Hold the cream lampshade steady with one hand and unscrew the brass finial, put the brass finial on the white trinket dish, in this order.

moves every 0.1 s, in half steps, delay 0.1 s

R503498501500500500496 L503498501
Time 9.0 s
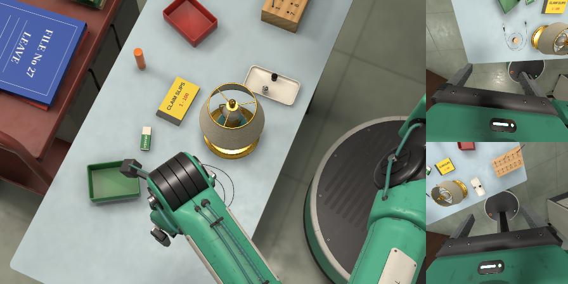C572 R548789431500600500561500579110e609749499 L480805314499600500561501579110e539764243

R500502496500510500500 L499504510506502494500
R493506488500528500492 L493514523512502486500
R482512478500552500500 L484528540524504474500
R473518470500574500491e481474467 L479540554533506466500
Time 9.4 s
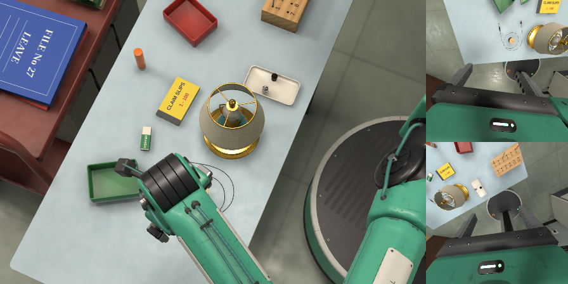C572 R546791428500600500576500565098e607748497 L478808319509599509562487578110e533769245

R468522461500590500500e479466457 L480548565541508459500
R467524459501596502491e476464452 L486552571543508456500
R466524458501600502500e474466448 L494556573546508456500
R464524459498602501491e475468445 L501556572546506456500e445646537
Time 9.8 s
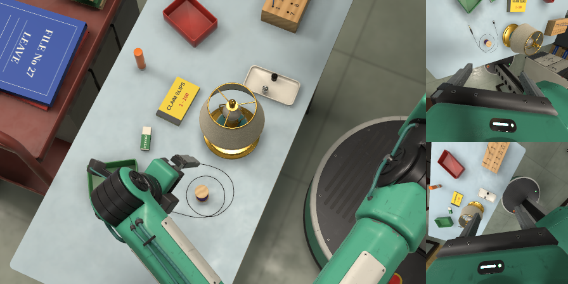C572 R538796420500600500600500504080e603740487 L474819333539585536556447564110e517793250

R466524458498602501500 L506556573546506456500
R467524459501602502491 L511554573547506458500
R467524459501602502500 L513556569547504458500
R466524458501602502491e473472430 L515552565548504460500
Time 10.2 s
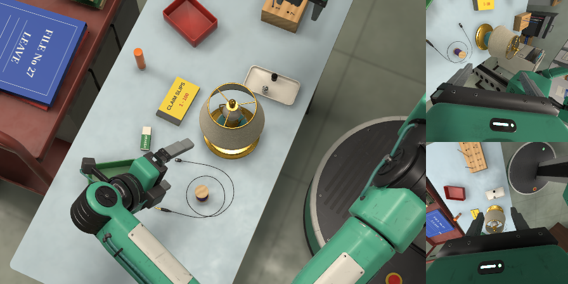C572 R530802411500600500576500436062e598734474 L475831348563552557536415538110e511818258

R464524459500600500500e475474426 L514546555539502468500
R464524459500602500491e475478422 L512538544528500476500
R466524458501602502500e475484422 L507524528515500486500
R467524459501600502491e475486422 L505508513
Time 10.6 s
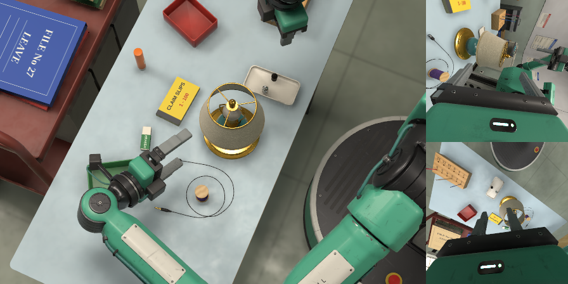C572 R522807402501600500514500401044e593729459 L477840357571526565519403518110e511834264

R467524459501600502500e475492419
R467524459501600502500e474496418
R474518469501576502500e474512453
R489508486498536501500e471532510
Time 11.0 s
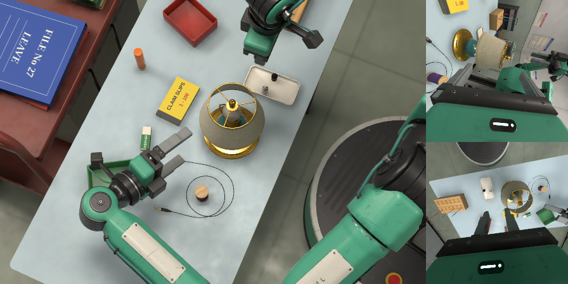C572 R515812394500600501450501413035e588728444 L477840358571526565519403518110e511834264

Re469548549
Re467556559
R503496501e464562554
Re464568549
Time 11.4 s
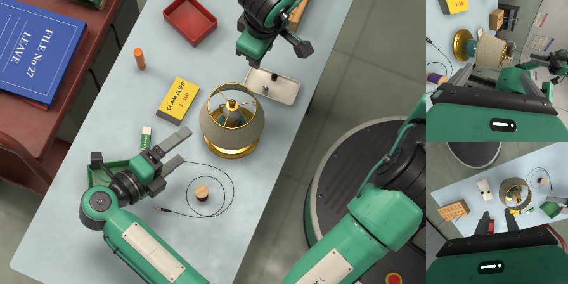C572 R514812394500600499447500415035e583738455 L477840358571526565519403518110e511834264

Re465572544
R504500500501500502500e465578539
Re464582533
R503498501500500500491e467582527
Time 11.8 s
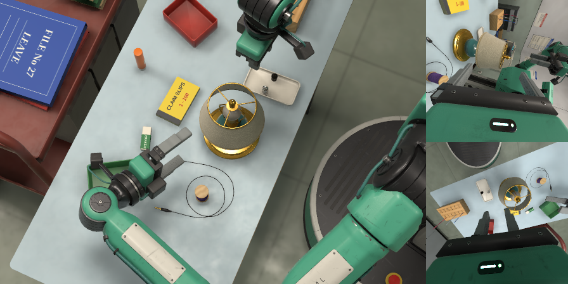C572 R514812394500600500447500415035e576753464 L477840358571526565519403518110e511834264

R492504491500526500500e469562502
R477514474500564500500e473528470
R468522458500592500500
R465524456500600500500
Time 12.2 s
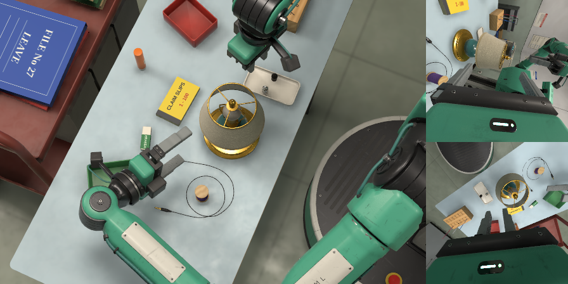C572 R510815389500600500419500442026e571760460 L477840358571526565519403518110e511834264

R467524459500598500500
R467524464500596500500
R473520467501582502500
R480514475501562502500
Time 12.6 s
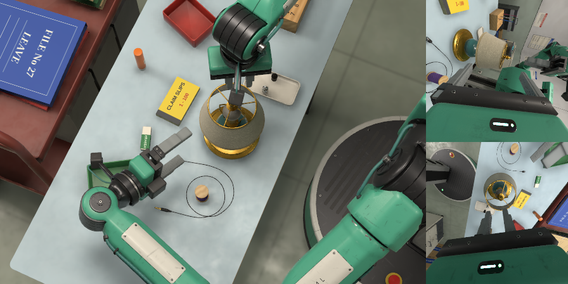C572 R502820381500600500400500504026e567759448 L477840358571526565519403518110e511834264

R489506486500536500500
R497500495
hold
R504498500499500503500
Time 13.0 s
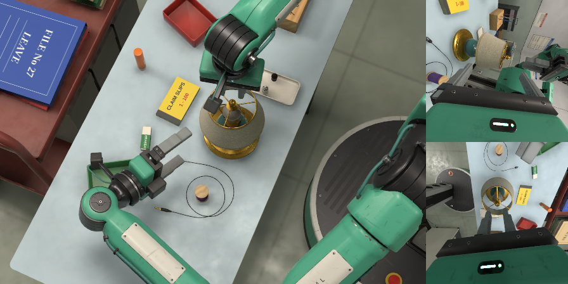C572 R501821379501600500402501520026e567759445 L477840358571526565519403518110e511834264

hold
R503498501500500500500
hold
hold
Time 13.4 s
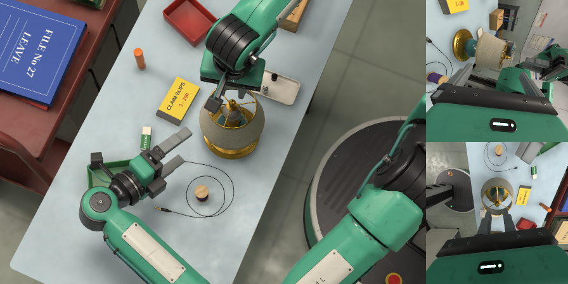C572 R501821379500600500402500521026e567759445 L477840358571526565519403518110e511834264

hold
R505498501
hold
L506496499
hold
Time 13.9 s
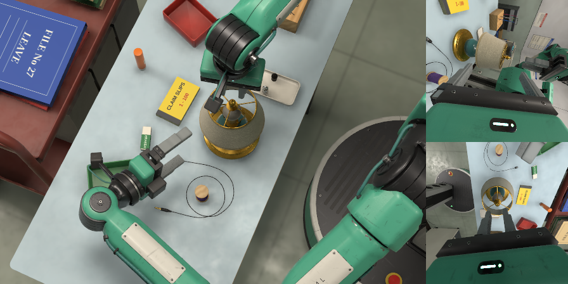C572 R501821380500600500402500521026e567759446 L477840358571526565519403518110e511834264

L504496500
hold
hold
R503506501500508500500 L513514511
R503516501500514500500 L524532521
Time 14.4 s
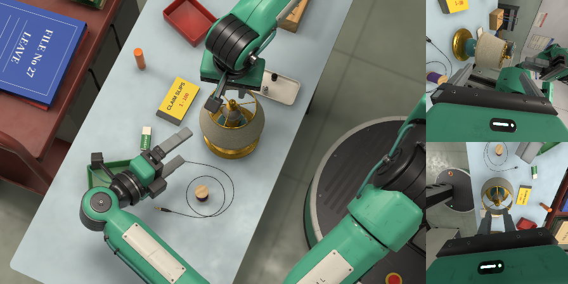C572 R501822380500600500403500522026e567759445 L478840358571526565519403518110e511834264

R504526502500522500500 L539546535
R502528503500524500500 L549548543
R502526503500524500500 L553540546
R504520502501518502500 L547526540
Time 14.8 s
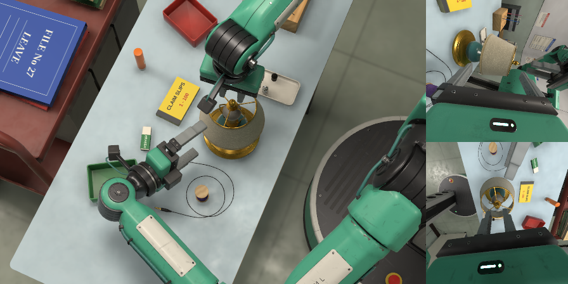C572 R501828380501600500407501538026e566761446 L487850367571526565519403518110e514839265

R504510500501510502500 L537514531
L530508524
R503498501 L517502513
hold
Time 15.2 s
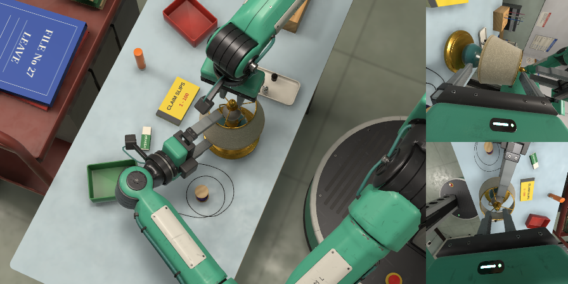C572 R501829380500600500409500542026e566761445 L492853372571526565519403518110e514842266

L503498501
L503498501501500502486
hold
hold
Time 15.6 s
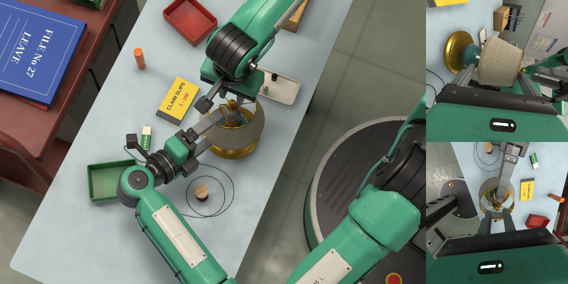C572 R501829380500600500409500542026e566761445 L492853372571526565520404517096e514842266

hold
L504498500498500501488
hold
hold
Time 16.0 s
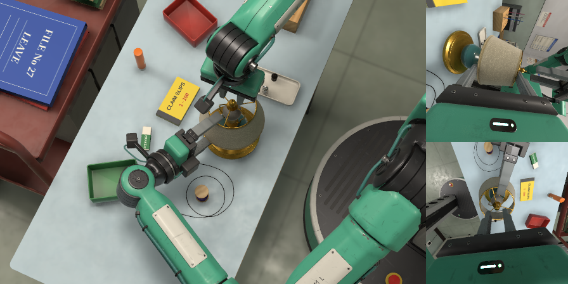C572 R501829380500600500409500542026e566761445 L492852372571526565520404517086e514842266

hold
L502502499500500500497
hold
R505496501
hold
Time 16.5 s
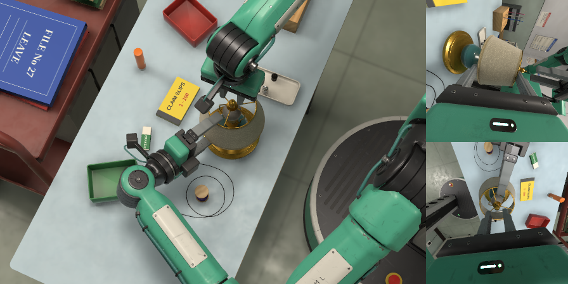C572 R501829380500600500409500542026e566761445 L492852372571526565520403517086e514842266

hold
hold
R502508499
R502520499
R503532501
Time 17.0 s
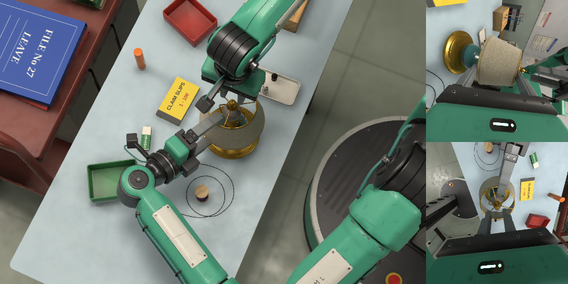C572 R501830380500600500409500542026e566762445 L492852372571526565520403517086e514842266

R503536501
R503534501
R502524499
R502512499
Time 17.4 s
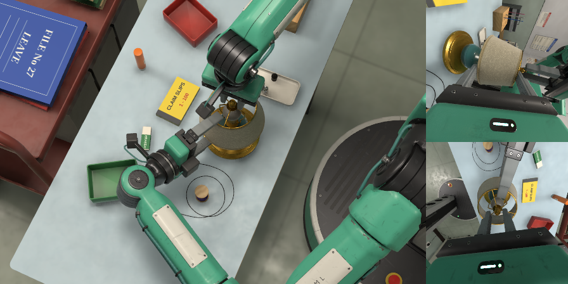C572 R501837380500600500409500542026e565765446 L492853372571526565520403517086e514842266

hold
hold
R503498501498500501474
hold
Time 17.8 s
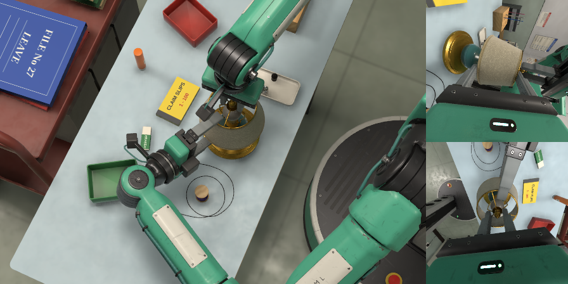C572 R501838380500600500409500542026e565765446 L492852372571526565520403517086e514842266

hold
hold
R504498500500492500500
R504498500500454500500
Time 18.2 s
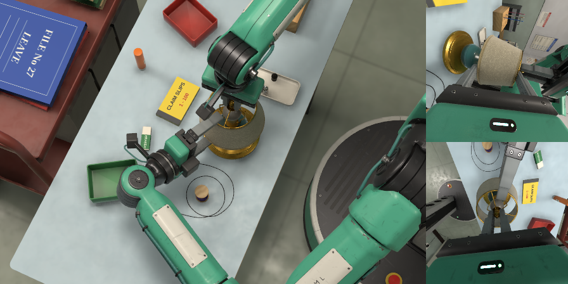C572 R501838380499600500409500541013e565765446 L492852372571526565520403517086e514842266

R504498500500414500500
R504498500500390500500
R504498500500386500500
R503498501500384500500 L502500499498500501500
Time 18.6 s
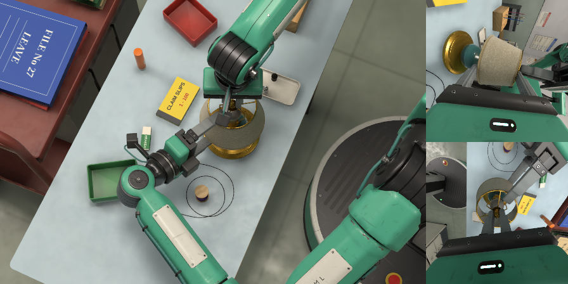C572 R501838380500600500402500483013e564770448 L492853372571526565519403517086e515842266

R503496501500382500500
R503496501500384500500
R503496501500384500500
R503496501500386500500
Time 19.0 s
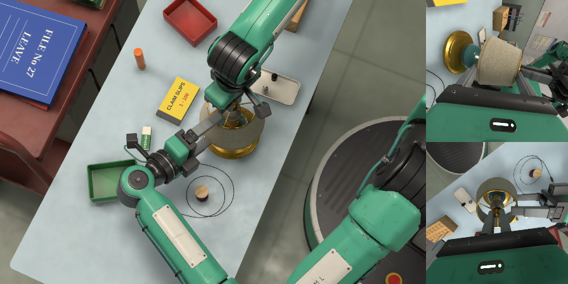C572 R501839380500600500447500415013e563774450 L492853372571526565519403517086e514842266

R503496501500386500500
R503496501500386500500
R503496501500386500500
R503496501500386500500
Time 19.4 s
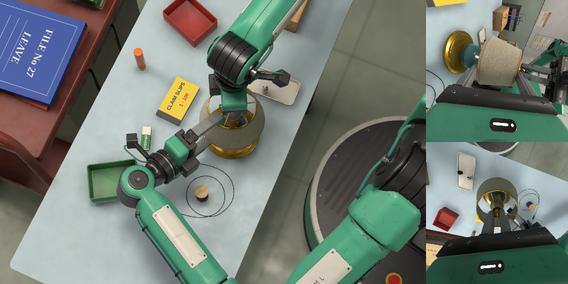C572 R501839380500600500526500403013e562778451 L492853372571526565519403517086e514842266

R503496501500386500500
R502496499500386500500
R502496499498386501500
R504496500498386501500
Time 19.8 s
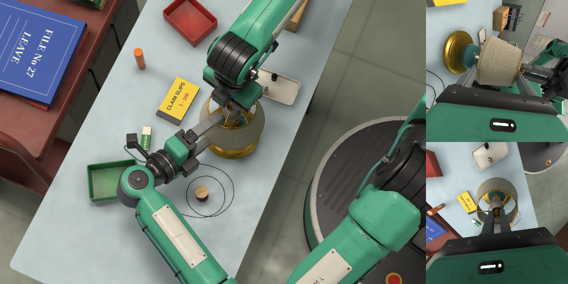C572 R501839380500600500588500453013e561782451 L492852372571526565519403517086e514842266

R504496500498386501500
R503496501500384500500
R503496501500384500500
R503496501500386500500
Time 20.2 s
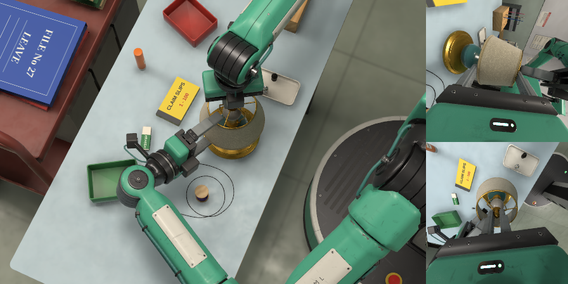C572 R501839380500600500594500533013e561784452 L492853372571526565519403517086e514842266

R503496501500386500500
R503496501500386500500
R503496501500384500500
R503496501500386500500
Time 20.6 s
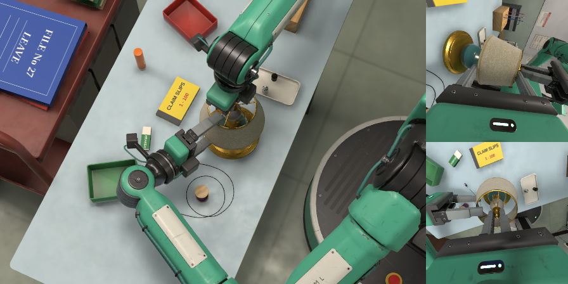C572 R501839380500600500540500591013e561786452 L492853372571526565519403517086e514842266

R503496501500384500500
R503494501500386500500
R503494501500392500500
R503494501500426500500
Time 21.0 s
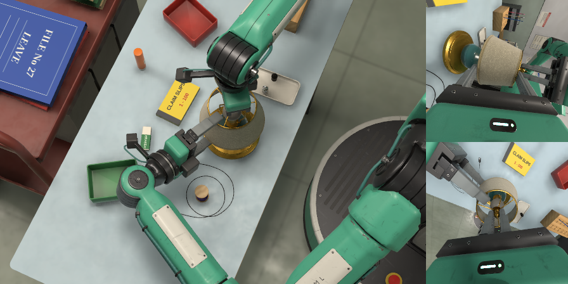C572 R501838380500600500461500592013e561788452 L492853372571526565519403517086e514842266

R504496500498464501513
hold
R503496501500498500500
hold
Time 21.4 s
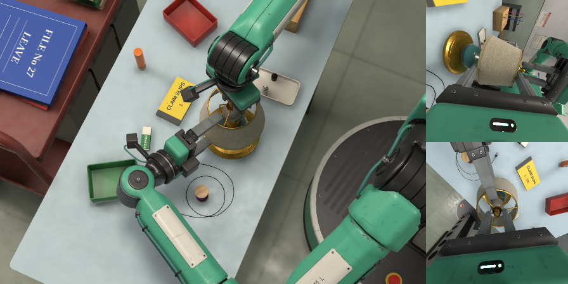C572 R501838380500600500439500579026e561788452 L492853372571526565519403517086e514842266

hold
hold
R504498500500546500500
R504498500500592500500
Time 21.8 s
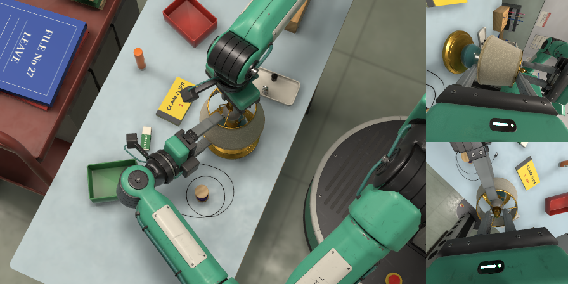C572 R501838380500600500441500581026e561788452 L492853372571526565519403517086e514842266

R503498501500616500500
R503498501500618500500
R502498499500618500500
R502498499500616500500
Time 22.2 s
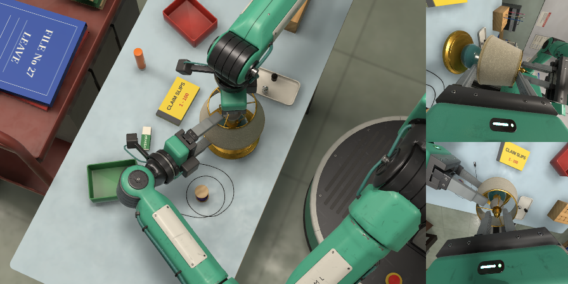C572 R501838380500600500518500598026e561786452 L492853372571526565519403517086e514842266

R503498501500616500500
R503498501500616500500
R503498501500616500500
R503498501500616500500
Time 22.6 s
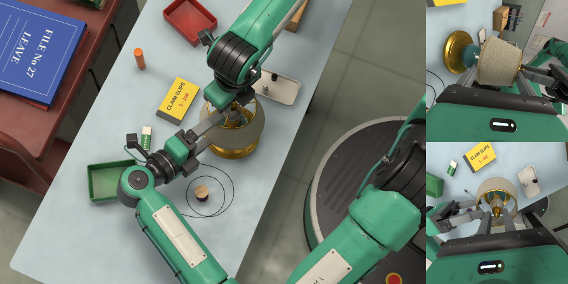C572 R501838380500600500585500553026e561784451 L492853372571526565519403517086e514842266

R503498501500616500500
R503498501501616502500
R503500501501618502500
R504498500500618500500
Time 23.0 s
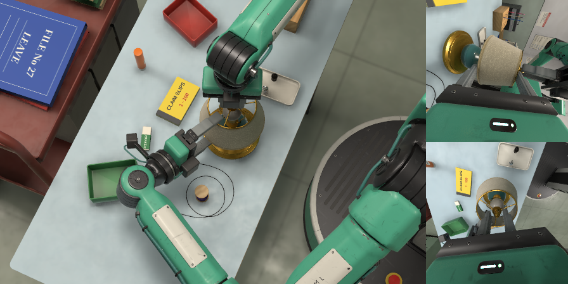C572 R501838380500600500596500473026e561781451 L492853372571526565519403517086e514842266

R503498501500616500500
R503498501500616500500
R503500501500616500500
R503498501500616500500
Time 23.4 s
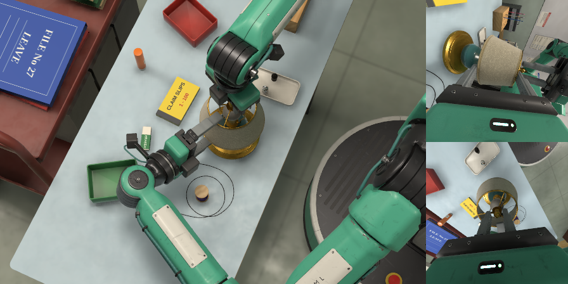C572 R501838380500600500544500410026e562778451 L492853372571526565519403517086e514842266

R503498501500616500500
R503498501500616500500
R503498501501616502500
R504498500500614500500
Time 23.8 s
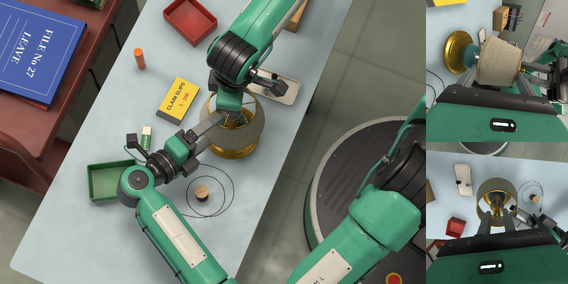C572 R501838380500600500463500407026e563775450 L492853372571526565519403517086e514842266

R504498500500616500500
R503498501500616500500
R503500501500616500500
R502498499500610500500
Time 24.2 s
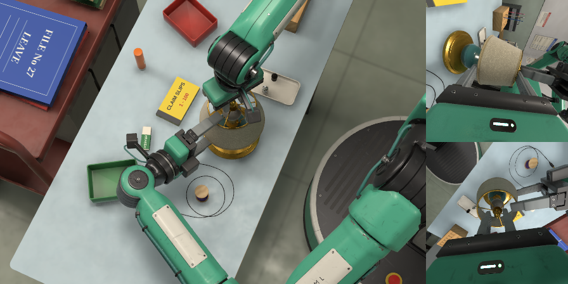C572 R501838380500600500407500464026e563770449 L492853372571526565519403517086e514842266

R503498501500570500500
hold
R503498501500504500500
R503498501500500500474
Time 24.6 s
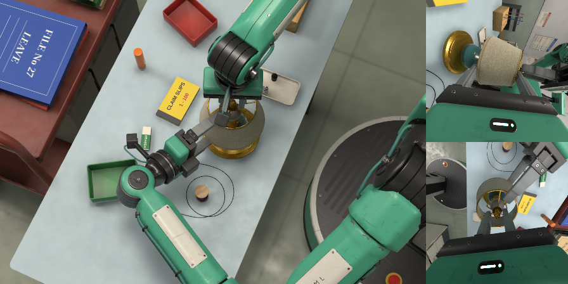C572 R501838380499600500400499505026e564768448 L492853372571526565519403517086e514842266

hold
hold
hold
R503498501500492500500
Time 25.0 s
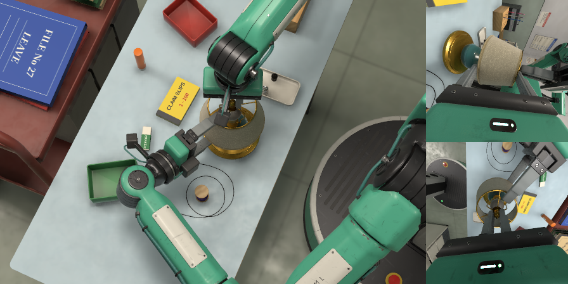C572 R501838380500600500400500505013e564768448 L492853372571526565519403517086e514842266

R503498501500454500500
R503498501500412500500
R503498501500390500500
R503498501500386500500
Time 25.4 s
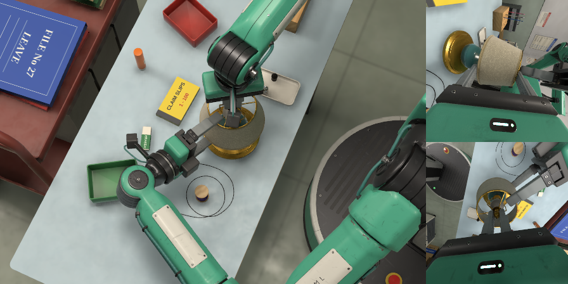C572 R501838380500600500407500464013e563771449 L492853372571526565519403517086e514842266

R503498501500386500500
R503498501500384500500
R503498501500384500500
R503498501500384500500
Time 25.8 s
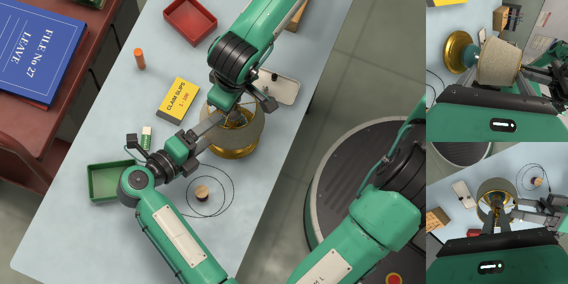C572 R501838380500600500463500407013e562776450 L492853372571526565519403517086e514842266

R503498501500386500500
R502498499500384500500
R502498499500384500500
R502498499500384500500
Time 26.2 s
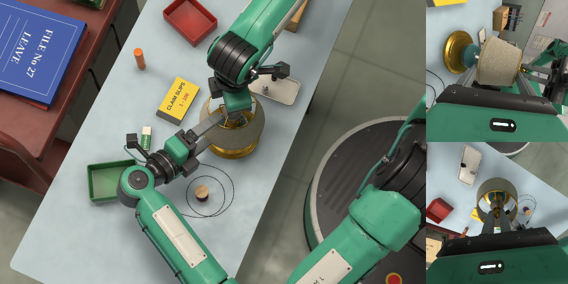C572 R501838380500600500543500410013e562779451 L492853372571526565519403517086e514842266

R502498499498386501500
R502498499498386501500
R502496499498384501500
R503496498500386500500
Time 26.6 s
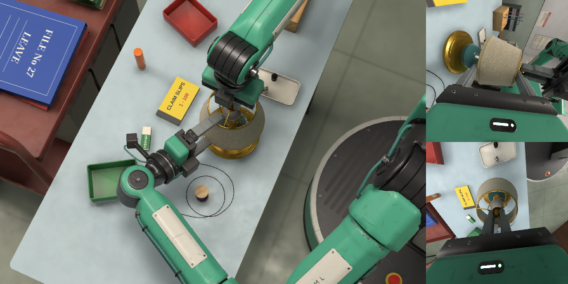C572 R501838380500600500596500471013e561782451 L492853372571526565519403517086e514842266

R503496498500384500500
R503496498500384500500
R503496498498386501500
R503496498500384500500
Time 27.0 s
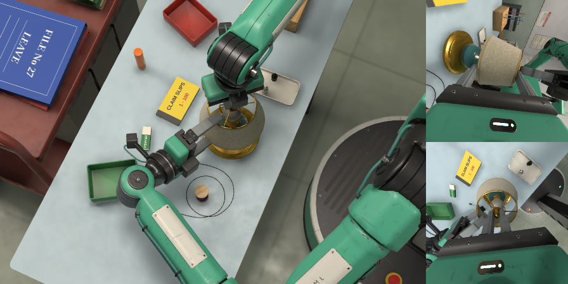C572 R501838380500600500586500551013e561785452 L492853372571526565519403517086e514842266

R503496498500384500500
R504496500500384500500
R504496500500384500500
R504496500500384500500
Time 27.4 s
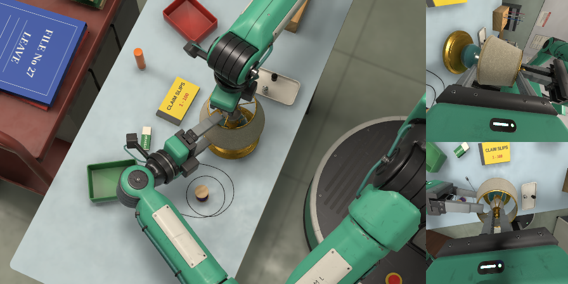C572 R501838380500600500522500598013e561786452 L492853372571526565519403517086e514842266

R504496500500384500500
R504496500500392500500
R504496500500426500500
R504496500500464500513
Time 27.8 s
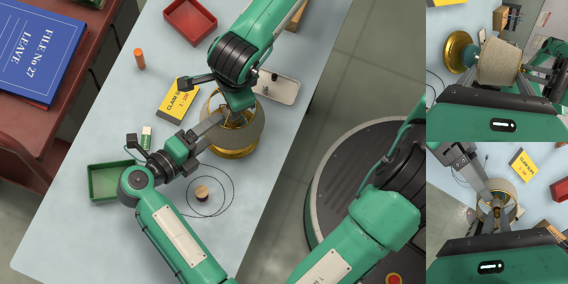C572 R501838380500600500446500584013e561788452 L492853372571526565519403517086e514842266

hold
hold
hold
hold
hold
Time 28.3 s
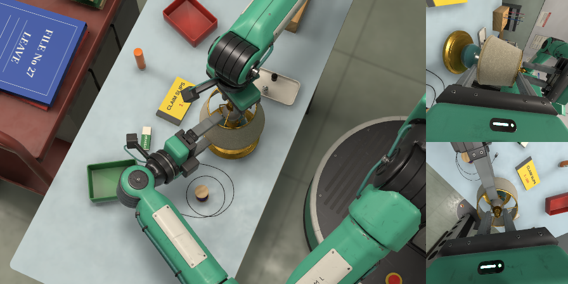C572 R501838380500600500439500579026e561788452 L492853372571526565519403517086e514842266

R503498501500546500500
R503498501500592500500
R503498501500614500500
R503500501500616500500
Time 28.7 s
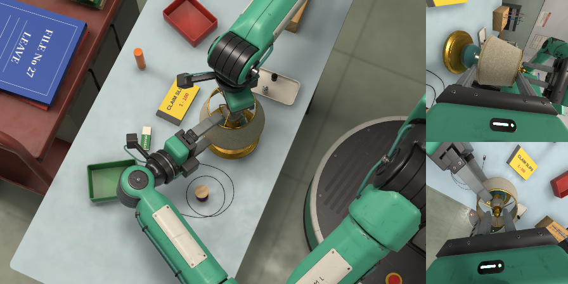C572 R501838380500600500487500599026e561787452 L492853372571526565519403517086e514842266

R503500501500616500500
R503498501500616500500
R503498501500616500500
R503498501500616500500
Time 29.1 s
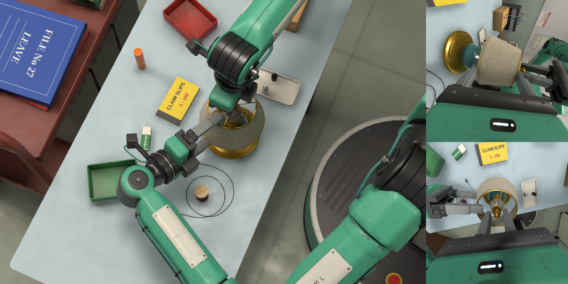C572 R501838380500600500564500577026e561785451 L492853372571526565519403517086e514842266

R503498501500618500500
R503498501498616501500
R502498499498616501500
R503498501500616500500
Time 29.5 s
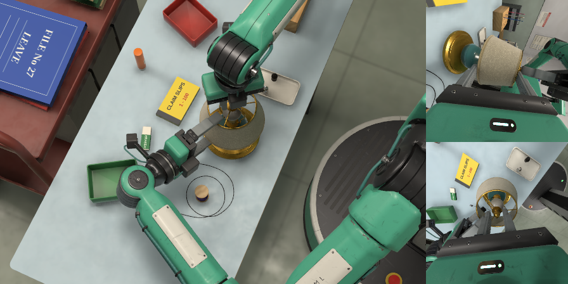C572 R501838380500600500600500504026e561783452 L492853372571526565519403517086e514842266

R503498501500616500500
R503498501500616500500
R503498501500616500500
R503498501500616500500
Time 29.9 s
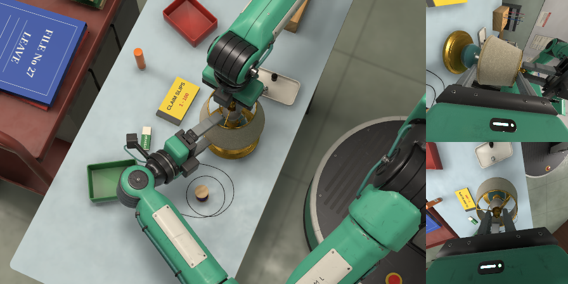C572 R501838380500600500570500428026e562780451 L492853372571526565519403517086e514842266

R503498501500616500500
R503498501500616500500
R504498500500616500500
R504500500500616500500
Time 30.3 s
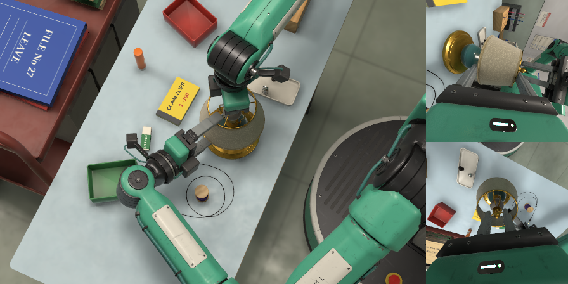C572 R501838380500600500494500400026e562777451 L492853372571526565519403517086e514842266

R503498501500616500500
R503498501502616499500
R503498501502616499500
R502498499500616500500
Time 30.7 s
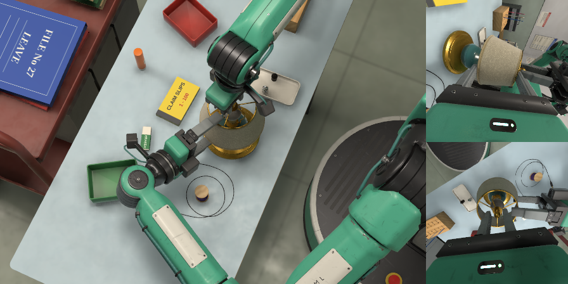C572 R501838380500600500422500437026e563773449 L492853372571526565519403517086e514842266

R503500501500618500500
R503498501500608500500
R503498501500570500500
R503498501500528500500
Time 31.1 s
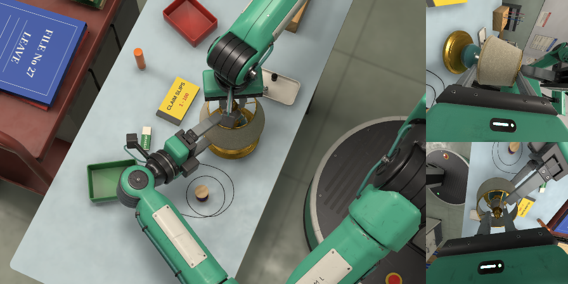C572 R501838380500600500400500503026e564769448 L492853372571526565519403517086e514842266

hold
R503498501500500500474
hold
hold
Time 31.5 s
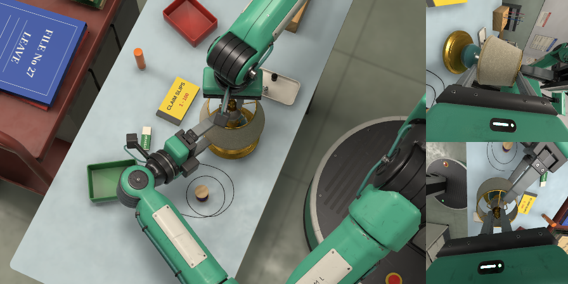C572 R501838380500600500400500506014e564769447 L492853372571526565519403517086e514842266

hold
R504498500500492500500
R504498500500454500500
R504498500500412500500
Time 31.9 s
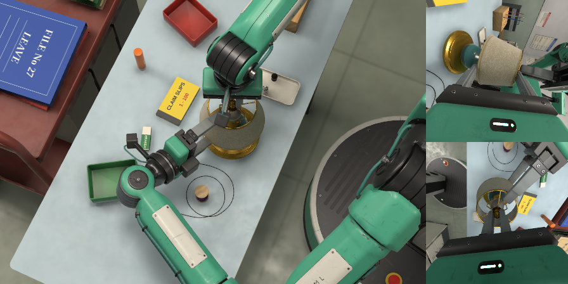C572 R501838380500600500400500493014e563769448 L492853372571526565519403517086e514842266

R503496501498390501500
R503496501498384501500
R503496501498382501500
R503496501498384501500
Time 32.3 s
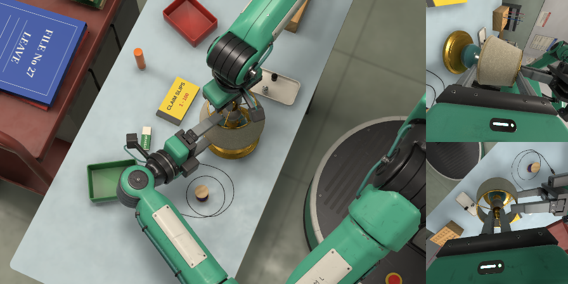C572 R501839380500600500436500423014e563774449 L492853372571526565519403517086e514842266

R503496501498384501500
R503496501498384501500
R503496501498386501500
R503496501498386501500
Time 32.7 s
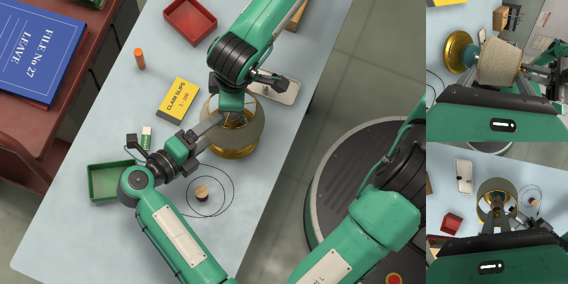C572 R501839380500600500513500401014e562778450 L492853372571526565519403517086e514842266

R502496499498384501500
R502496499498384501500
R502496499498384501500
R504496500498384501500
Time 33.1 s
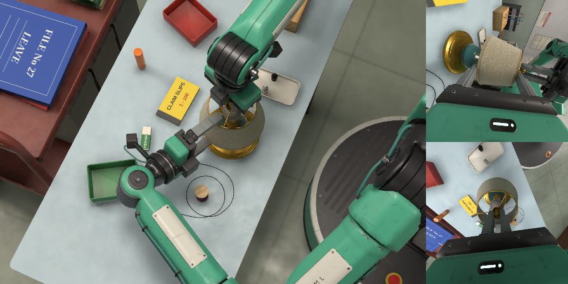C572 R501839380500600500582500443014e561781451 L492853372571526565519403517086e514842266

R504496500500384500500
R504496500500386500500
R504496500500386500500
R504496500500384500500
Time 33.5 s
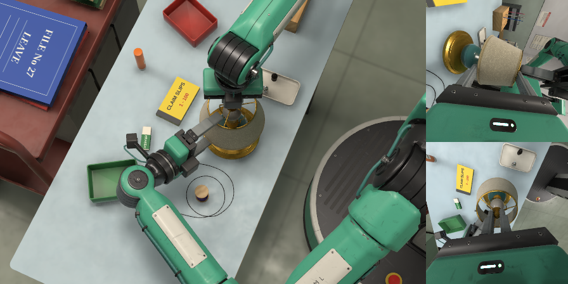C572 R501839380500600500598500521014e561784452 L492853372571526565519403517086e514842266

R504496500500382500500
R504496500500384500500
R504496500500386500500
R504496500500386500500
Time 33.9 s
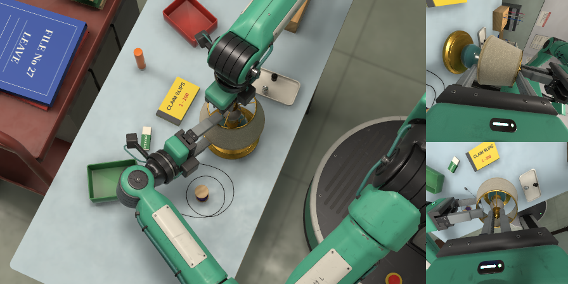C572 R501839380500600500551500586014e561786452 L492853372571526565519403517086e514842266

R504496500500384500500
R504494500500384500500
R504494500500384500500
R503494501500390500500
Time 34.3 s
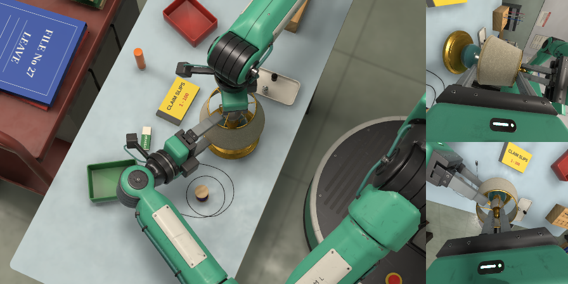C572 R501839380500600500470500595014e561788452 L492853372571526565519403517086e514842266

R503494501500426500500
R503494501500464500513
hold
hold
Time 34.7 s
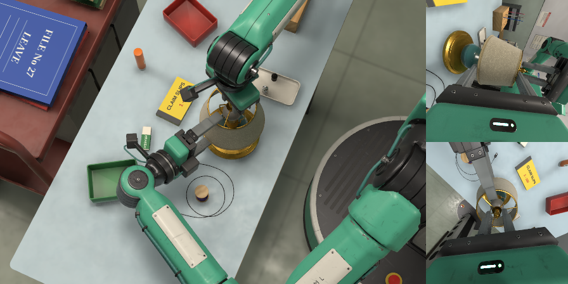C572 R501838380500600500439500579027e561788452 L492853372571526565519403517086e514842266

hold
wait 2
R504500500500546500500
R504500500500592500500
R503498501500614500500
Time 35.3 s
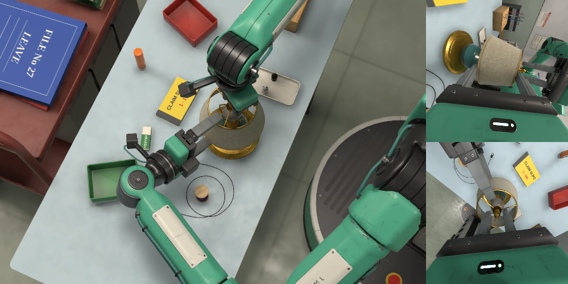C572 R501838380500600500467500594027e561787452 L492853372571526565519403517086e514842266

R503498501500616500500
R503498501500616500500
R503498501500616500500
R503498501500616500500
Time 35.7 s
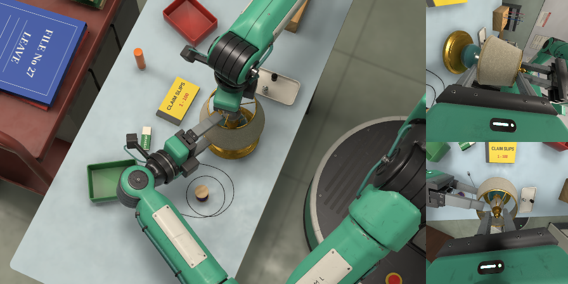C572 R501838380500600500548500588027e561786452 L492853372571526565519403517086e514842266

R503498501500616500500
R503498501500616500500
R503498501500616500500
R503498501500616500500
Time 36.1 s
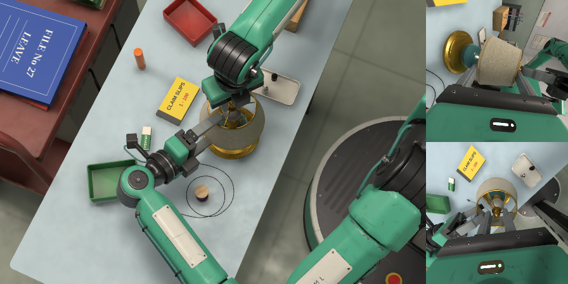C572 R501838380500600500597500524027e561783451 L492853372571526565519403517086e514842266

R503498501500616500500
R503500501500616500500
R503500501500618500500
R502498499500616500500
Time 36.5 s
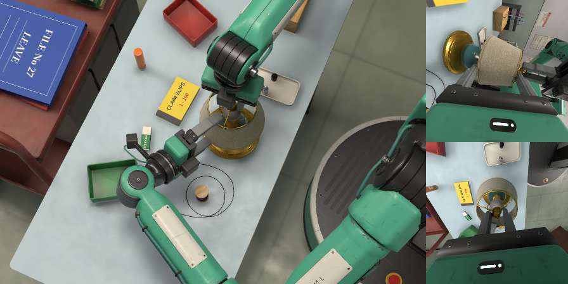C572 R501838380500600500583500444027e561781451 L492853372571526565519403517086e514842266

R503498501501616502500
R504498500501616502500
R503498501500616500500
R503498501500616500500e498498492
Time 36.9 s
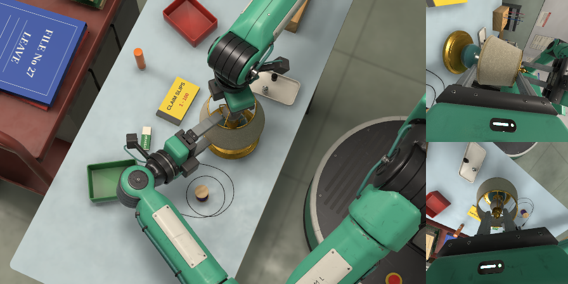C572 R501838380500600500515500401027e562778451 L492853372571526565519403517086e514842266

R503498501500616500500
R504498500500616500500
R503498501500616500500
R503498501500616500500
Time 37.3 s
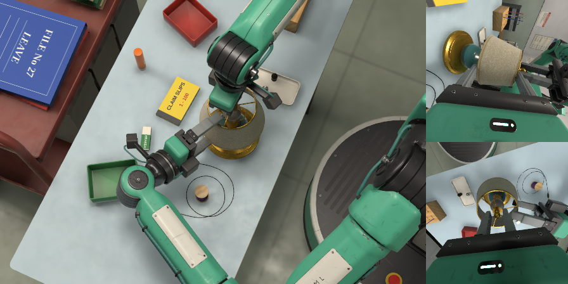C572 R501838380500600500436500423027e562775450 L492853372571526565519403517086e514842266

R503500501500616500500
R503498501500616500500
R504498500500608500500
R503498501500570500500
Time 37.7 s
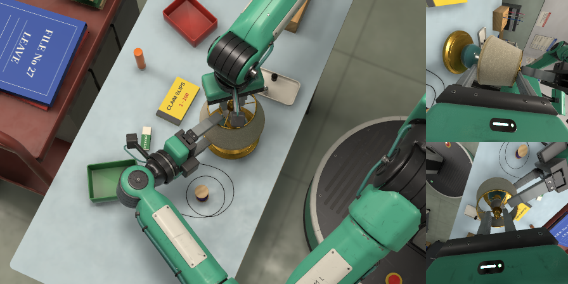C572 R501838380500600500400500494027e563771449 L492853372571526565519403517086e514842266

R502498499500526500500
hold
R503498501500500500474
hold
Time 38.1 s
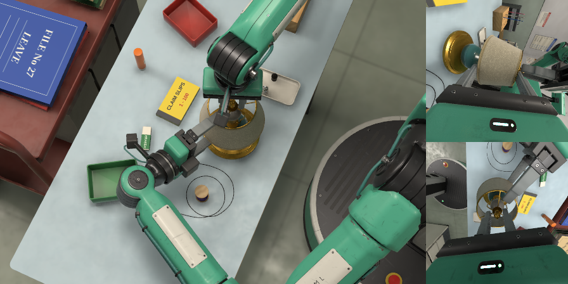C572 R501838380500600500400500506018e563770448 L492853372571526565519403517086e514842266

hold
hold
R504498502500492500500
R504498502500454500500
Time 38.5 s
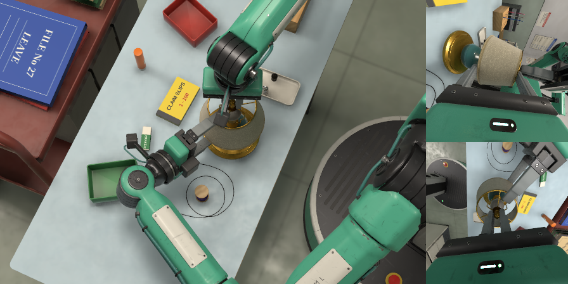C572 R501838380500600500400500504014e563771448 L492853372571526565519403517086e514842266

R504498502500412500500
R503498501500390500500
R503498501500386500500
R503498501500384500500
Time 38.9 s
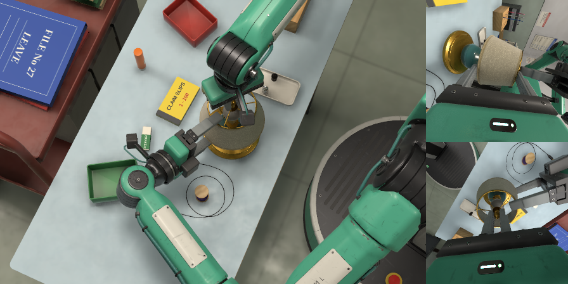C572 R501838380500600500422500438014e562774450 L492853372571526565519403517086e514842266

R503498501498384501500
R503498501498384501500
R503498501500384500500
R503498501500384500500
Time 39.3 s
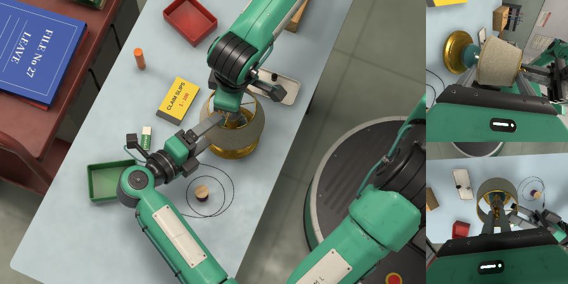C572 R501838380500600500493500400014e562778451 L492853372571526565519403517086e514842266

R503496501498386501500
R502496499498386501500
R502496499500384500500
R502496499498384501500
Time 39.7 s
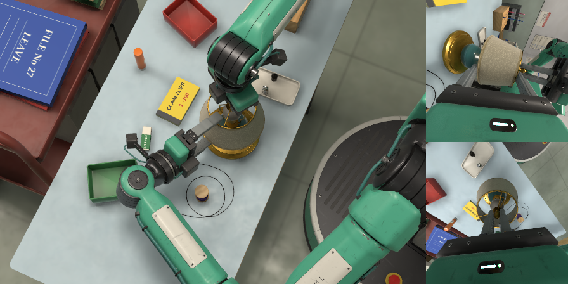C572 R501838380500600500568500427014e561781451 L492853372571526565519403517086e514842266

R502496499498384501500
R502496499500384500500
R503496498500384500500
R503496498500384500500
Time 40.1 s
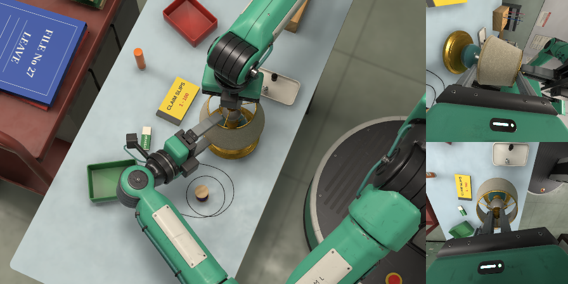C572 R501838380500600500600500501014e561784451 L492853372571526565519403517086e514842266

R504496500500384500500
R503496498500384500500
R503496498500386500500
R504496500500384500500
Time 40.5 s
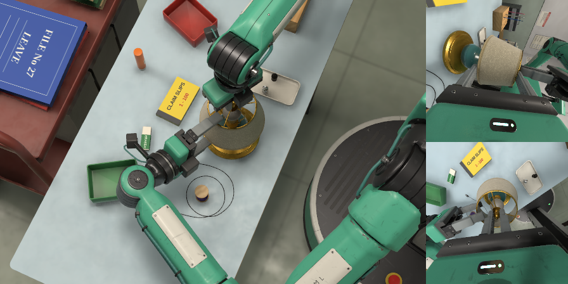C572 R501838380500600500567500574014e561786452 L492853372571526565519403517086e514842266

R504496500500384500500
R504496500500384500500
R504496500500384500500
R504496500500384500500
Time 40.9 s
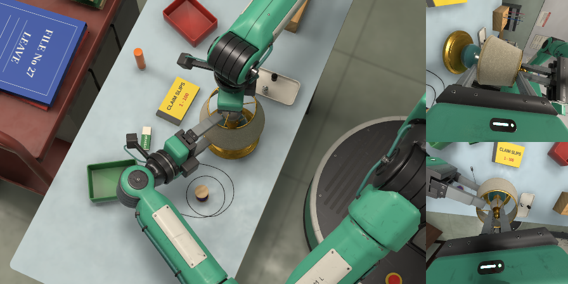C572 R501838380500600500490500600014e561788452 L492853372571526565519403517086e514842266

R504496500500392500500
R504496500500426500500
R504496500500466500513
R504496500500488500500
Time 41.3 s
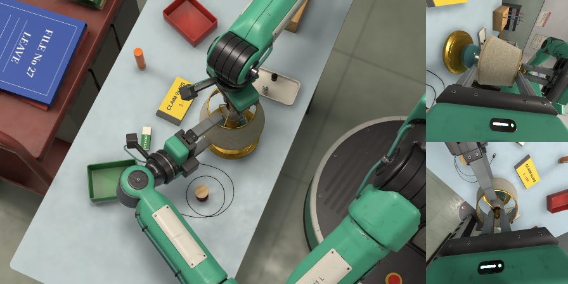C572 R501838380500600500440500580024e560788452 L492853372571526565519403517086e514842266

hold
hold
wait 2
R503498501500546500500
R503498501500594500500
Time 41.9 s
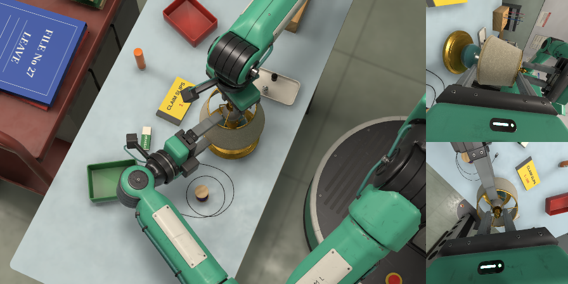C572 R501838380500600500441500581027e561788452 L492853372571526565519403517086e514842266

R503498501500614500500
R503498501500614500500
R503498501500616500500
R503498501500618500500
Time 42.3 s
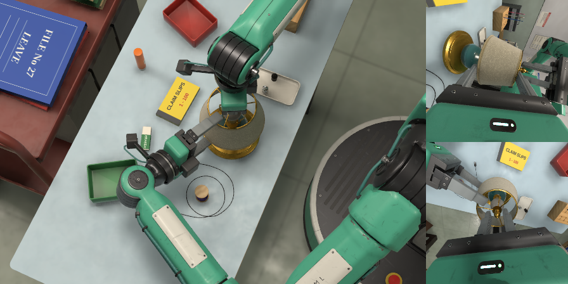C572 R501838380500600500518500598027e561786452 L492853372571526565519403517086e514842266

R503498501500618500500
R503498501500616500500
R503498501500616500500
R503498501500616500500
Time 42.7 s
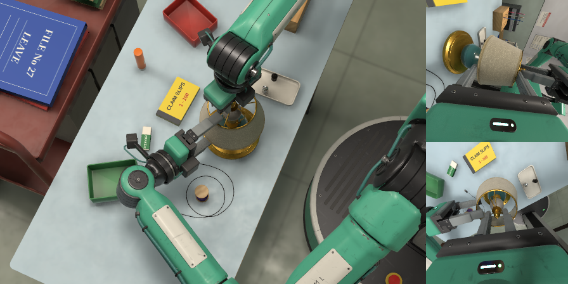C572 R501838380500600500585500553027e561784451 L492853372571526565519403517086e514842266

R503498501498616501500
R503498501498614501500
R503498501500616500500
R503498501502616499500
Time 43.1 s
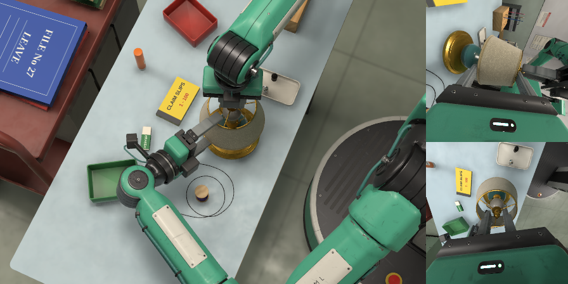C572 R501838380500600499596500473027e561782451 L492853372571526565519403517086e514842266

R503498501500616500500
R503498501500618500500
R503498501500618500500
R504498500500616500500
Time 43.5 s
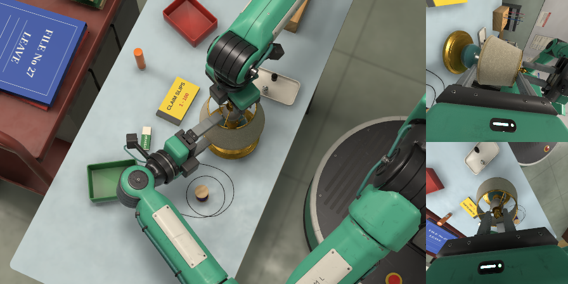C572 R501838380500600500544500410027e562779451 L492853372571526565519403517086e514842266

R503498501501616502500
R503498501500618500500
R503498501500616500500
R503498501500616500500
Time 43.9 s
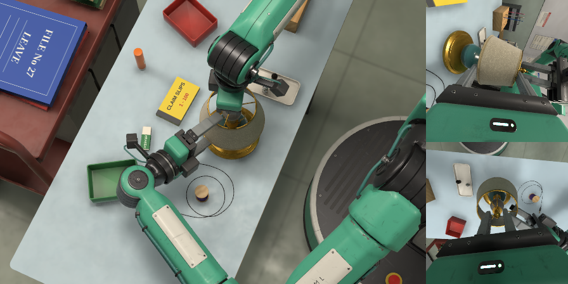C572 R501838380500600500463500407027e562776450 L492853372571526565519403517086e514842266

R504498500500616500500
R503498501500616500500
R502498499500618500500
R503500501500608500500
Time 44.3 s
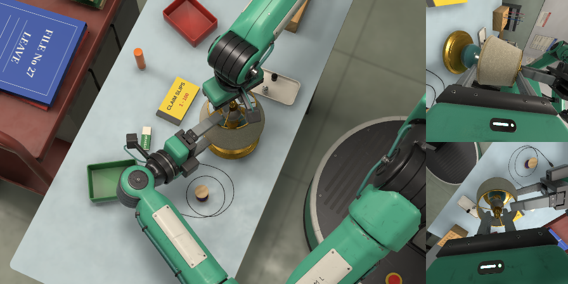C572 R501838380500600500406500465027e563771449 L492853372571526565519403517086e514842266

R504498500500568500500
R504498502500526500500
R503498501
R503498501500500500474
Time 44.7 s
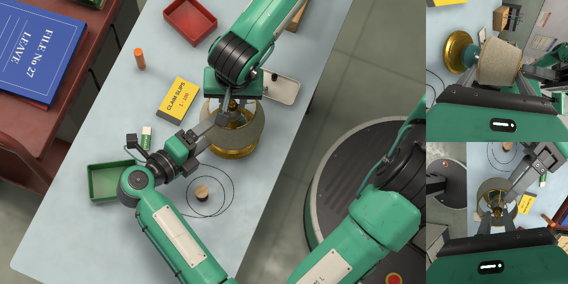C572 R501838380500600500400500506027e564769448 L492853372571526565519403517086e514842266

hold
hold
hold
R504498500500492500500
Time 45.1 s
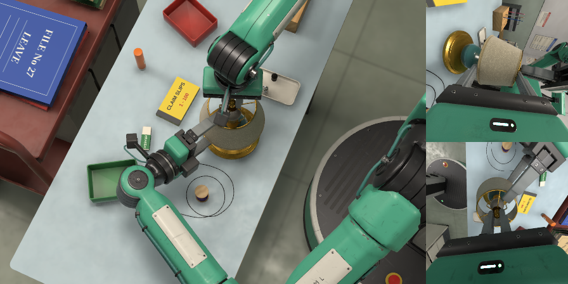C572 R501838380500600500400500506013e564769448 L492853372571526565519403517086e514842266

R504498500500454500500
R504498500500412500500
R504498500500390500500
R504496500500384500500
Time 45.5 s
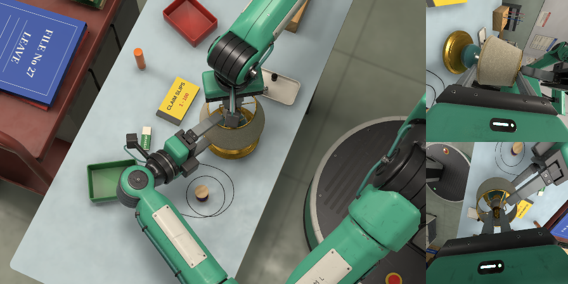C572 R501838380500600500406500466013e563772449 L492853372571526565519403517086e514842266

R504496500500382500500
R504496500500382500500
R504496500500384500500
R504496500500386500500
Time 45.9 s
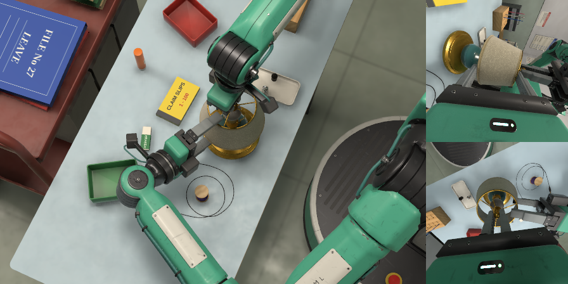C572 R501838380500600500462500407013e562776450 L492853372571526565519403517086e514842266

R504496500500384500500
R503496501500384500500
R503496501500382500500
R503496501500384500500
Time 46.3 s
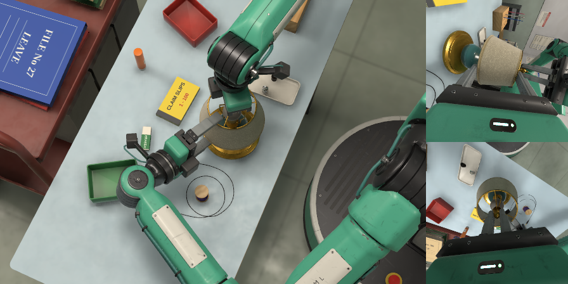C572 R501838380500600500542500409013e562780451 L492853372571526565519403517086e514842266

R503496501500384500500
R503496501500384500500
R503496501500386500500
R503496501500384500500
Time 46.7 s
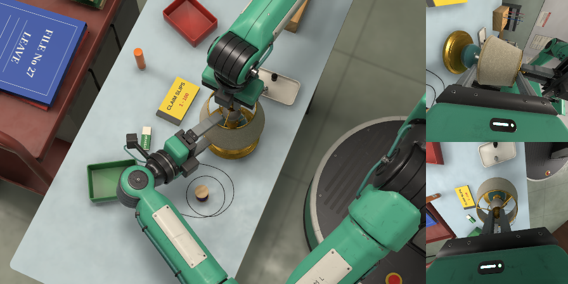C572 R501838380500600500595500470013e561783451 L492853372571526565519403517086e514842266

R503496501500384500500
R503496501500382500500
R503496501500384500500
R503496501500384500500
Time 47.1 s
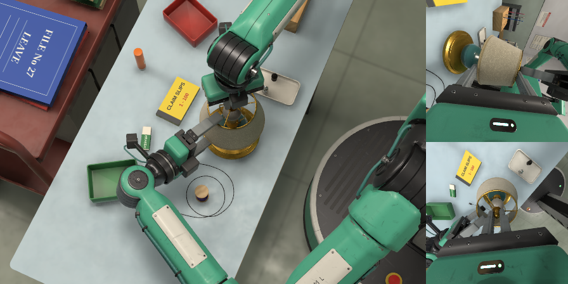C572 R501838380500600500586500551013e561785452 L492853372571526565519403517086e514842266

R503496501500386500500
R503496501500386500500
R503496501500384500500
R503494501500384500500
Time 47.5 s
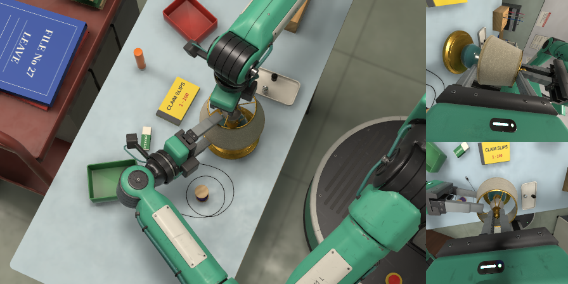C572 R501838380500600500522500598013e561787452 L492853372571526565519403517086e514842266

R503494501500384500500
R503494501500392500500
R503496501500426500500
R503496501500466500513
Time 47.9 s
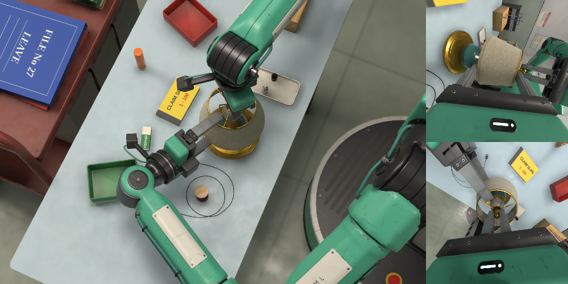C572 R501838380500600500446500584013e560788452 L492853372571526565519403517086e514842266

hold
R503496501500498500500
hold
R504498500
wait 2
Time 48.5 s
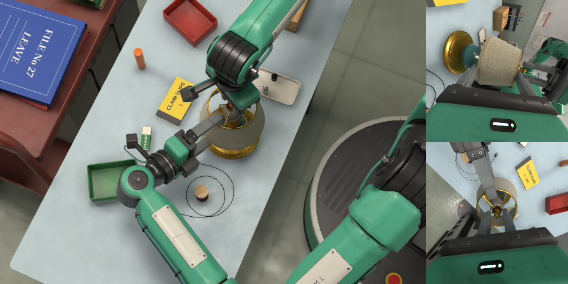C572 R501838380500600500440500580026e560788452 L492853372571526565519403517086e514842266

hold
R503498501500546500500
R503498501500592500500
R503498501500614500500
R503498501500616500500
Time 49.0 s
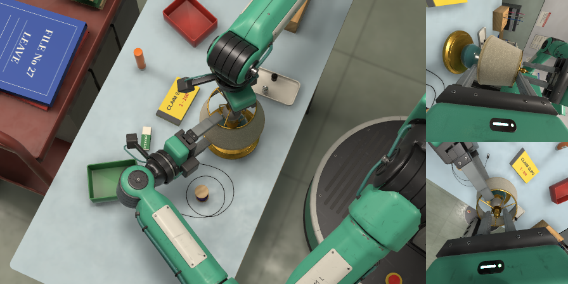C572 R501838380500600500477500597026e561787452 L492853372571526565519403517086e514842266

R503498501500616500500
R502498499500616500500
R502498499500618500500
R503498501500616500500
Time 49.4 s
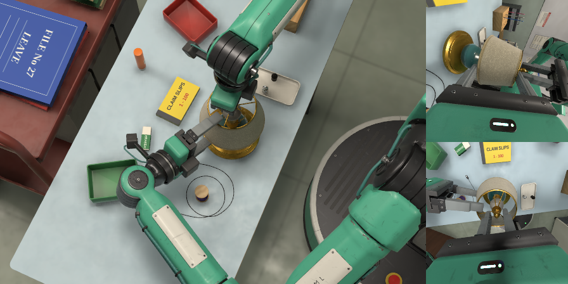C572 R501838380500600500557500582026e561785451 L492853372571526565519403517086e514842266

R503498501501614502500
R503498501501618502500
R504498500500616500500
R504498500498616501500e499500498
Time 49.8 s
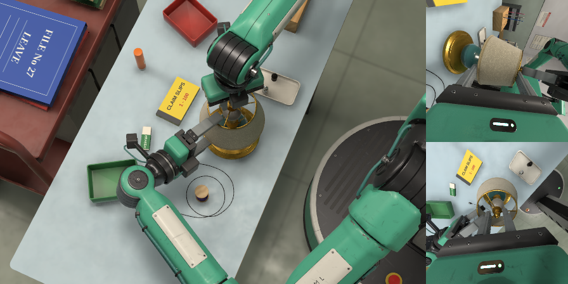C572 R501838380500600500599500513026e561783451 L492853372571526565519403517086e514842266

R503498501500616500500
R503498501500616500500
R503498501500616500500
R503498501500614500500
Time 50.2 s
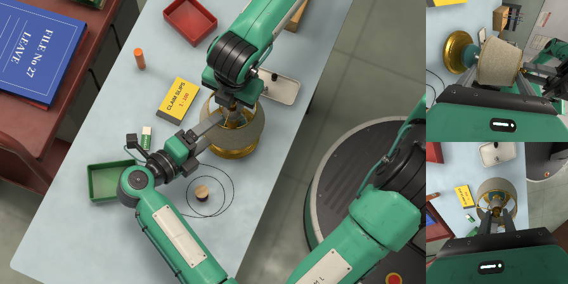C572 R501838380500600500576500435026e561781451 L492853372571526565519403517086e514842266

R503498501500616500500
R503498501500616500500
R503498501500616500500
R503498501500616500500
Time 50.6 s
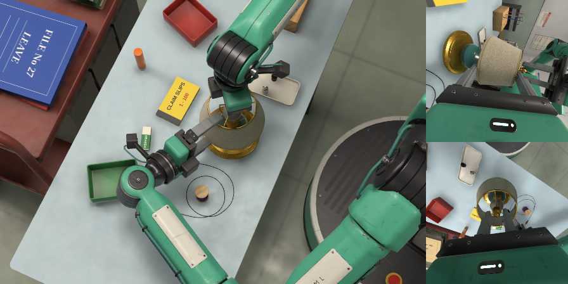C572 R501838380500600500504500400026e562778451 L492853372571526565519403517086e514842266

R503498501500616500500
R504498500500614500500
R503498501502614499500
R503498501502616499500
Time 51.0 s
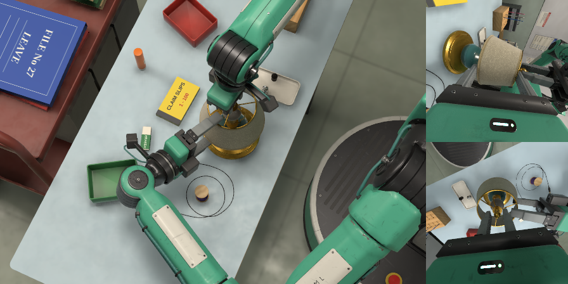C572 R501838380500600499428500430026e563775450 L492853372571526565519403517086e514842266

R503498501500616500500
R504498500500610500500
R503498501500570500500
hold
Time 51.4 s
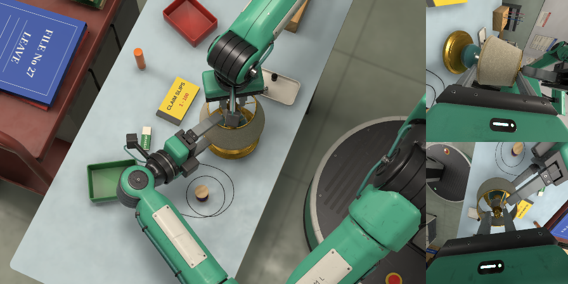C572 R501838380500600500400500501026e563771449 L492853372571526565519403517086e514842266

R503498501500504500500
R503500501500500500474
hold
hold
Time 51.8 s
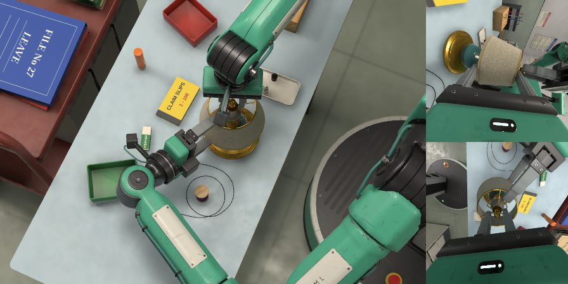C572 R501838380500600500400500506014e563771448 L492853372571526565519403517086e514842266

hold
R504498500500492500500
R504498500500454500500
R504498500500412500500
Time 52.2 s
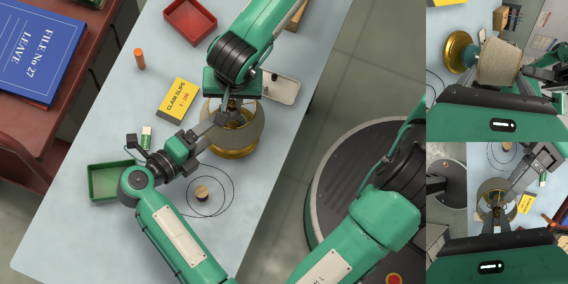C572 R501838380500600500400500501013e563771449 L492853372571526565519403517086e514842266

R504498500500388500500
R504498500500384500500
R503496501498384501500
R503496501498384501500
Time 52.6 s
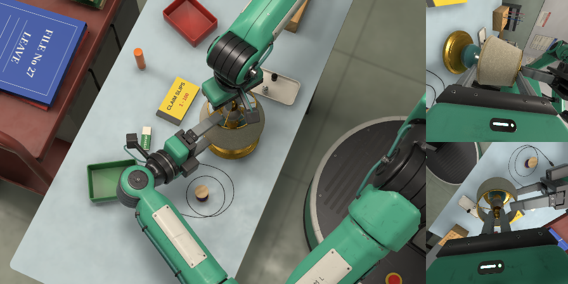C572 R501838380500600500428500431013e562775450 L492853372571526565519403517086e514842266

R503496501500382500500
R503496501500384500500
R504496500498384501500
R504496500498386501500
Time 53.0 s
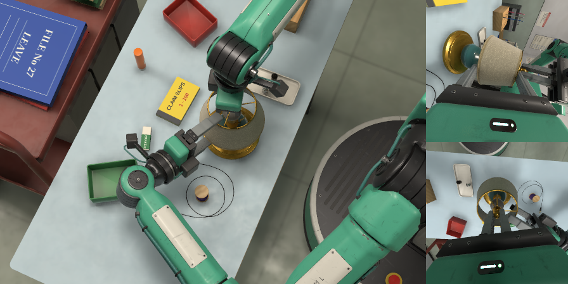C572 R501838380500600500503500400013e562779451 L492853372571526565519403517086e514842266

R503496501500384500500
R503496501500384500500
R503496501500386500500
R503496501500384500500
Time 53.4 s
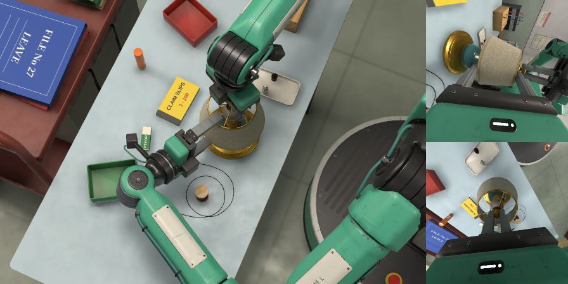C572 R501838380500600500575500434013e561782451 L492853372571526565519403517086e514842266

R503496501500384500500
R503496501500384500500
R503496501500384500500
R503496501500386500500
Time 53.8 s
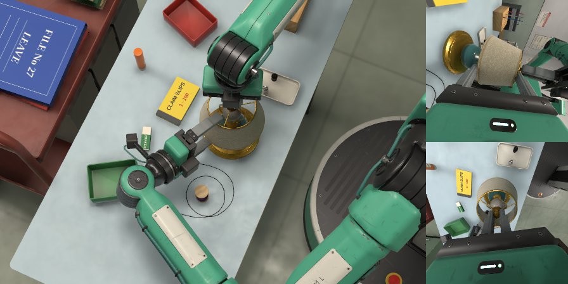C572 R501838380500600500599500511013e561784452 L492853372571526565519403517086e514842266

R503496501500384500500
R503496501500386500500
R503496501500386500500
R503496501500384500500
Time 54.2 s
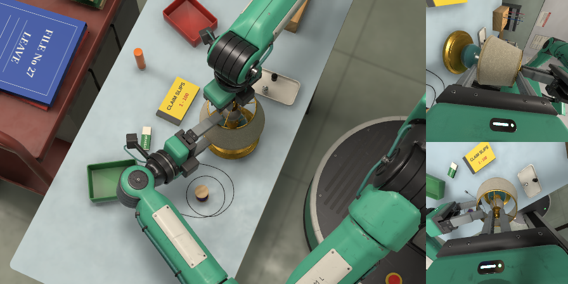C572 R501838380500600500559500580013e561786452 L492853372571526565519403517086e514842266

R503496501500384500500
R503496501500384500500
R503496501500384500500
R503496501500392500500
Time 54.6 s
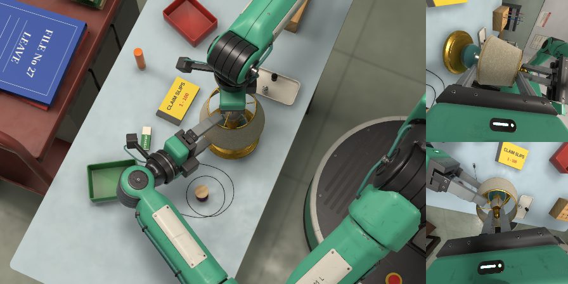C572 R501838380500600500480500598013e561788452 L492853372571526565519403517086e514842266

R503496501500426500500
R503496501500464500513
hold
R503496501500498500500
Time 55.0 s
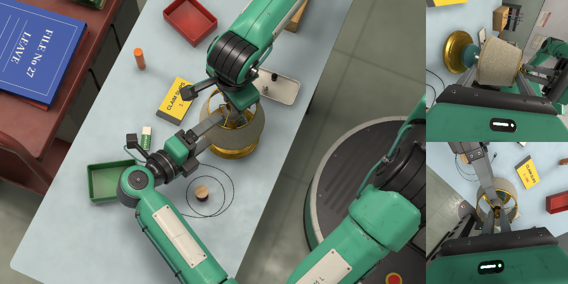C572 R501838380500600500440500580027e560788452 L492853372571526565519403517086e514842266

hold
hold
hold
R504498500500546500500
R504498500500592500500
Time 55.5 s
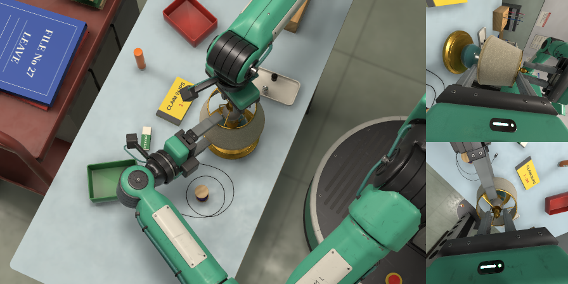C572 R501837380500600500449500586027e560788452 L492853372571526565519403517086e514842266

R503498501500614500500
R503498501500618500500
R503498501500618500500
R503498501500616500500
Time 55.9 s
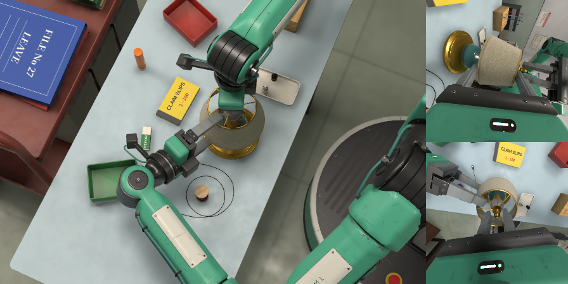C572 R501837380500600500528500596027e561786452 L492853372571526565519403517086e514842266

R503498501500616500500
R503498501500616500500
R503498501500616500500
R503498501500618500500
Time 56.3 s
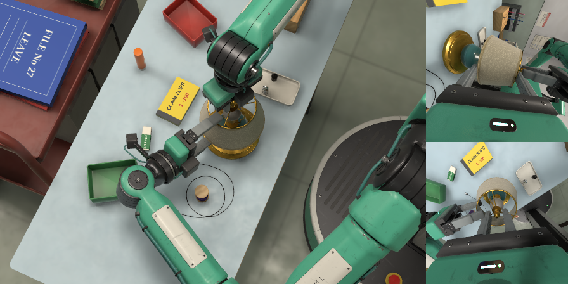C572 R501837380500600500590500544027e561784451 L492853372571526565519403517086e514842266

R503498501500618500500
R503498501500616500500
R503498501500616500500
R503498501501616502500e500496496
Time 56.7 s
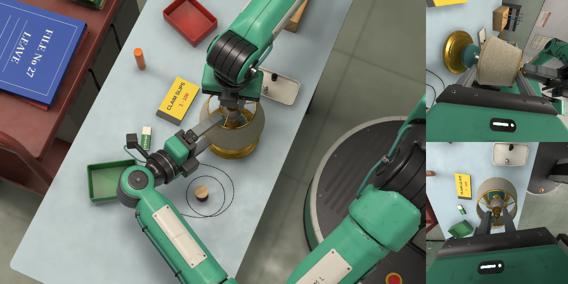C572 R501837380500600500593500462027e561782451 L492853372571526565519403517086e514842266

R504498500501616502500 Le496494500
R503498498500616500500
R503498501500614500500
R503500501500616500500
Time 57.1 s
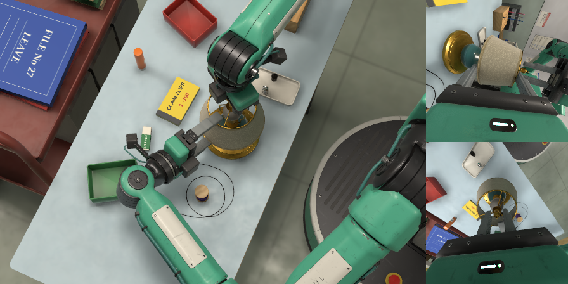C572 R501837380500600500535500406027e562780451 L492853372571526565519403517086e514841266

R503498501500618500500
R503498501500616500500
R503498501500616500500
R503498501500616500500
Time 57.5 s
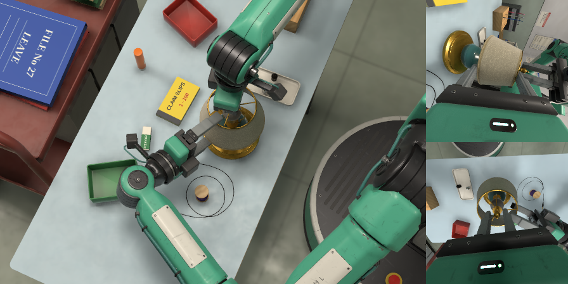C572 R501838380500600500454500411027e562777450 L492853372571526565519403517086e514841266

R503498501500616500500
R503498498500618500500
R503498501500616500500
R503498501500608500500
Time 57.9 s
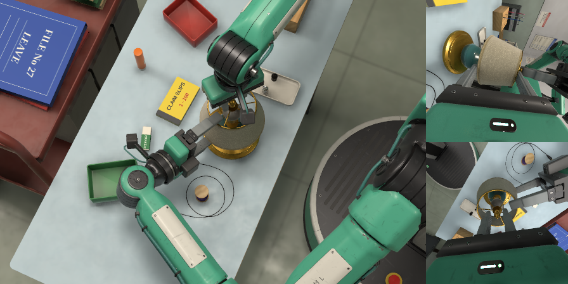C572 R501838380500600500403500475027e563772449 L492853372571526565519403517086e514841266

R503498501500570500500
hold
R503498501
R503498501500500500474
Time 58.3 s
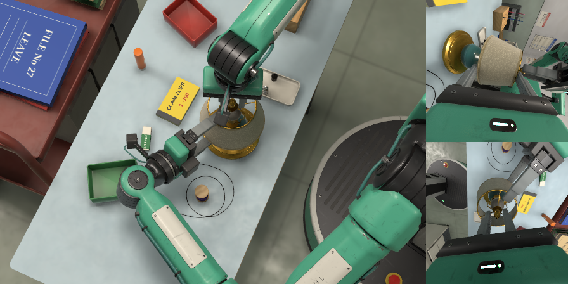C572 R501837380500600500400500506026e563771449 L492853372571526565519403517086e514841266

hold
hold
hold
R504498500500492500500
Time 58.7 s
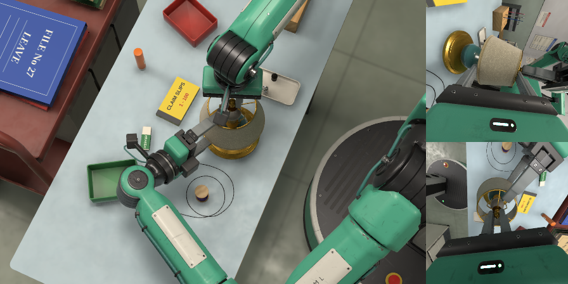C572 R501837380500600500400500506013e563771449 L492853372571526565519403517086e514841266

R504498500500454500500
R503498501500412500500
R503498501500388500500
R503498501500384500500
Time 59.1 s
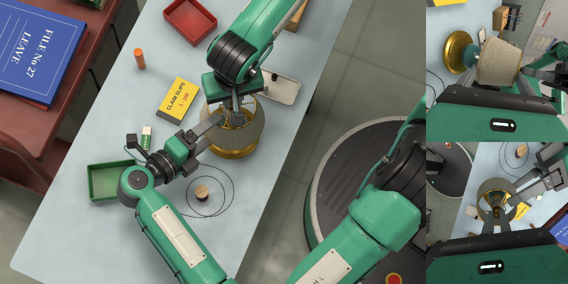C572 R501837380500600500410500456013e563774449 L492853372571526565519403517086e514841266

R503498501500384500500
R503498501498386501500
R503498501498384501500
R503496501500384500500
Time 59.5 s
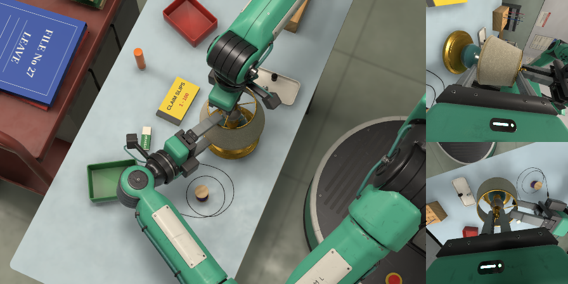C572 R501837380500600500471500404013e562778450 L492853372571526565519403517086e514841266

R503496501500384500500
R503496501498384501500
R503496501498384501500
R503496501498384501500
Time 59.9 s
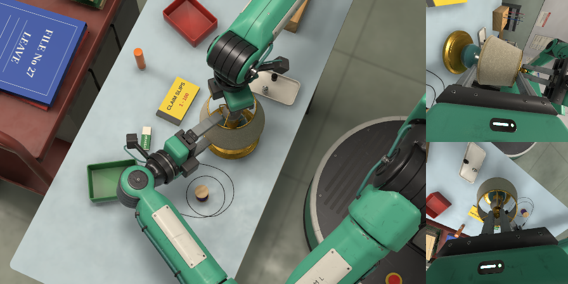C572 R501837380500600500551500414013e561781451 L492853372571526565519403517086e514841266

R503496501500384500500
R503496501500384500500
R503496501500384500500
R503496501498384501500
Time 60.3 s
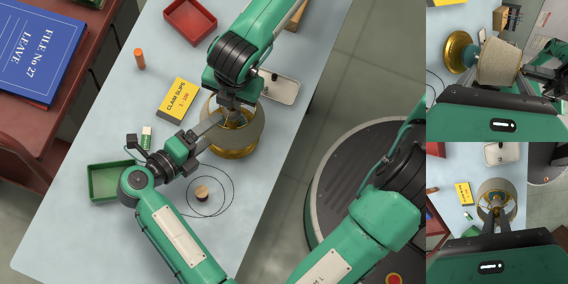C572 R501837380500600500598500480013e561783451 L492853372571526565519403517086e514841266

R504496500500386500500
R504496500500386500500
R504496500500384500500
R504496500500384500500
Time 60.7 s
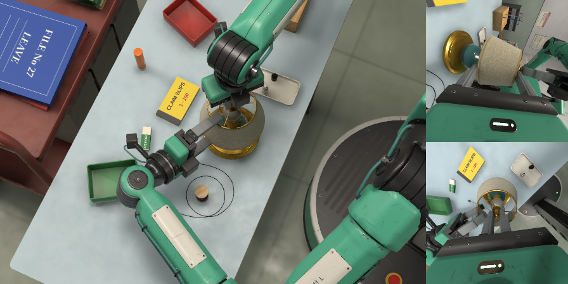C572 R501837380500600500581500558013e561785452 L492853372571526565519403517086e514841266

R504496500500384500500
R504496500500386500500
R504496500500386500500
R504496500500382500500
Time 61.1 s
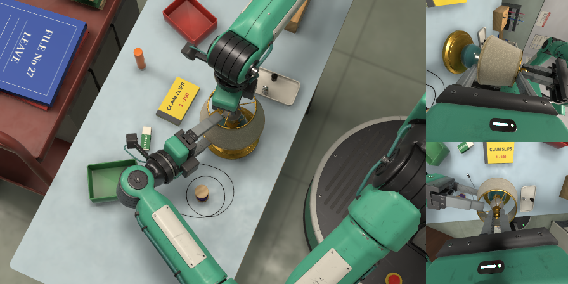C572 R501837380500600500512500599013e561787452 L492853372571526565519403517086e514841265

R503496501500384500500
R503496501500392500500
R503496501500428500500
R503498501500464500500
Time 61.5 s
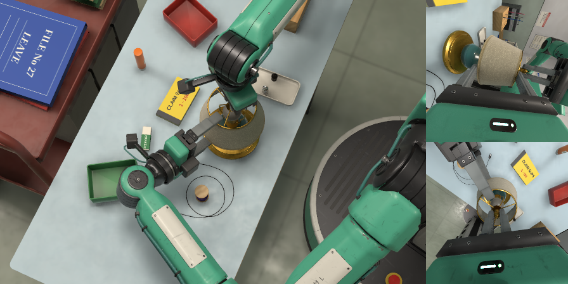C572 R501837380500600500444500583013e561788452 L492853372571526565519403517086e514841265

R503494501
R503490501
hold
hold
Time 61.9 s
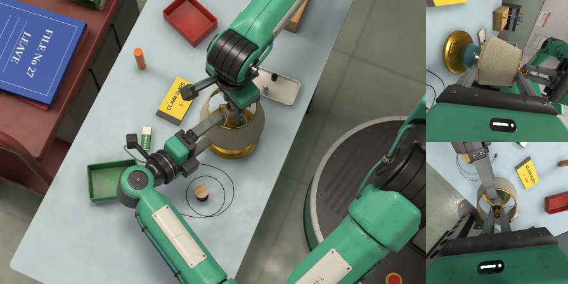C572 R501836380500600500440500580013e561788452 L492853372571526565519403517086e514841266

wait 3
R504484500
R505470501 L503500501498500501524
R514456508500502500500
R528450520500506500500
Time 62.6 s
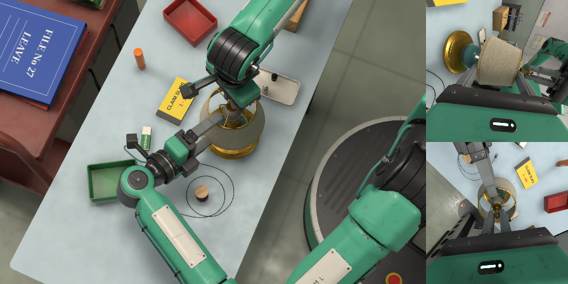C572 R501832380500600500440500580013e561785452 L492853372571526565519403517103e514841266

R553460538500518500500
R576482553500530500500 L501496497
R580514557500536500500 L490492487
R577542555500536500500 L472486472
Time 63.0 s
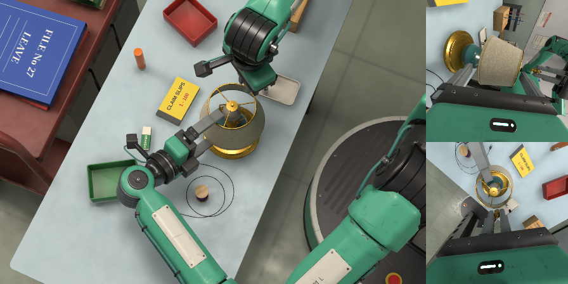C572 R512826389499600500453500588013e567783467 L492853371571526565519404518110e514841265

R566570545499536498500 L453476456
R555584537501538497500 L442468446
R546594531501538497500 L440462442
R540594528500536500500 L444458445
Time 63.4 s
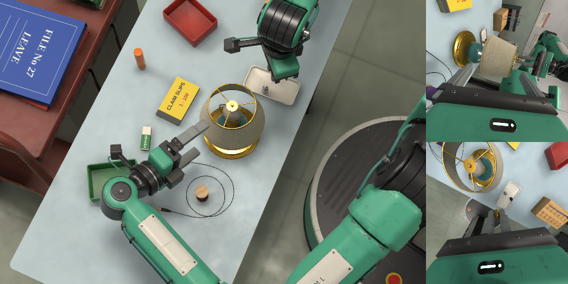C572 R525841398500600500478500597013e572791479 L482848362571526565519404518110e512837264

R538594524500536500500 L455460455
R534588522500534500500 L467468468
R526572517500522500500 L484482484
R519552512498510501500
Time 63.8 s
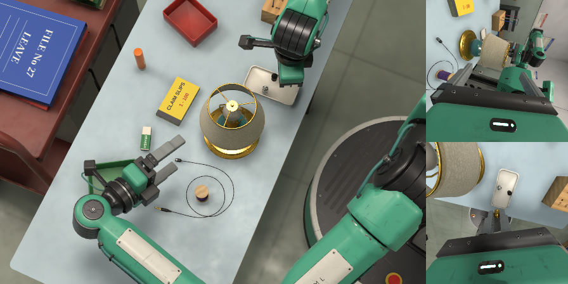C572 R532861402500600500502500600013e575800484 L472841353571526565519404518110e510834265

R513528506500504500500
R507508503500502500500
L504496500
hold
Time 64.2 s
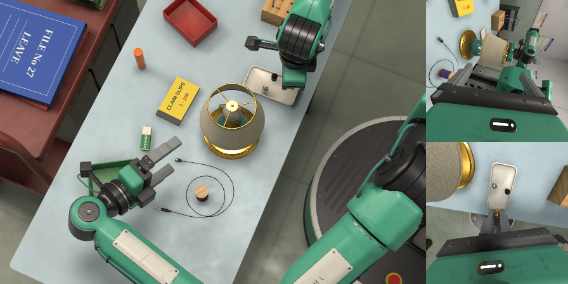C572 R533866404500600500505500600013e576803486 L472840353571526565519404518110e510834265

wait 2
R501512502
R502528503
R501544506
R501552506
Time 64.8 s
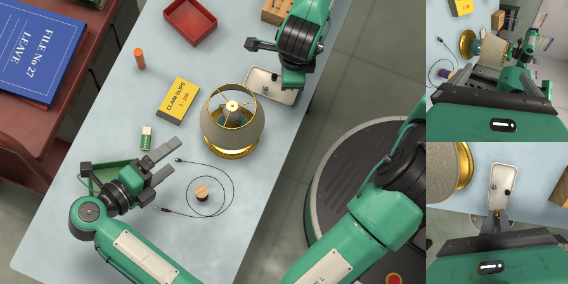C572 R533870404500600500505500600013e576805486 L472840353571526565519404518110e510834265

R501548502
R502538499
R503526501
R503518501
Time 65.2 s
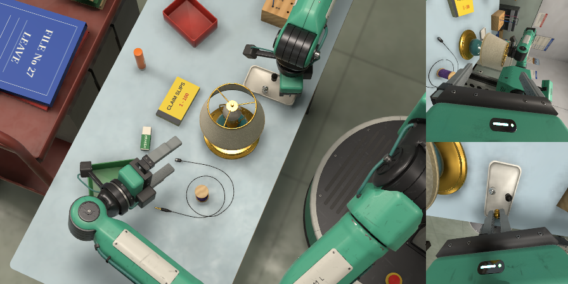C572 R533880404500600500505500600013e577810485 L472840353571526565519404518110e510834265

R503508501
hold
hold
R503500501500500500513
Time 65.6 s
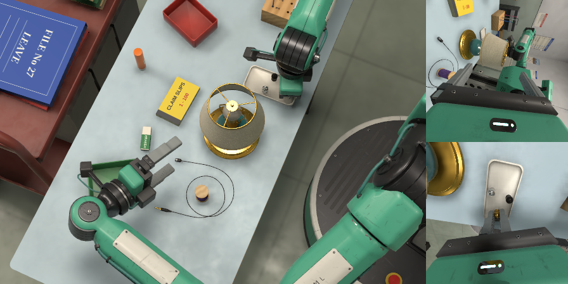C572 R533881405500600500505500600013e577811485 L472840353571526565519404518110e510834265

hold
hold
hold
R502488499
R502468499
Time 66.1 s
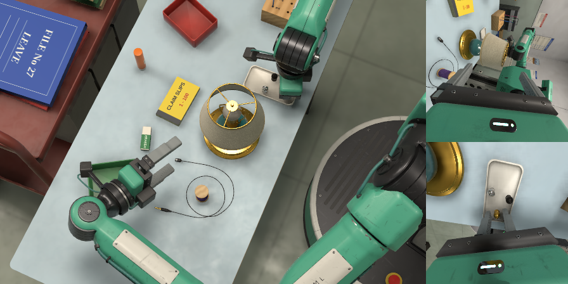C572 R533881405500600500505500600026e577811485 L472840353571526565519404518110e510834265

R503442501
R503422501
R503408501500500500507
R503400501
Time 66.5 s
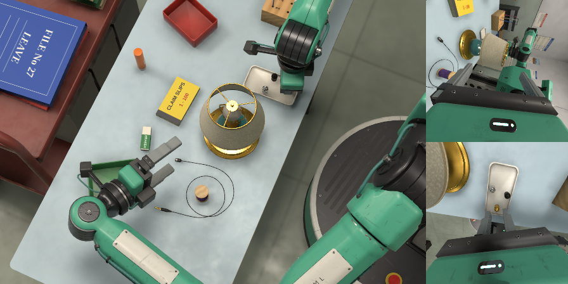C572 R533869404500600500505500600026e577803486 L472840353571526565519404518110e510834265

R503408501500500500540
R503426501500500500540
R503452501500500500540
R503478501500500500537
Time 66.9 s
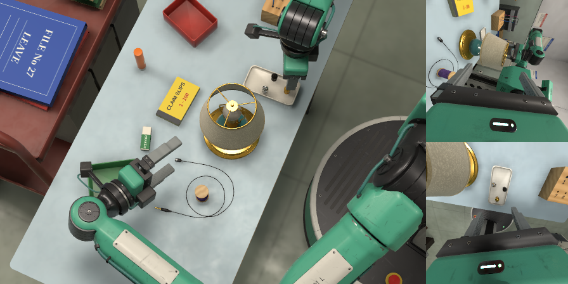C572 R533852404500600500505500600084e577794486 L472840353571526565519404518110e510834265

R503494501
hold
hold
hold
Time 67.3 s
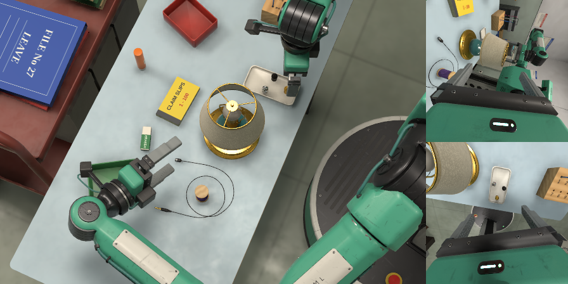C572 R533850405500600500505500600110e577794486 L472840353571526565519404518110e510834265

hold
hold
hold
hold
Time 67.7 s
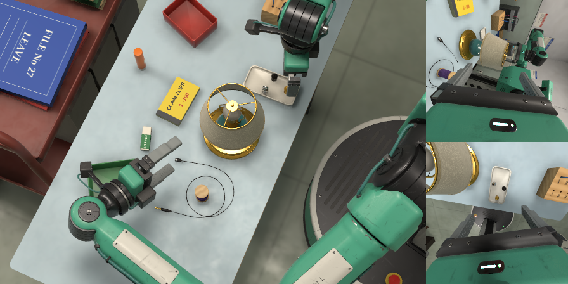C572 R533850405500600500505500600110e577794486 L472840353571526565519404518110e510834265

hold
hold
hold
hold
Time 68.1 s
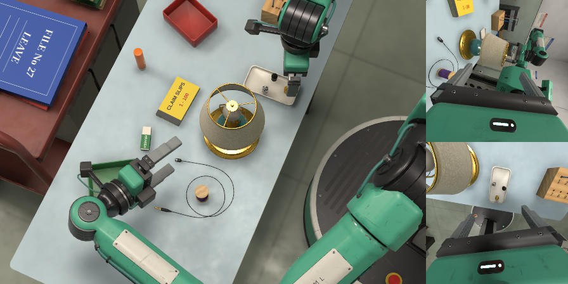C572 R533850405500600500505500600110e577794486 L472840353571526565519404518110e510834265

done
